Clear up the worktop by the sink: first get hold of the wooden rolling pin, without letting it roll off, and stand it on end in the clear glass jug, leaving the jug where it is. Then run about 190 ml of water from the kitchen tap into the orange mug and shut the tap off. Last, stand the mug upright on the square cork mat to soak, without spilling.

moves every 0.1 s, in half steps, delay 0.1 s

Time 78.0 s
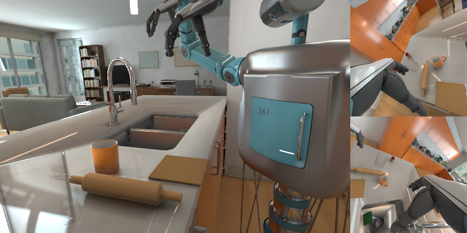C513 R489464459500600500412500453096t515488623i521606624m504606625e520473512 L508487384500600500589500547096t515512623i521394624m504394625e567452333

hold
R498512486502498504500t500503501i500498501m500499500 L511500489
R495528464507492507500t500509503i500494502m500497501 L527500472
R494546440512488513500t500503501i500498501m500499500e481512490 L544500452
R494560420512484517500t500512503i500492502m500494500e478510487 L557500438
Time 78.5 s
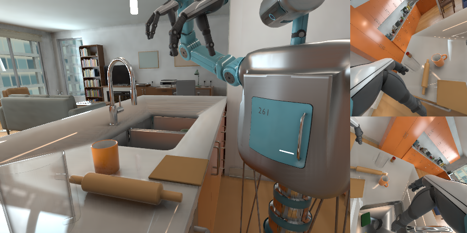C513 R488469452494600505414498449095t515494625i521602626m504604626e518474511 L513487378500600500589500546096t515512623i521394624m504394625e570452326

R493568412514484518500t500498500i500501500m500499500 L564500431
R493570412514482518500t500502501i500501500 L567500429
R491572412514482518500t500506501i500499500m500499500 L569500427
R490572410514482518500t500499500i500504499m500500499 L569500427e566510431
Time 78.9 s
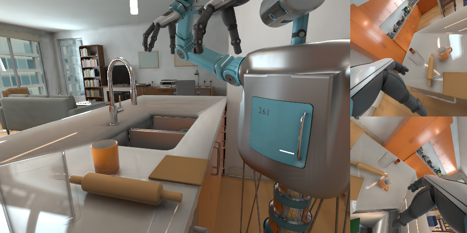C513 R486484434480597514422493438089t515497625i521599626m504603626e512474506 L527487363499600500589501546096t515512623i521394624m504394625e581453310

R490570410514482518500t500509501i500496501m500496500 L569500427
R491570412514482518500t500495499i500501499m500498500 L569498429e583510441
R491572412515482520500t500499499i500498500 L567498429e590512446
R493572412515480520500t501511501i500491501m500494500 L566500431e584522449
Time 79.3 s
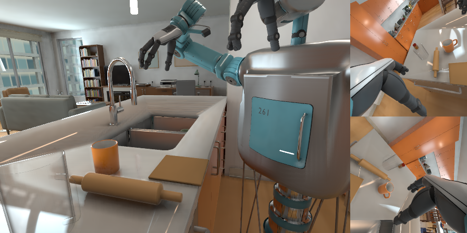C513 R483497418467592521430491429084t515499626i521597626m504600626e507472497 L540487350499600500589501546096t515512623i521394624m504394625e593455299

R493572412514480518500t500498499i500501499m500500499 L559500438e571530457
R491572412514482518500t500508501i500494501m500495500e468492411 L548500447
R489574413515482520500t500492498i500504498m500499500 L532500468
R489572413515482520500t500501500i500499500m500496500 L514500486
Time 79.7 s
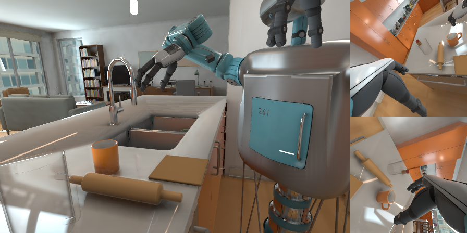C513 R481514397449582526444491418076t515503626i521593627m504596625e498470474 L552488337500600500589500546096t515512623i521394624m504394625e611462289

R489572413514482518500t500512500i500492500m500494500
R489572413515482520500t500498499i500501500m500499500
R489572413515482520500t500505500i500495500m500497500e491524398 L498500500
R489572413515482520500t500492498i500503499m500501500e499526399
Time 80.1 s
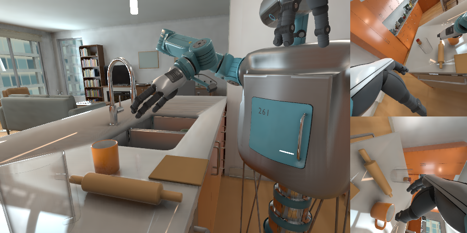C513 R478529378435571527456494410072t515505625i521592626m504592625e494474452 L553487337500600500589500547096t515512623i521394624m504394625e611462289

R487572415515482520500t500498500m500498500
R488572419512482519500t500508500i500496500m500495500
R489572429510486515500t500499500i500501500m500499500
R491572445508490513500t500506500i500496500m500498500e503568443
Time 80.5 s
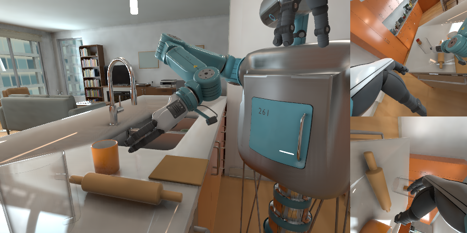C513 R476542363425560525467498406068t515507625i521589626m504589625e495480437 L553487337500600500589500547096t515512623i521394624m504394625e611462289

R493566463505494507500t500495499i500502499m500503500e501566462
R493556479t500496499m500502500
R495536493500498502500
R498516498
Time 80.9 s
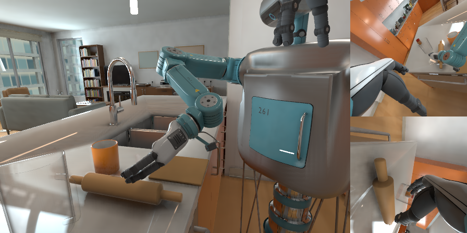C513 R475556356421556525471500404073t515503624i521591625m504591625e495494427 L553487337500600500589500547096t515512623i521394624m504394625e611462289

hold
hold
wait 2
R496512502t500502500i500498500e495520507
R493524505m500498500e491538511
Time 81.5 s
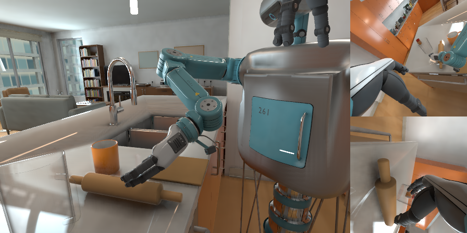C513 R475556355421556524471500404074t515502624i521591625m504591625e495496427 L553487337500600500589500547096t515512623i521394624m504394625e611462289

R489534507500502500500t500506500i500495500
R489538507t500502500i500499500m500498500
R491540505m500498500e497536506
R491536505t500502500i500496500m500497500e496544513
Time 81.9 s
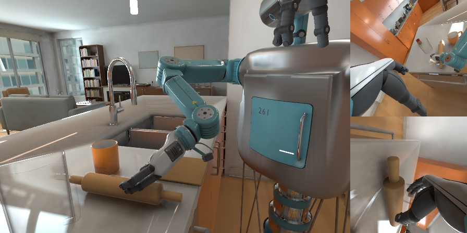C513 R473564357421556525470500405067t515506624i521588625m504589625e494504429 L553487337500600500589500547096t515512623i521394624m504394625e611462289

R490530503t500508500i500490500m500492500
R494522503t500512500i500487500m500488500
R498512500t500512500i500487500m500488500
Rt500510500i500488500m500488500
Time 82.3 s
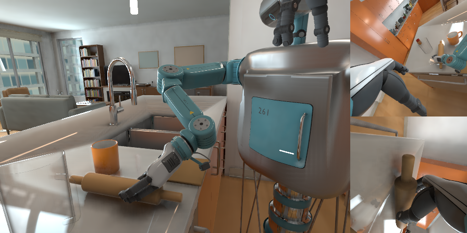C513 R471570358421556525470500405049t515514624i521577625m504580625e494509430 L553487337500600500589500547096t515512623i521394624m504394625e611462289

Rt500499500i500500501m500495500
Rt501514498i500492499m500498499
Rt503531492i499483495m500494497
Rt504542486i499474492m500490496
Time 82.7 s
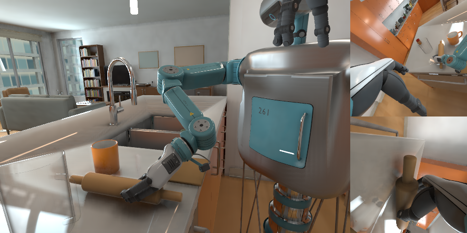C513 R471570358421556525470500405044t515515624i521575626m504575625e494509430 L553487337500600500589500547096t515512623i521394624m504394625e611462289

Rm500489496
R502490500t505541486i499471491m501486496
R504472503
R505450507
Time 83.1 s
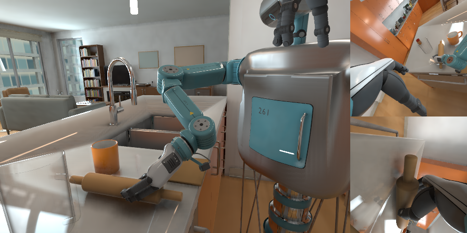C513 R471568358421556525470500405042t516518624i521575625m504574625e493507430 L552488336500600500589500547096t515512623i521394624m504394625e611462289

R507432509498500500500
R504422503494502497500
R498416496489504493500e496452517
R489410489483506492500e498450516
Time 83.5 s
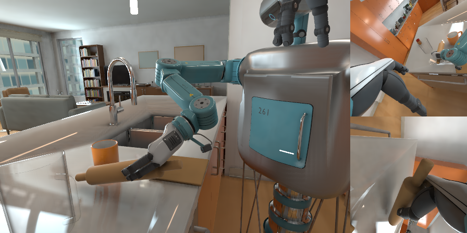C513 R472552359423559523469497405042t517517624i521575625m504573625e492499435 L553487337500600500589500547096t515512623i521394624m504394625e611462289

R481404480476508489500t501541485
R475400477472510485500
R471398476470510484500
R471398476470510484500e502466514
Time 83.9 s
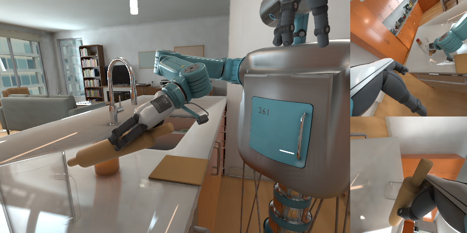C513 R467532354431571515461482409041t517518624i521575625m504573625e491491439 L553487337500600500589500547096t515512623i521394624m504394625e611462289

R473400475468510484500e503468510
R475402475468510484500e504474503
R473406477468510484500e504478503
R475412479468510484500
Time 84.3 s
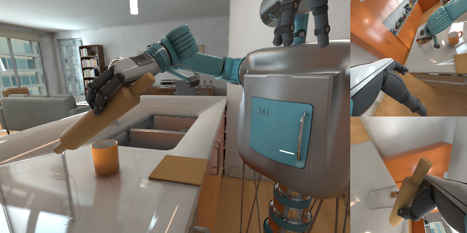C513 R462512348442581502452467419041t516518624i521575625m504573625e492485440 L553487337500600500589500547096t515512623i521394624m504394625e611462289

R477416479470510484500
R481422478470508486500
R483432478468508486500
R483440478468510484500
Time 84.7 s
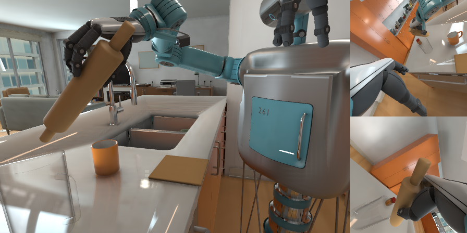C513 R458496343452587486442457431041t516517624i521575625m504573625e494483438 L553487337500600500589500547096t515512623i521394624m504394625e611462289

R485448478468510484500
R489458477468508484500e507492489
R491468479468508486500e501498492
R495476480472508487500
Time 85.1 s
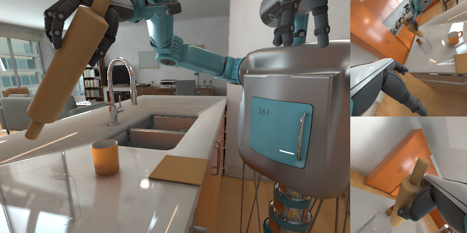C513 R455487337462587469432450446041t516517624i521575625m504573625e495482435 L553487337500600500589500547096t515512623i521394624m504394625e611462289

R498484482476506489500
R498490486483504492500
hold
hold
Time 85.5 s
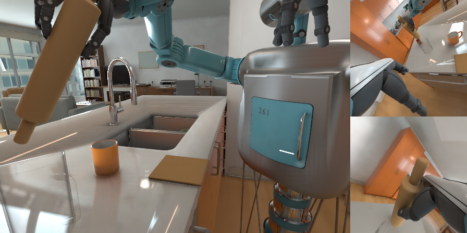C513 R455485334466585459427449455042t515517624i521575625m504573625e495484434 L553487337500600500589500547096t515512623i521394624m504394625e611462289

hold
R494514501
R486532502502502498500t501541485m500488497
R480550503501502496500
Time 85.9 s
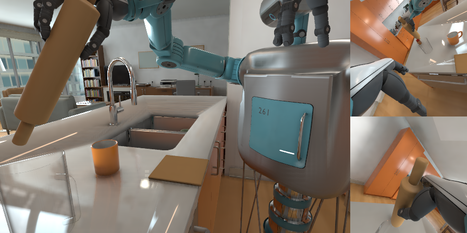C513 R454489334466585460426450455042t515517624i521575625m504573625e494485434 L553487337500600500589500547096t515512623i521394624m504394625e611462289

R474558501501500496500
R472564500501500494500
R470564500501500490500e496526499
R469564498502500486500e499524494
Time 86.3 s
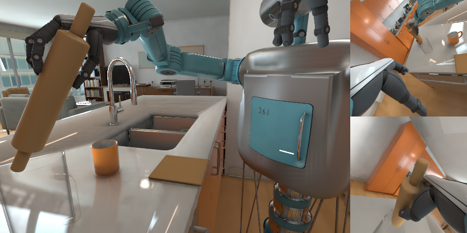C513 R448502334471587461423454455041t512518624i521575625m503574625e493492434 L552487337500600500589500547096t515512623i521394624m504394625e611461289

R466562498502500486500t506541486e501526490
R466562498502500484500e502528486
R466556498500500484500e502520482
R472550500500500484500
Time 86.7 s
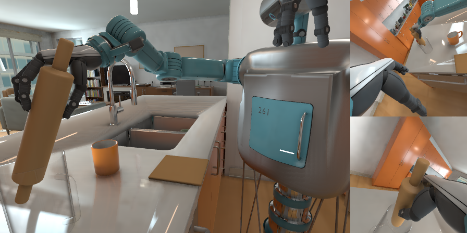C513 R441516334482591462418465454042t513518624i521575625m503574625e493498431 L552488337500600500589500547096t515512623i521394624m504394625e611462289

R476544499500500486500
R480536499500500488500
R484530498501500492500
R488518500499502494500
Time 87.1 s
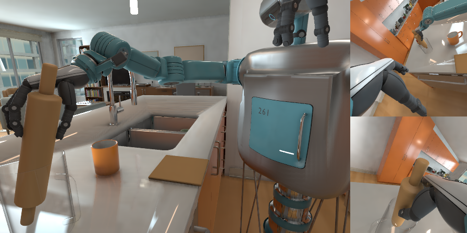C513 R436525334491592462415473454042t513518624i521575625m503574625e495501427 L552487337500600500589500547096t515512623i521394624m504394625e611462289

R494514501499502496500t504532491i499478494m501491497
R498508500t501511499i500492499m500497500
Rt500499500i500501500m500501500
Rt500499500
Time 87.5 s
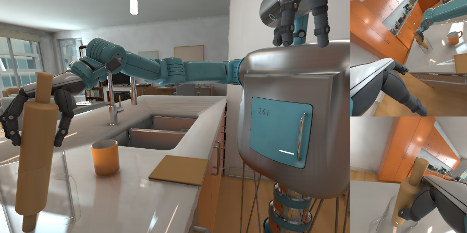C513 R435527333492592462415474455044t513515625i521575626m503574625e495502426 L553487337500600500589500547096t515512623i521394624m504394625e611462289

Rt500499500i500502500m500502500
Rt500499500i500502500m500503500
Rt501495499i500506500m500506500
Rt502491499i500510500m500511500
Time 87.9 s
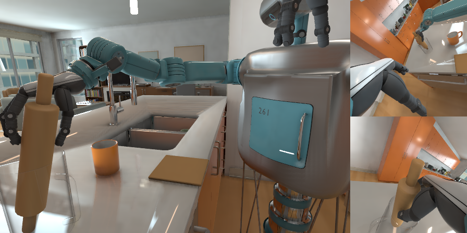C513 R436526333492592462415474455050t513513624i521578626m503578625e495501426 L553487337500600500589500547096t515512623i521394624m504394625e611462289

Rt502488500i500514500m501514500
Rt501492500i500509500m501510500
Ri500504500
Rt501500500m500501500
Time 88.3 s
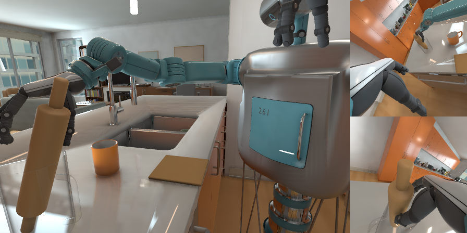C513 R435527334492592462415474455073t515502624i521591626m504590625e495501426 L553487337500600500589500547096t515512623i521394624m504394625e611462289

hold
hold
hold
R494494513t500495500i500506500m500506500
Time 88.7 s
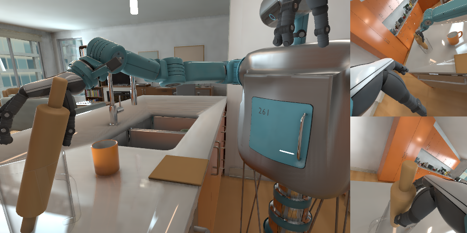C513 R436527334492592462415474455073t515502624i521591626m504591625e495501426 L553487337500600500589500547096t515512623i521394624m504394625e611462289

R489486528t500497501i500503500m500503500
R485480538500498500500t500493500i500507500m500508500
R484478544502498498500t500490499i500510499m500511500
R484482550504504498500t500490498i500511498m500511500
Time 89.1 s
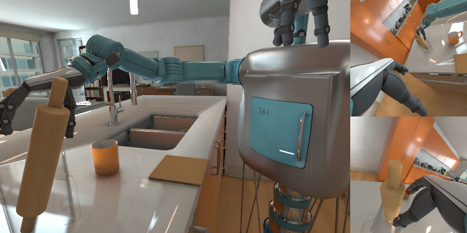C513 R433523341493592463415475454090t515495624i521599626m504599626e493501432 L553487337500600500589500547096t515512623i521394624m504394625e611462289

R491490554504510498500
R497504559507518495500e486492546
R506518562511524493500t500499500m500501500
R512524561513528490500
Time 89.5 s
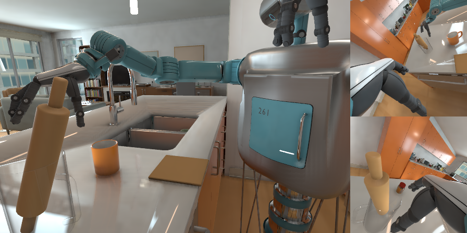C513 R432523352492594467410479462096t515488623i521603625m504606626e490500440 L553488337500600500589500547096t515512623i521394624m504394625e611462289

R514530563513532490500
R514532563513532490500
R512532563515532490500
R512530563515532490500
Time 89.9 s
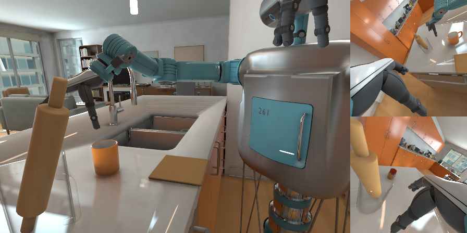C513 R435530367492597479402489485096t515488623i521603625m504606626e489500449 L553487337500600500589500547096t515512623i521394624m504394625e611462289

R514530563515534490500
R514532563515534490500
R512532563515532490500
R512532561515532490500e500500514
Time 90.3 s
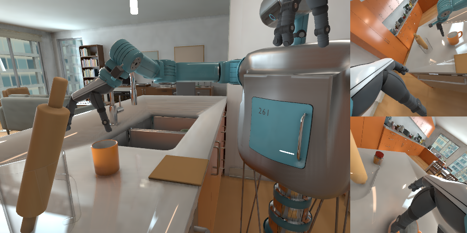C513 R438537381495599491400496509096t515488623i521603625m504606626e488502453 L553487337500600500589500547096t515512623i521394624m504394625e611462289

R512530559513530490500e500498512
R511524551511526493500
R509520539509520493500
R505512522505512495500 L500500500
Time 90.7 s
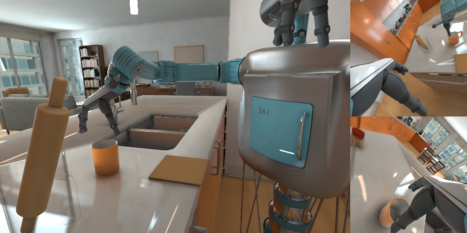C513 R440542393500600499404500527096t515488623i521603625m504606626e488502456 L553487337500600500589500547096t515512623i521394624m504394625e611462289

hold
hold
R500500500
hold
R502508500t500501500i500502499m500499499
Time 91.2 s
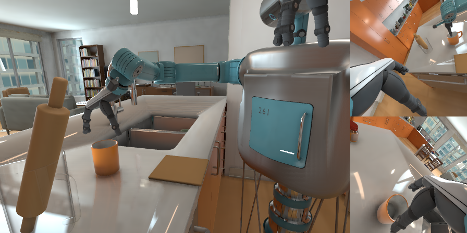C513 R440543394500600500404500529096t515488623i521603625m504606626e488502456 L553487337500600500589500547096t515512623i521394624m504394625e611462289

R504520499
R504532499t500504501i500499500m500497500
R502538500t500501500i500502499m500499500
R502540500i500503499m500499500
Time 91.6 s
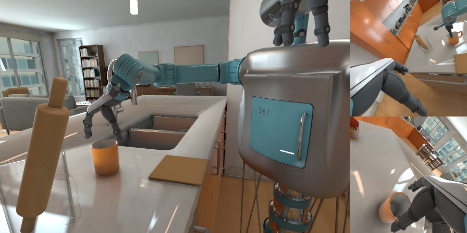C513 R441549394500600500404500529096t515491624i521599626m504604625e488505456 L553487337500600500589500547096t515512623i521394624m504394625e611462289

R502534500500500502500
R500530500t500508501i500500499m500494500
R500524500t500514501i500493499m500488500
R500516500t500515501i500493499m500487500
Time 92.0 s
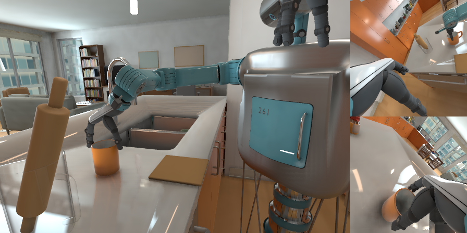C513 R441555394500600500404500529086t515497624i521597627m504598625e488509456 L553487337500600500589500547096t515512623i521394624m504394625e611462289

R500506500t500512500i500495498m500487500
Rt500503500i500493499m500488500
Rt500508500i500497500m500498500
Rt501526499i500487501m500493500
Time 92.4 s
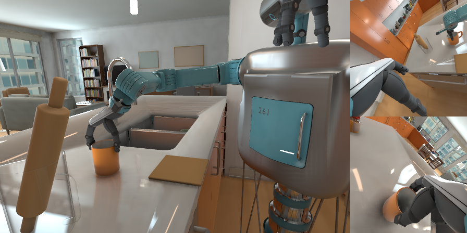C513 R441556394500600500404499529074t516501624i521590625m504590625e488509456 L553487337500600500589500547096t515512623i521394624m504394625e611462289

Rt502543494i500479500m500490499
Rt502546491i500475499m501486498
R500498500t502545491i499472498m501483498
R502484502
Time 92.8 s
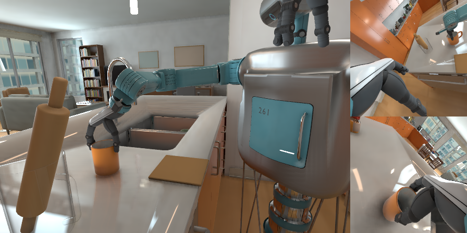C513 R441556394500600500404500529071t515506625i521591626m504592625e488509456 L553487337500600500589500547096t515512623i521394624m504394625e611462289

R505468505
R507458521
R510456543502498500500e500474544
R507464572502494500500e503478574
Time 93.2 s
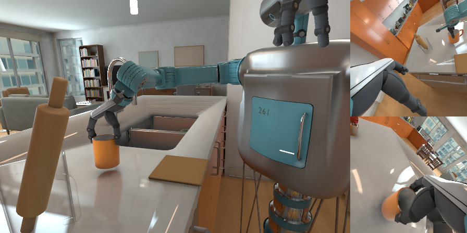C513 R443549398499600500404499529071t515505625i520591626m504592625e488506461 L553487337500600500589500547096t515512623i521394624m504394625e611462289

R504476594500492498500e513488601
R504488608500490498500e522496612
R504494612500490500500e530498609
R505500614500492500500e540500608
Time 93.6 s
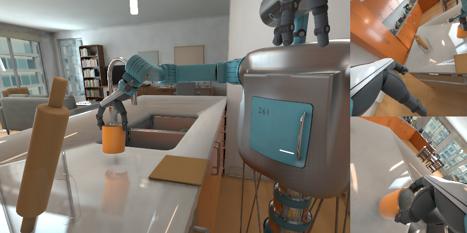C513 R444546420499600500402499522071t515505625i520591626m505592625e493504484 L553487337500600500589500547096t515512623i521394624m504394625e611462289

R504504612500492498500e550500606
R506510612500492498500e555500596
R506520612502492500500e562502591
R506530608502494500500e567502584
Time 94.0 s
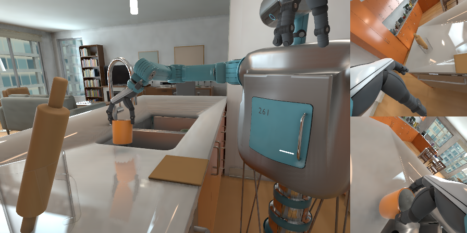C513 R445548444500600500401500516071t515505625i520591626m505592625e504505505 L553487337500600500589500547096t515512623i521394624m504394625e611462289

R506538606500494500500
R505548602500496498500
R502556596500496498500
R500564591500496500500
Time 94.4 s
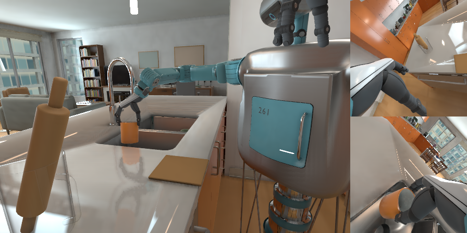C513 R446557463501600500401500513071t515505625i520591626m505592625e515504516 L553487337500600500589500547096t515512623i521394624m504394625e611462289

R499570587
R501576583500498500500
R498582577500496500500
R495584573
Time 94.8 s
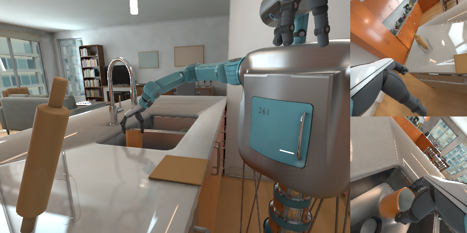C513 R446575484501600500400501510071t515505625i520591626m505592625e525504523 L553487337500600500589500547096t515512623i521394624m504394625e611462289

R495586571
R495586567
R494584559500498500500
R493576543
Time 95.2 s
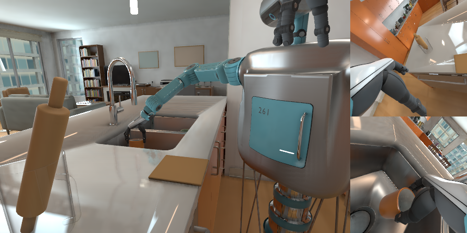C513 R444594498501600500400501508071t515505625i520591626m505592625e524506522 L553487337500600500589500547096t515512623i521394624m504394625e611462289

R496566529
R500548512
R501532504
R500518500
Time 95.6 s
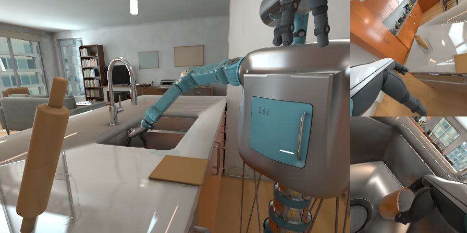C513 R444605501500600500400500508071t515505625i520591626m505591625e520510520 L553487337500600500589500547096t515512623i521394624m504394625e611461289

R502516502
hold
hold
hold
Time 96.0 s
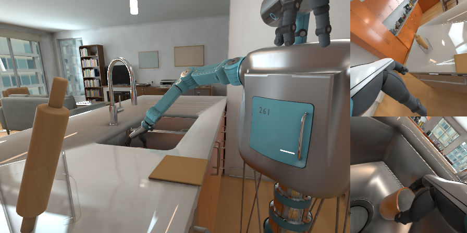C513 R444605501500600500400500508071t516505625i520591626m505591625e520511519 L553487336500600500589500547096t515512623i521394624m504394625e611461289

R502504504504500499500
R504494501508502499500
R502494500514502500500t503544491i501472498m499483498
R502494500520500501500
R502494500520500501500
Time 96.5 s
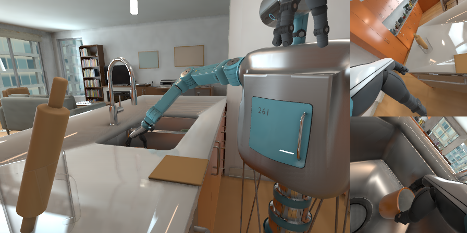C513 R444604501500600508400500509071t516505625i521591626m504591625e520511519 L552487337500600500589500547096t515512623i521394624m504394625e611462289

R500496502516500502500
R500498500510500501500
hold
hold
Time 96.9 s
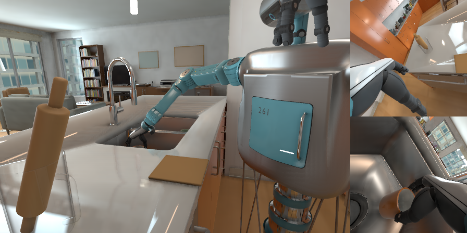C513 R444604502500598518400498509071t516505625i522591626m504591625e519511519 L553487337500600500589500547096t515512623i521394624m504394625e611461289

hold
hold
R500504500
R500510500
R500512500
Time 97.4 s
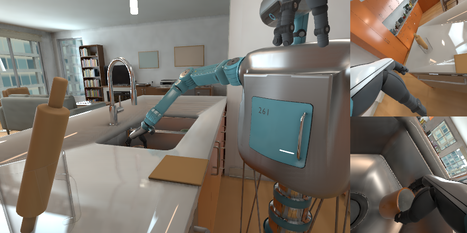C513 R444605502500598518400498509071t516505625i522591626m504591625e519512518 L553487337500600500589500547096t515512623i521394624m504394625e611461289

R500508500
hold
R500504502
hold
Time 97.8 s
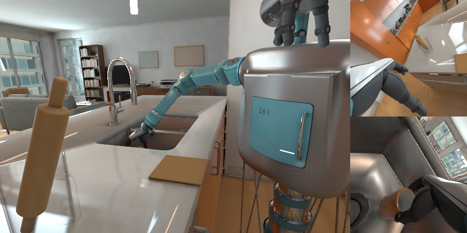C513 R444606502500598518400498509071t516505625i522591626m504591625e518512518 L553487337500600500589500547096t515512623i521394624m504394625e611461289

hold
R500506502t501523498i499486500m500491499
Rt500499500i500499500m500499500
Ri500501500m500501500
Rt500499500i500502500m500502500
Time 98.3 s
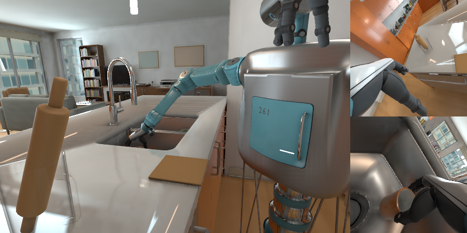C513 R444606502500598518400498509075t516503625i522592625m504592625e518512518 L553487337500600500589500547096t515512623i521394624m504394625e611462289

R502504502t500499500i500502500m500502500
Rt500498500i500502500m500503500
Rt499491500i500508500m500508500
Rt499489499i499508500m500510500
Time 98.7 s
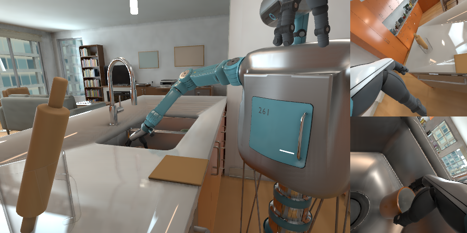C513 R444607502500598518400498509082t516499625i522597626m504597625e518512518 L553487337500600500589500547096t515512623i521394624m504394625e611462289

Rt499492499i499507499m500506500
Rt500497500i499501500m500501500
R500492500496500501500t500496499i500503499m500503500 L491508511502500500500
R500478500492498501500t500496499 L478522529508498497500
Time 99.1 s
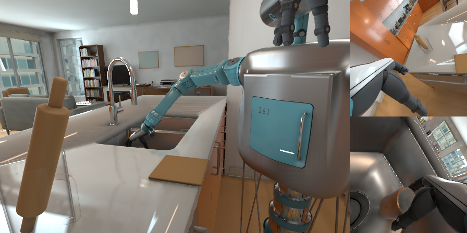C513 R444606502500599517400498509096t515491624i521602625m504603625e518512518 L552488337500600501589500546096t515512623i521394624m504394625e610461289

R500462502486498502500t500498500i500502499m500502500 L464536551514498496500
R500450502482498500500 L452546567518498496500
R509440507482502502500t500505501i500495501m500495500 L445552576519498493500
R522430511487506510500t500512503i500494502m500497500 L443556578521498493500
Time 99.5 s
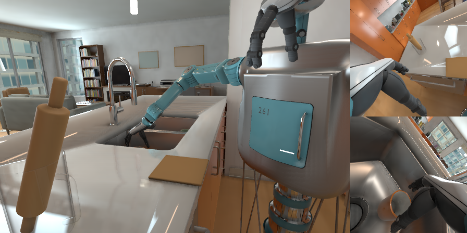C513 R445596502498600506400498508096t515490624i521603625m504604625e524506523 L543497351504599512588491547096t515512623i521394624m504394625e597460293

R533422520494510517500t500504501i500495501 L443556578522496495500e426502536
R540414529501514524500t500504500i500495500m500495500 L443556578520496495500
R539410539506516528500t500501499 L444554580520496495500
R528410549508514531500t500502499i500497499m500495500e584470525 L444554580522496495500
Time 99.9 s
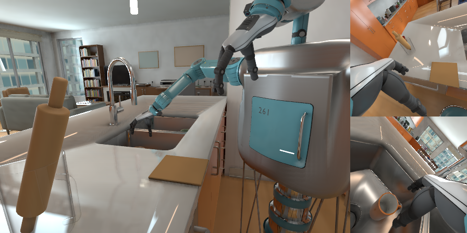C513 R452578508482598506403481518085t515497625i521596626m504598625e539496530 L531509368508596526586480548096t515512623i521394624m504394625e580462302

R513412557508512533500t500503500i500496500m500495500 L444556580522496495500
R500416563508510533500t500505500i500495500m500495500 L444556580520496495500
R484420567508508531500t500510500i500495500m500491500 L442556580520496495500
R470424566508506529500t500510500i500495500m500495500 L441554578520496495500e440536552
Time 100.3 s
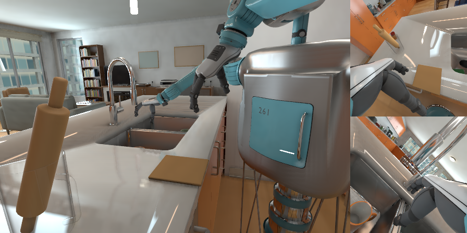C513 R452559521460591514412458523074t515502625i521591625m504592625e554494533 L519521386512591540583469546096t515512623i521394624m504394625e565469312

R458428568508506529500t500511500i500491500m500492500 L441556578520496497500e448538549
R450430565508508527500t500504500i500495500 L442556580520496497500
R444434564507508525500t500507500i500492500m500490500 L442556580520496495500
R437436561507508525500t500503500m500495500 L441554578520494495500
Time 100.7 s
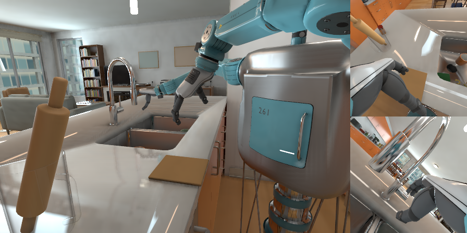C513 R441544535444580521424440524057t515512625i521583625m504584625e554496533 L507532404515584552580459543096t515512623i521394624m504394625e554478324

R435438557505510524500t500508500i500490500m500491500 L443554578520494495500
R432438553505512522500t500503500i500495500m500495500 L443554578520494495500e464582561
R435444547504510518500t500503500i500495500m500495500 L447552571520496497500e473576556
R444454537504510516500t500503500m500497500 L455544558516496498500
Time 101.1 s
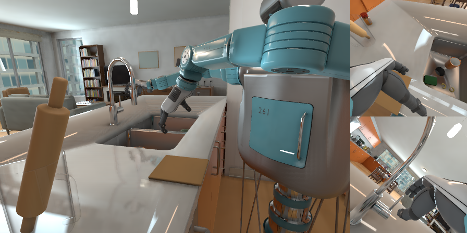C513 R426530547435570528435429527043t515517625i521575625m504576625e545500531 L496543421516575564577450540096t515512623i521394624m504394625e546493337

R463468525503508510500t500508499i500494499m500497499 L471528540510496499500
R483484510t500501500i500499500m500499500 L486512518
Rt500506499i500496499m500497499
R500500498500500502500t500498500i500502500m500500501
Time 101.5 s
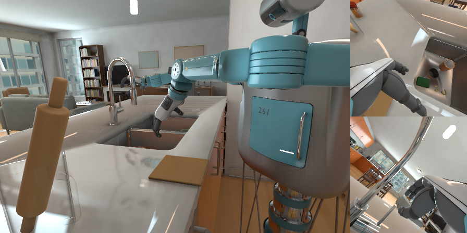C513 R421526551433567531439426528036t515521624i521572625m504573625e541501530 L492547426516572567576447539096t515512623i521394624m504394625e545497343

hold
hold
R492508503
R482516504
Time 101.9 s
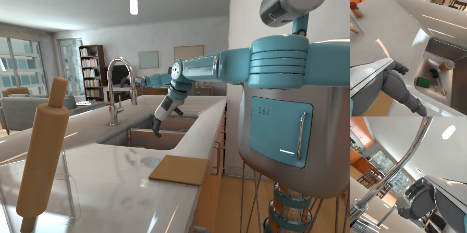C513 R421527551432567531440425528038t515520624i521573625m504573626e540501530 L492547426515572568576447539096t515512623i521394624m504394625e545497342

R471526508
R467532508
R469532508
R473530508
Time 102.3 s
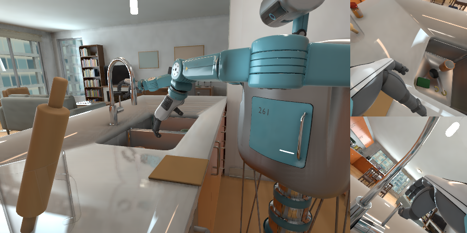C513 R414533553432567531440425528038t515520624i521573625m504573626e532503527 L492547426515572568576448539096t515512623i521394624m504394625e545497342

R480530505
R488532504
R496530502
R500526500
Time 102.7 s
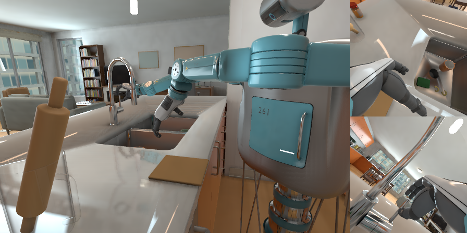C513 R411539553432567531440425528038t515520624i521573625m504573626e528504525 L492547426515572568576448539096t515512623i521394624m504394625e545497342

R500522500
R500518500
R500512500
hold
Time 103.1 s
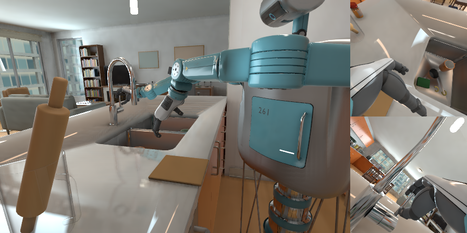C513 R412543553432567531440425528038t515520624i521573625m504573626e526505524 L492547426515572568576447539096t515512623i521394624m504394625e545497342

hold
hold
R508500499500500498500
R518502496
R525504493
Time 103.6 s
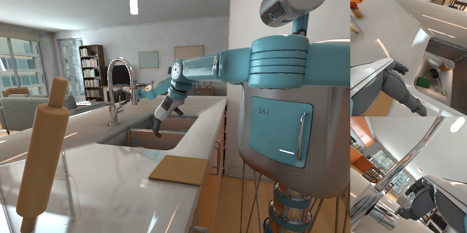C513 R413543553433567531439426528038t515520624i521573625m504573626e528505525 L492547426515572568576447539096t515512623i521394624m504394625e545497342

R531504492
R531504494m500500499
R526502495500502500500
R514492498i499498500
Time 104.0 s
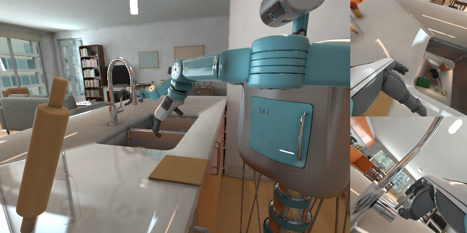C513 R418544551433567531439426528039t515520624i522575625m504574625e533503528 L492547426515572568576447539096t515512623i521394624m504394625e545497342

R506478499i499497500
R506468499
R512466496
R521476493i500498500
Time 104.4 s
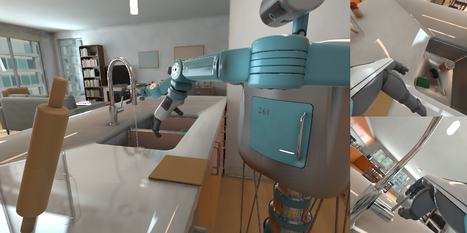C513 R420539551433567532439426528038t515520624i521573625m504573625e537502529 L492547426515572568576447539096t515512623i521394624m504394625e545497342

R531490492
R533506490i500501500
R529518490
R519530493e515510504
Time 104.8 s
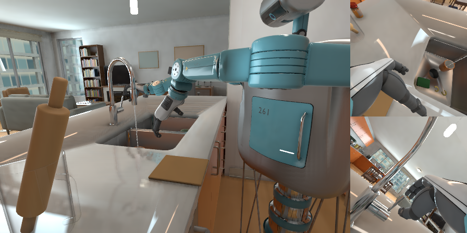C513 R427538549433567532439426529038t515520624i521572625m504573625e543501531 L492547426515572568576447539096t515512623i521394624m504394625e545497342

R510536497
R502526500
R500510500
hold
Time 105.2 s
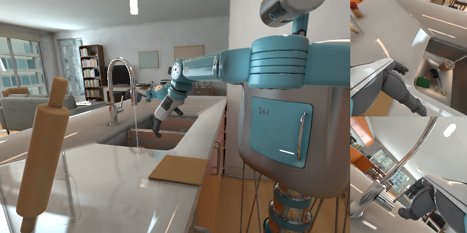C513 R428544549433567532439426528038t515520624i521573625m504573625e543503531 L492547426515572568576447539096t515512623i521394624m504394625e545497342

hold
hold
hold
hold
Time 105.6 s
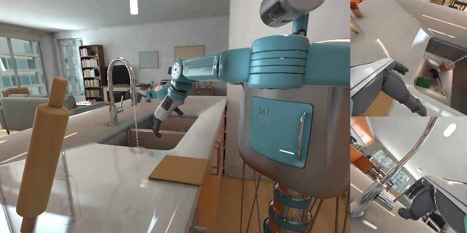C513 R428544548433567532439426528038t515520624i521573625m504573625e543503531 L492547426515572568576447539096t515512623i521394624m504394625e545497342

hold
hold
hold
hold
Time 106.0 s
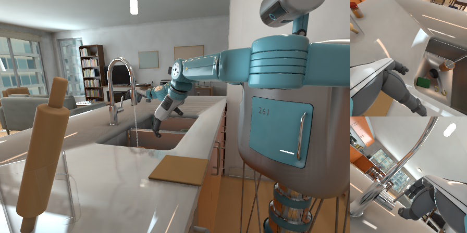C513 R428544548433567532439426528038t515520624i521573625m504573625e543503531 L492547426515572568576447539096t515512623i521394624m504394625e545497342

hold
hold
hold
hold
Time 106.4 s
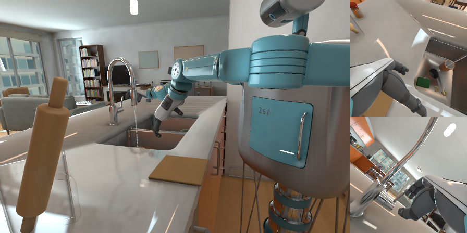C513 R429544548433567532439426528038t515520624i521573625m504573625e543503531 L492547426515572568576447539096t515512623i521394624m504394625e545497342

hold
hold
hold
hold
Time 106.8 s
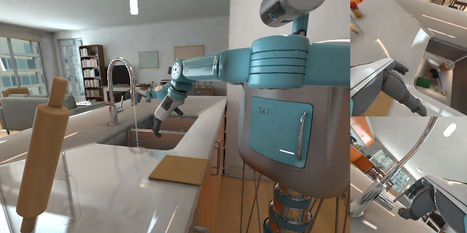C513 R429544548433567532439426528038t515520624i521573625m504573625e543503531 L492547426515572568576447539096t515512623i521394624m504394625e545497342

hold
hold
hold
hold
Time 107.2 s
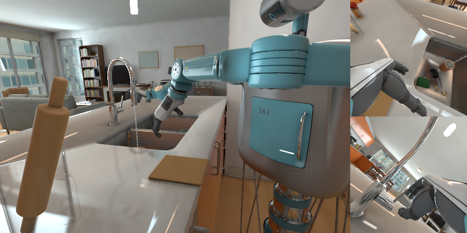C513 R429544548433567532439426528038t515520624i521573625m504573625e543503531 L492547426515572568576447539096t515512623i521394624m504394625e545497342

hold
hold
hold
hold
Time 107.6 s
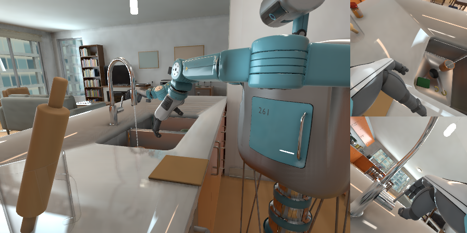C513 R429544548433567532439426528038t515520624i521573625m504573625e543503531 L492547426515572568576447539096t515512623i521394624m504394625e545497342

hold
hold
hold
hold
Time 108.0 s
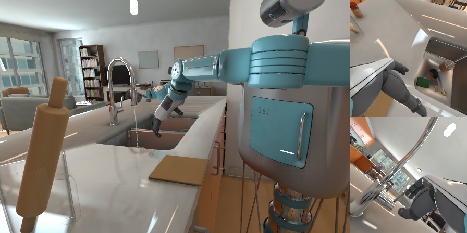C513 R429544548433567532439426528038t515520624i521573625m504573625e543503531 L492547426515572568576447539096t515512623i521394624m504394625e545497342

hold
hold
hold
hold
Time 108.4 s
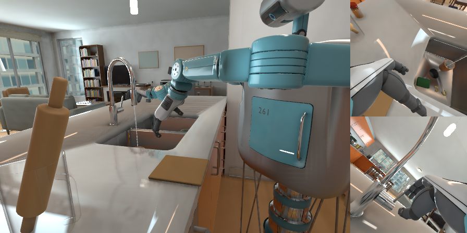C513 R429544548433567532439426528038t515520624i521573625m504573625e543503531 L492547426515572568576447539096t515512623i521394624m504394625e545497342

hold
hold
hold
hold
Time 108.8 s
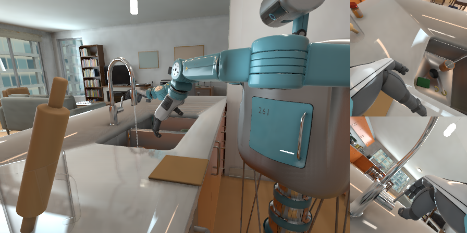C513 R429544548433567532439426528038t515520624i521573625m504573625e543503531 L492547426515572568576447539096t515512623i521394624m504394625e545497342

hold
hold
hold
hold
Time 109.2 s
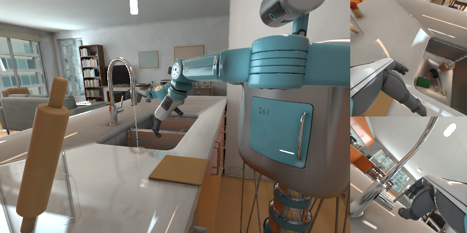C513 R429544548433567532439426528038t515520624i521573625m504573625e543503531 L492547426515572568576447539096t515512623i521394624m504394625e545497342

hold
hold
hold
hold
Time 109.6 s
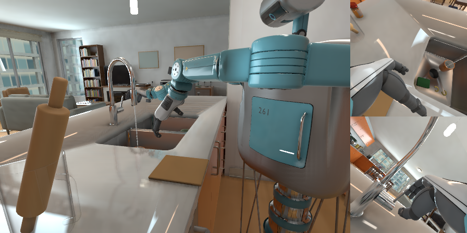C513 R429544548433567532439426528038t515520624i521573625m504573625e543503531 L492547426515572568576447539096t515512623i521394624m504394625e545497342

hold
hold
hold
hold
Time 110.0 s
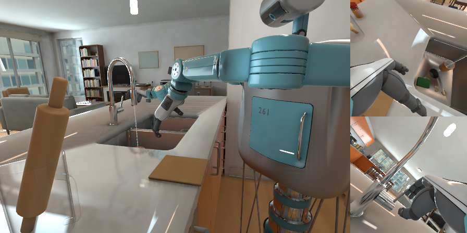C513 R429544548433567532439426528038t515520624i521573625m504573625e543503531 L492547426515572568576447539096t515512623i521394624m504394625e545497342

hold
hold
hold
hold
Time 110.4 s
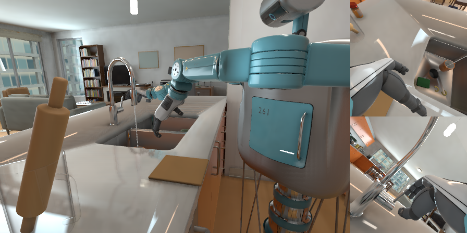C513 R429544548433567532439426528038t515520624i521573625m504573625e543503531 L492547426515572568576447539096t515512623i521394624m504394625e545497342

hold
hold
hold
hold
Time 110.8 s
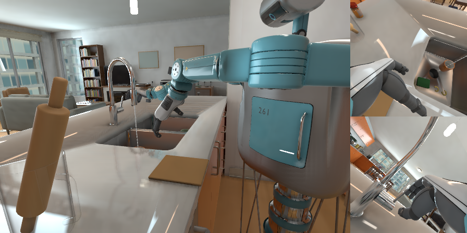C513 R429544548433567532439426528038t515520624i521573625m504573625e543503531 L492547426515572568576447539096t515512623i521394624m504394625e545497342

hold
hold
hold
hold
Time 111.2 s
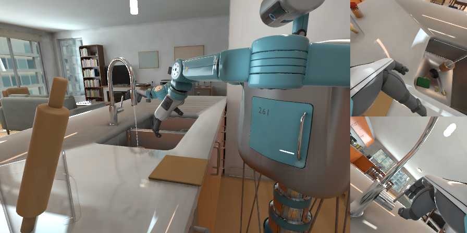C513 R429544548433567532439426528038t515520624i521573625m504573625e543503531 L492547426515572568576447539096t515512623i521394624m504394625e545497342

hold
hold
hold
hold
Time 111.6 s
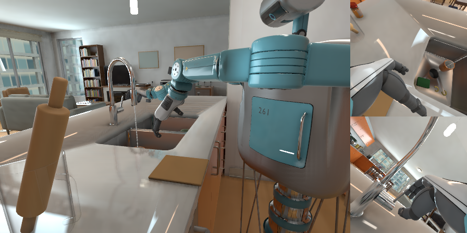C513 R429544548433567532439426528038t515520624i521573625m504573625e543503531 L492547426515572568576447539096t515512623i521394624m504394625e545497342

R496500501
R479500507
R459500513
R451500514
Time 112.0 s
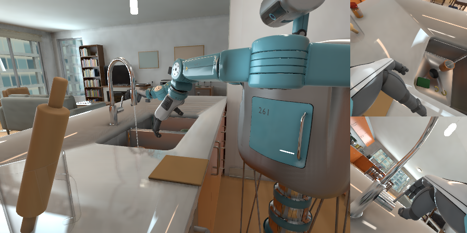C513 R426544549433567532439426529038t515520624i521573625m504573625e539503530 L492547426515572568576448539096t515512623i521394624m504394625e545497342

R453496512
R463496511
R473500508
R484502504i501506501
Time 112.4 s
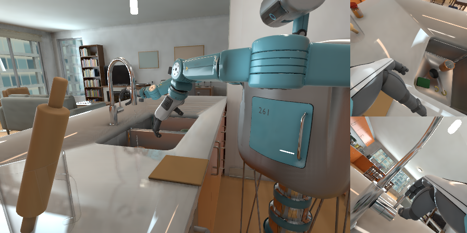C513 R417543552433567532439426528035t515520624i520566624m504573625e532504527 L492547426515572568576448539096t515512623i521394624m504394625e545497342

Ri501511502
Ri502514503
Ri502516503
Ri502518503
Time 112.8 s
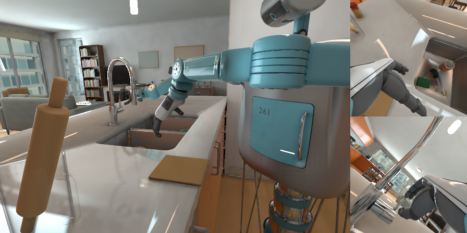C513 R417543552433566532440425528034t515520624i520564623m504573625e531504527 L492547426515572568576448539096t515512623i521394624m504394625e545497342

R500504500t500497500i502523502m500503500 L503494492498500500500
R515496494i502525502 L516480470494502503500
R534492485499498496500t500495500i502527501m500505500 L534466447488502504500
R552494479499496494500t500491500i502529499m500509500 L547454429484504504500
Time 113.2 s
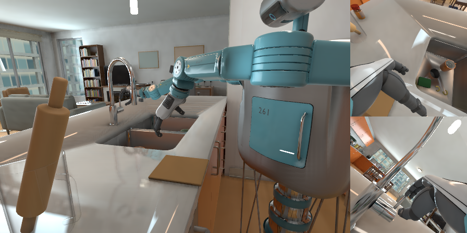C513 R419542551433567532439426528044t515518624i522577625m504576625e536503529 L495544421515574565577450540096t515512623i521394624m504394625e546494336

R564506468499494490500t500487500i501521497m500513500 L555448422482504504500e530442432
R571518457496490484500t500483500i499507499m500516500 L556446420480504505500e536438433
R573526444493488481500t500482500i498502501m500517500e538488511 L558444418480504505500e540442436
R572532436493488477500t500482499i498503501m500518500 L558444418480506505500e545448442
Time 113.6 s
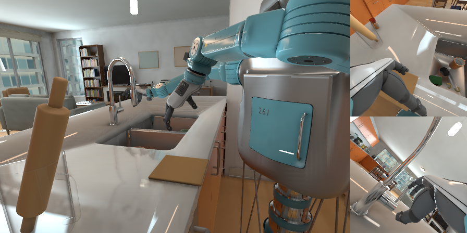C513 R433545543437573527432432526079t515503624i522602624m504591625e549500532 L506534405513583555580459544096t515512623i521394624m504394625e554482322

R568538431495488474500i499504500 L558446418480506505500
R559544428495490474500 L556446418480506505500
R551548425492492473500 L556444418480504505500
R543554426492492471500 L556444418480504503500
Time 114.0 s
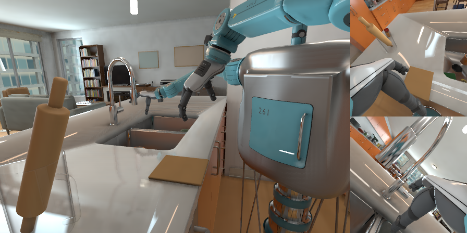C513 R447553528449584519419446523096t515488623i521603625m504606625e554495533 L518522387510590543583469546096t515512623i521394624m504394625e565472309

R531562425492492469500 L556444418480506503500
R519570427492492467500 L556444418480506505500e573466454
R503576433492492467500 L556444420478504505500e575466458
R491580443490490467500 L558444420478504505500e576474462
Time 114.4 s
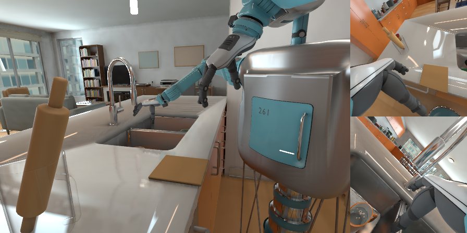C513 R454568512469594512408467521096t515488623i521602625m504606625e545494531 L530510369507595530585479548096t515512623i521394624m504394625e580466299

R476584455490488467500 L556444420478504505500
R465586464492486469500 L556444420478504505500
R459578477492484473500 L556444420478504503500
R460566489493486477500 L559444422478504503500
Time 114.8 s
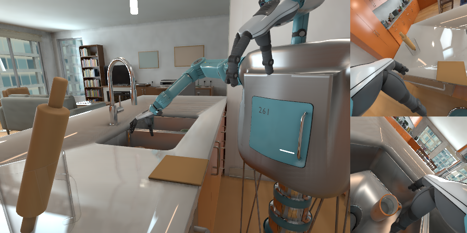C513 R449586502492600504401491513096t515488623i521602625m504606625e530501526 L542499351503599515587490548096t515512623i521394624m504394625e597463291

R471544496494492487500 L553448429480504505500
R488518498497496494500 L545456440484502504500
R498504500 L531470458488502502500
hold
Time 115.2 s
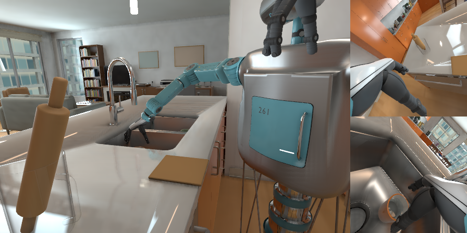C513 R444594501501600500400501508096t515488623i521602625m504606625e525505523 L551490338500600503588498547096t515512623i521394624m504394625e607464287

L501498496
hold
hold
hold
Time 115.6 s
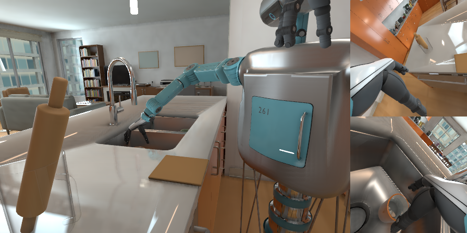C513 R444594501501600500400501508096t515488623i521602625m504606625e525505523 L553488335500600501589500546096t515512623i521394624m504394625e609465287

hold
hold
hold
hold
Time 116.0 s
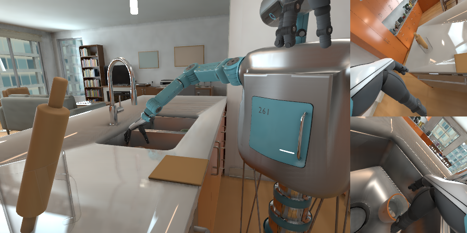C513 R444593501501600500400501508096t515488623i521602625m504606625e525505523 L553488335500600501589499546096t515512623i521394624m504394625e609465287

hold
hold
hold
hold
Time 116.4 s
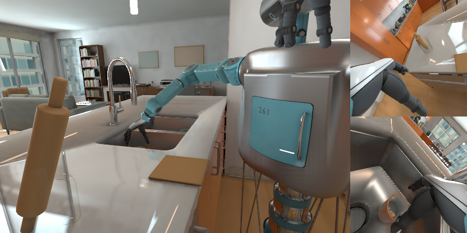C513 R444593501501600500400501508096t515488623i521602625m504606625e525505523 L553488335500600501589499546096t515512623i521394624m504394625e609465287

hold
hold
hold
hold
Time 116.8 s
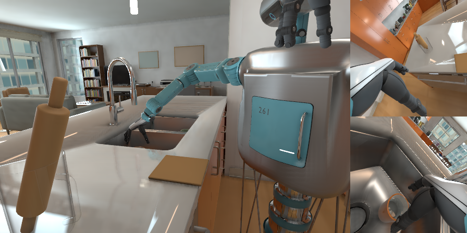C513 R444593501501600500400501508096t515488623i521602625m504606625e525505523 L553488335500600501589499546096t515512623i521394624m504394625e609465287

hold
hold
hold
hold
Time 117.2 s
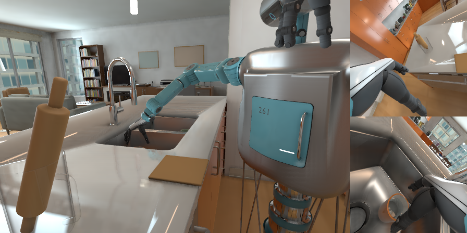C513 R444593501501600500400501508096t515488623i521602625m504606625e525505523 L553488335500600501589499546096t515512623i521394624m504394625e609465287

hold
hold
hold
hold
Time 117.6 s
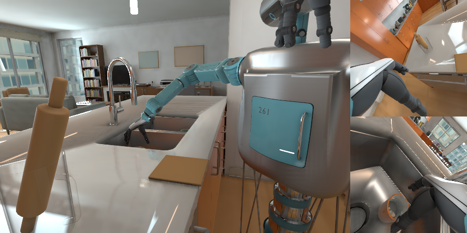C513 R444593501501600500400501508096t515488623i521602625m504606625e525505523 L553488335500600501589500546096t515512623i521394624m504394625e609465287

hold
hold
hold
hold
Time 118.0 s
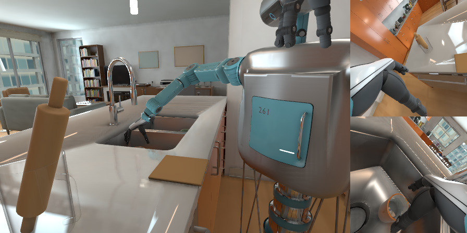C513 R444593501501600500400501508096t515488623i521602625m504606625e525505523 L553488335500600501589499546096t515512623i521394624m504394625e609465287

hold
hold
hold
hold
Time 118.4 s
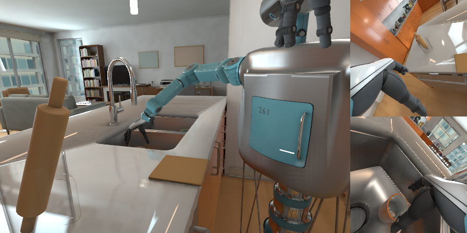C513 R444593501501600500400501508096t515488623i521602625m504606625e525505523 L553488335500600501589500546096t515512623i521394624m504394625e609465287

hold
hold
hold
hold
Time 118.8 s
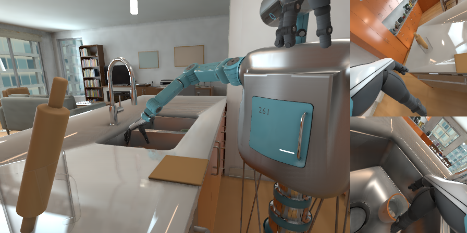C513 R444593501501600500400501508096t515488623i521602625m504606625e525505523 L553488335500600501589499546096t515512623i521394624m504394625e609465287

hold
hold
hold
hold
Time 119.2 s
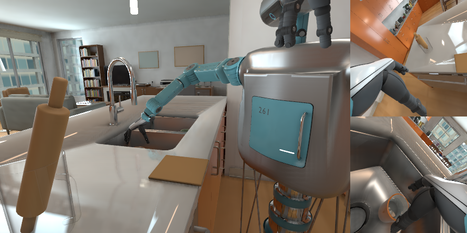C513 R444593501501600500400501508096t515488623i521602625m504606625e525505523 L553488335500600501589500546096t515512623i521394624m504394625e609465287

hold
hold
hold
hold
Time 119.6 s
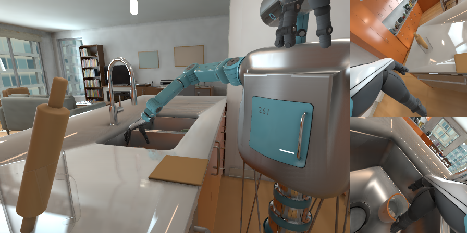C513 R444593501501600500400501508096t515488623i521602625m504606625e525505523 L553488335500600501589499546096t515512623i521394624m504394625e609465287

hold
hold
hold
hold
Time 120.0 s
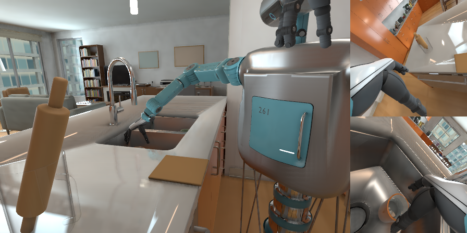C513 R444593501501600500400501508096t515488623i521602625m504606625e525505523 L553488335500600501589500546096t515512623i521394624m504394625e609465287

hold
hold
hold
hold
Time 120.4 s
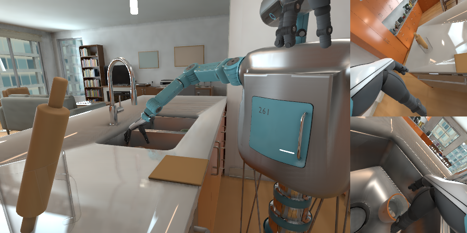C513 R444593501501600500400501508096t515488623i521602625m504606625e525505523 L553488335500600501589500546096t515512623i521394624m504394625e609465287

hold
hold
hold
hold
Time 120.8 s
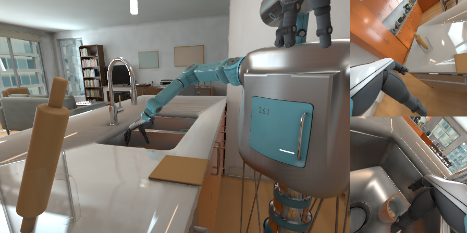C513 R444593501501600500400501508096t515488623i521602625m504606625e525505523 L553488335500600501589500546096t515512623i521394624m504394625e609465287

hold
hold
hold
hold
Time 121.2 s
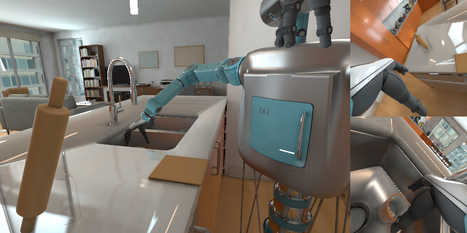C513 R444593501501600500400501508096t515488623i521602625m504606625e525505523 L553488335500600501589500546096t515512623i521394624m504394625e609465287

hold
hold
hold
hold
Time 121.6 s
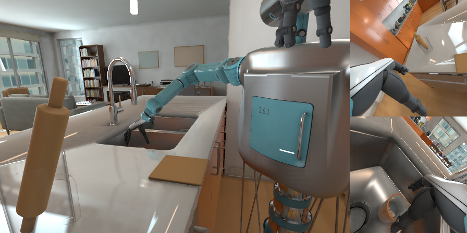C513 R444593501501600500400501508096t515488623i521602625m504606625e525505523 L553488335500600501589500546096t515512623i521394624m504394625e609465287

hold
hold
hold
hold
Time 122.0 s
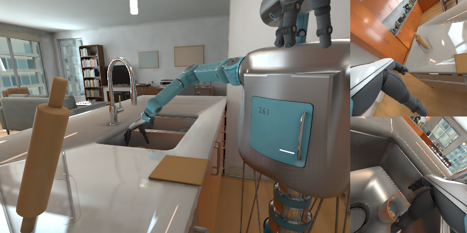C513 R444593501501600500400501508096t515488623i521602625m504606625e525505523 L553488335500600501589500546096t515512623i521394624m504394625e609465287

hold
hold
R500514500t500501500i500503499m500499500
R500530502t500502500i500502499m500498500
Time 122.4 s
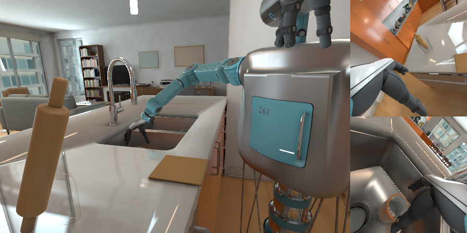C513 R444593501501600500400501508096t515488623i521602625m504606625e525505523 L553488335500600501589500546096t515512623i521394624m504394625e609465287

R500538502
R498538500t500501501i500501500m500498500
R500538500
R500534500t500508501i500501499m500497500
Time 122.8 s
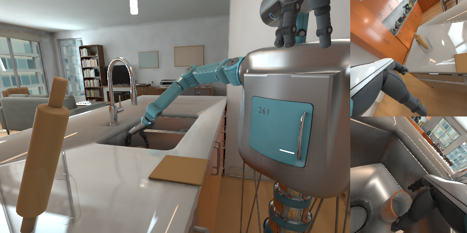C513 R444602502501600500400501508096t515490623i521601626m504604625e521509521 L553488335500600501589500546096t515512623i521394624m504394625e609465287

R500528502500500502500t500513501i500494500m500492500
R500520500t500514500i500488500m500487500
R500510500t500512500i500488500m500487500
Rt500511500i500489500m500488500
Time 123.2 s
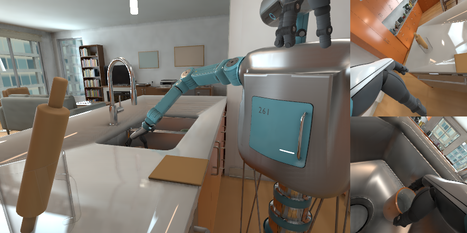C513 R444607502500600500400500508080t515501625i521595626m504597625e520511519 L553488335500600501589500546096t515512623i521394624m504394625e609465287

Ri500496500m500498500
Rt501526498i500487501m500494500
Rt502541493i499476499m501488499
Rt503546490i499472498m501485498
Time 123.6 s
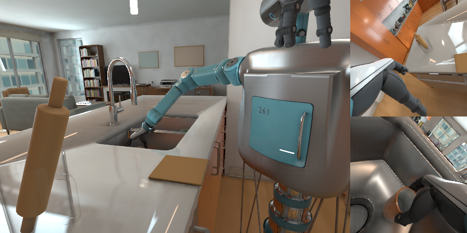C513 R444607502500600500400500508072t515505624i521592625m504592625e520512519 L553488335500600501589500546096t515512623i521394624m504394625e609465287

Ri499471497m501483498
R498494500
R498482500
R501464496500498500500
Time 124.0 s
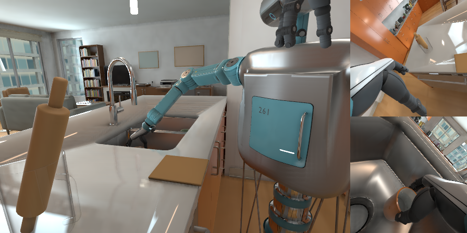C513 R444607502500600500400500508070t516506625i521591625m504592625e520511520 L553488335500600501589499546096t515512623i521394624m504394625e609465287

R509448489500494500500
R517436476500488500500
R525430462500482500500
R534426449500478500500
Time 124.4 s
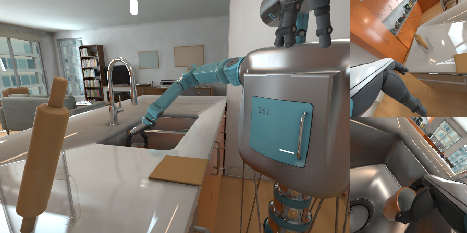C513 R447596498500600500400500502070t516506625i522591625m504592625e526505524 L553488335500600501589499546096t515512623i521394624m504394625e609465287

R541424440500474500500
R544424434500470500500
R541424430500468500500e534480516
R539426428500468498500e523486509
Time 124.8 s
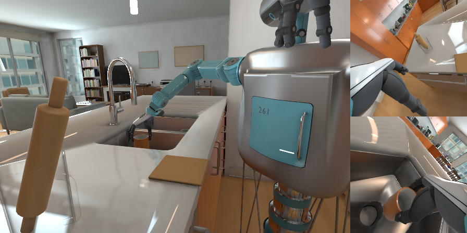C513 R455580486500600501402500482070t516506625i522591625m504592625e533498527 L553488335500600501589499546096t515512623i521394624m504394625e609465287

R541428426498468498500
R540430422498466500500
R538432420500466500500
R538436417500466500500
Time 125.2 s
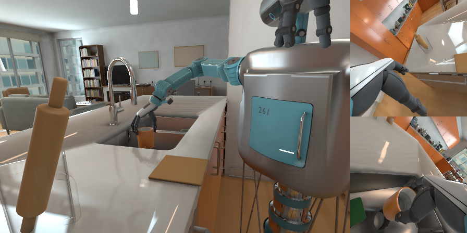C513 R464566470500600500409500459070t516506625i522591625m504592625e536496528 L553488335500600501589499546096t515512623i521394624m504394625e609465287

R539442414498464498500
R539446412498464498500
R539450410500466500500
R541456408500466500500
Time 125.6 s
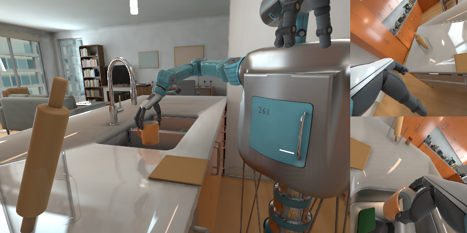C513 R472554452500600500422500437070t516506625i522591625m504592625e530498526 L553488335500600500589499546096t515512623i521394624m504394625e609465287

R543462408500466500500
R542468406498468500500
R544474404498468500500
R546478403500470500500
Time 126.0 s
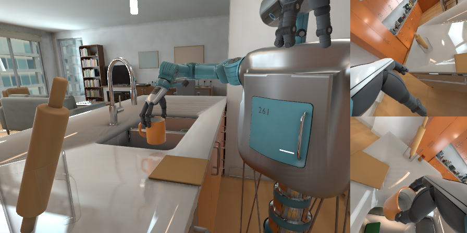C513 R481547432500600500440500420070t516506625i522591625m504592625e518505518 L553488335500600500589500546096t515512623i521394624m504394625e609465287

R548484403500470500500e429528435
R548490403498470500500e432524424
R548496405498472500500e437524419
R547502409500474498500e443524417
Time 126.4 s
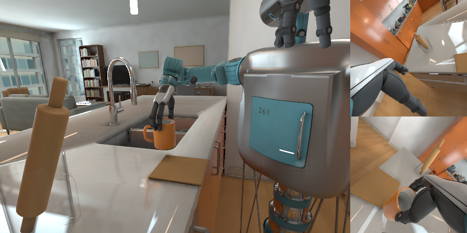C513 R491545411500600500459500409070t516506625i522591625m504592625e503511502 L553488335500600500589500546096t515512623i521394624m504394625e609465287

R544506418500478500500 Le506496501
R536514435500482500500
R526518454498488500500
R517522474498492500500
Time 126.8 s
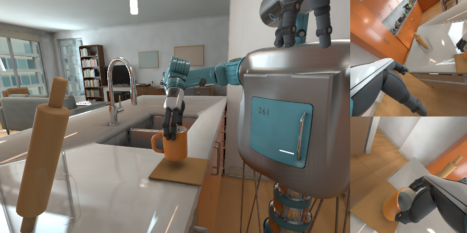C513 R499547395500600501473501404070t516506625i522591625m504592625e495515488 L553488335500600501589499546096t515512623i521394624m504394625e610464287

R506520487
R501514496
hold
hold
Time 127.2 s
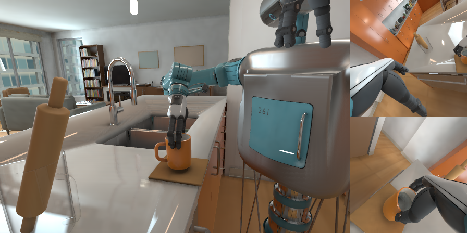C513 R501552392500600500476500403070t516506625i522591625m504592625e495517487 L553488335500600501589499546096t515512623i521394624m504394625e610464287

hold
R500502502
R502508502
R502510502
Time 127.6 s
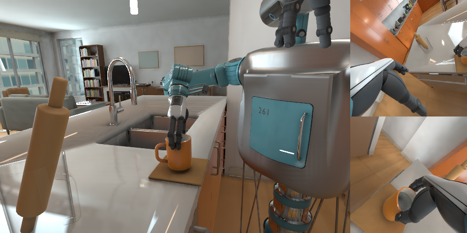C513 R501552393500600500476500403070t516506625i522591625m504592625e495518487 L553488335500600501589499546096t515512623i521394624m504394625e610464287

R500506500
R500506500
R500506500
hold
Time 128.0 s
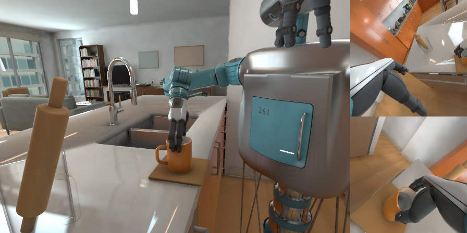C513 R501554393500600500476500403070t516506625i522591625m504592625e496518487 L553488335500600501589500546096t515512623i521394624m504394625e610464287

hold
R498506500t501523498i499485500m501492500
Rt499500500i500499500m500499500
Rt500499500i500501500m500501500
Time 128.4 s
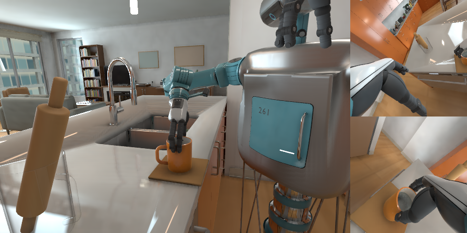C513 R501554393500600500476500403071t516506625i522591625m504592625e496518487 L553488335500600501589500546096t515512623i521394624m504394625e610464287

Rt500499500i500502500m500502500
Rt500499500i500502500m500502500
Rt500499500i500502500m500503500
Rt499491499i500508500m500508500
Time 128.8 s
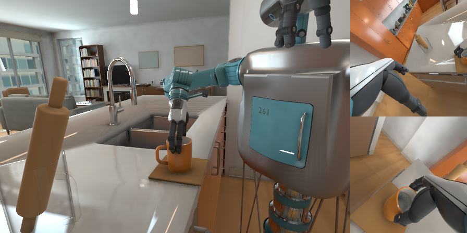C513 R501555393500600500476500403076t516503624i522594625m504594625e496519487 L553488335500600501589499546096t515512623i521394624m504394625e610464287

Rt499487499i499509500m500512500
Rt499489499
Rt500495500i499503499m500504500
Rt500500501i499500500m500499500
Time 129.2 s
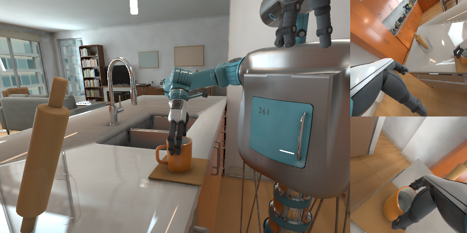C513 R501555393500600500476500403096t515491623i521604625m504606625e496519487 L553488335500600501589500546096t515512623i521394624m504394625e610464287

Ri500499501m500497500
R500496500t500497499i500502499m500501500
R500488500t500497499
R500478500
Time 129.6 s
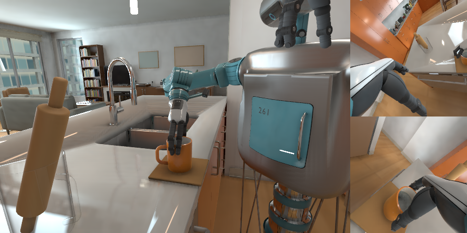C513 R501554393500600500476500403096t515490624i521602625m504605625e496518487 L553488335500600501589500546096t515512623i521394624m504394625e610464287

R500468500
R500462500
R500458500
R500450500500502500500
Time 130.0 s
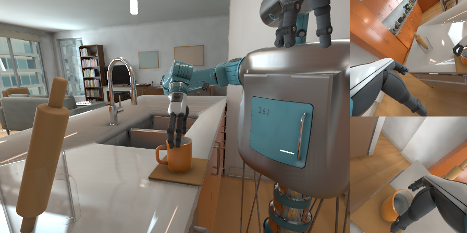C513 R501547393500600500476500403096t515488623i521602625m504606625e494515486 L553488335500600501589500546096t515512623i521394624m504394625e610464287

R500444500
R498444498
R498450498
R500464500
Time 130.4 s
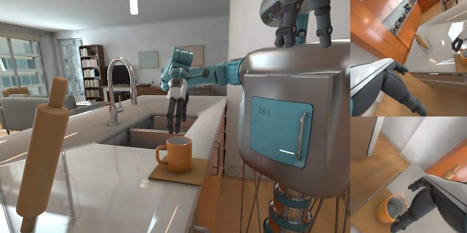C513 R501536393500600500475500403096t515488623i521602625m504606625e493510484 L553488335500600501589500546096t515512623i521394624m504394625e610464287

hold
R500496500
hold
hold
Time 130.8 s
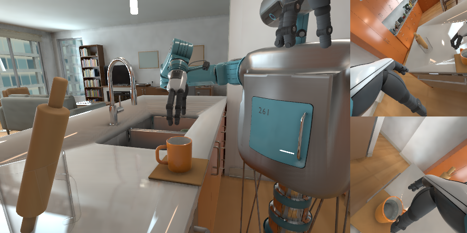C513 R501532393500600500475500403096t515488623i521602625m504606625e493509483 L553488335500600501589500546096t515512623i521394624m504394625e610464287

hold
hold
hold
hold
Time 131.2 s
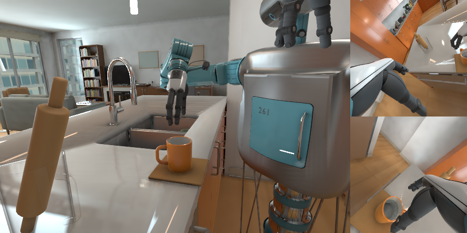C513 R501532393500600500475500403096t515488623i521602625m504606625e493509483 L553488335500600501589500546096t515512623i521394624m504394625e610464287

hold
hold
hold
hold
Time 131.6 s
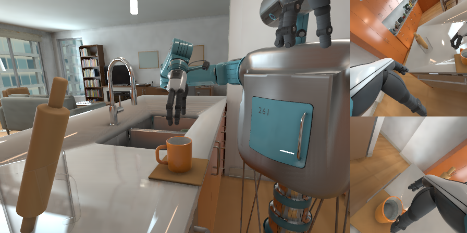C513 R501532393500600500475500403096t515488623i521602625m504606625e493509483 L553488335500600501589499546096t515512623i521394624m504394625e610464287

done
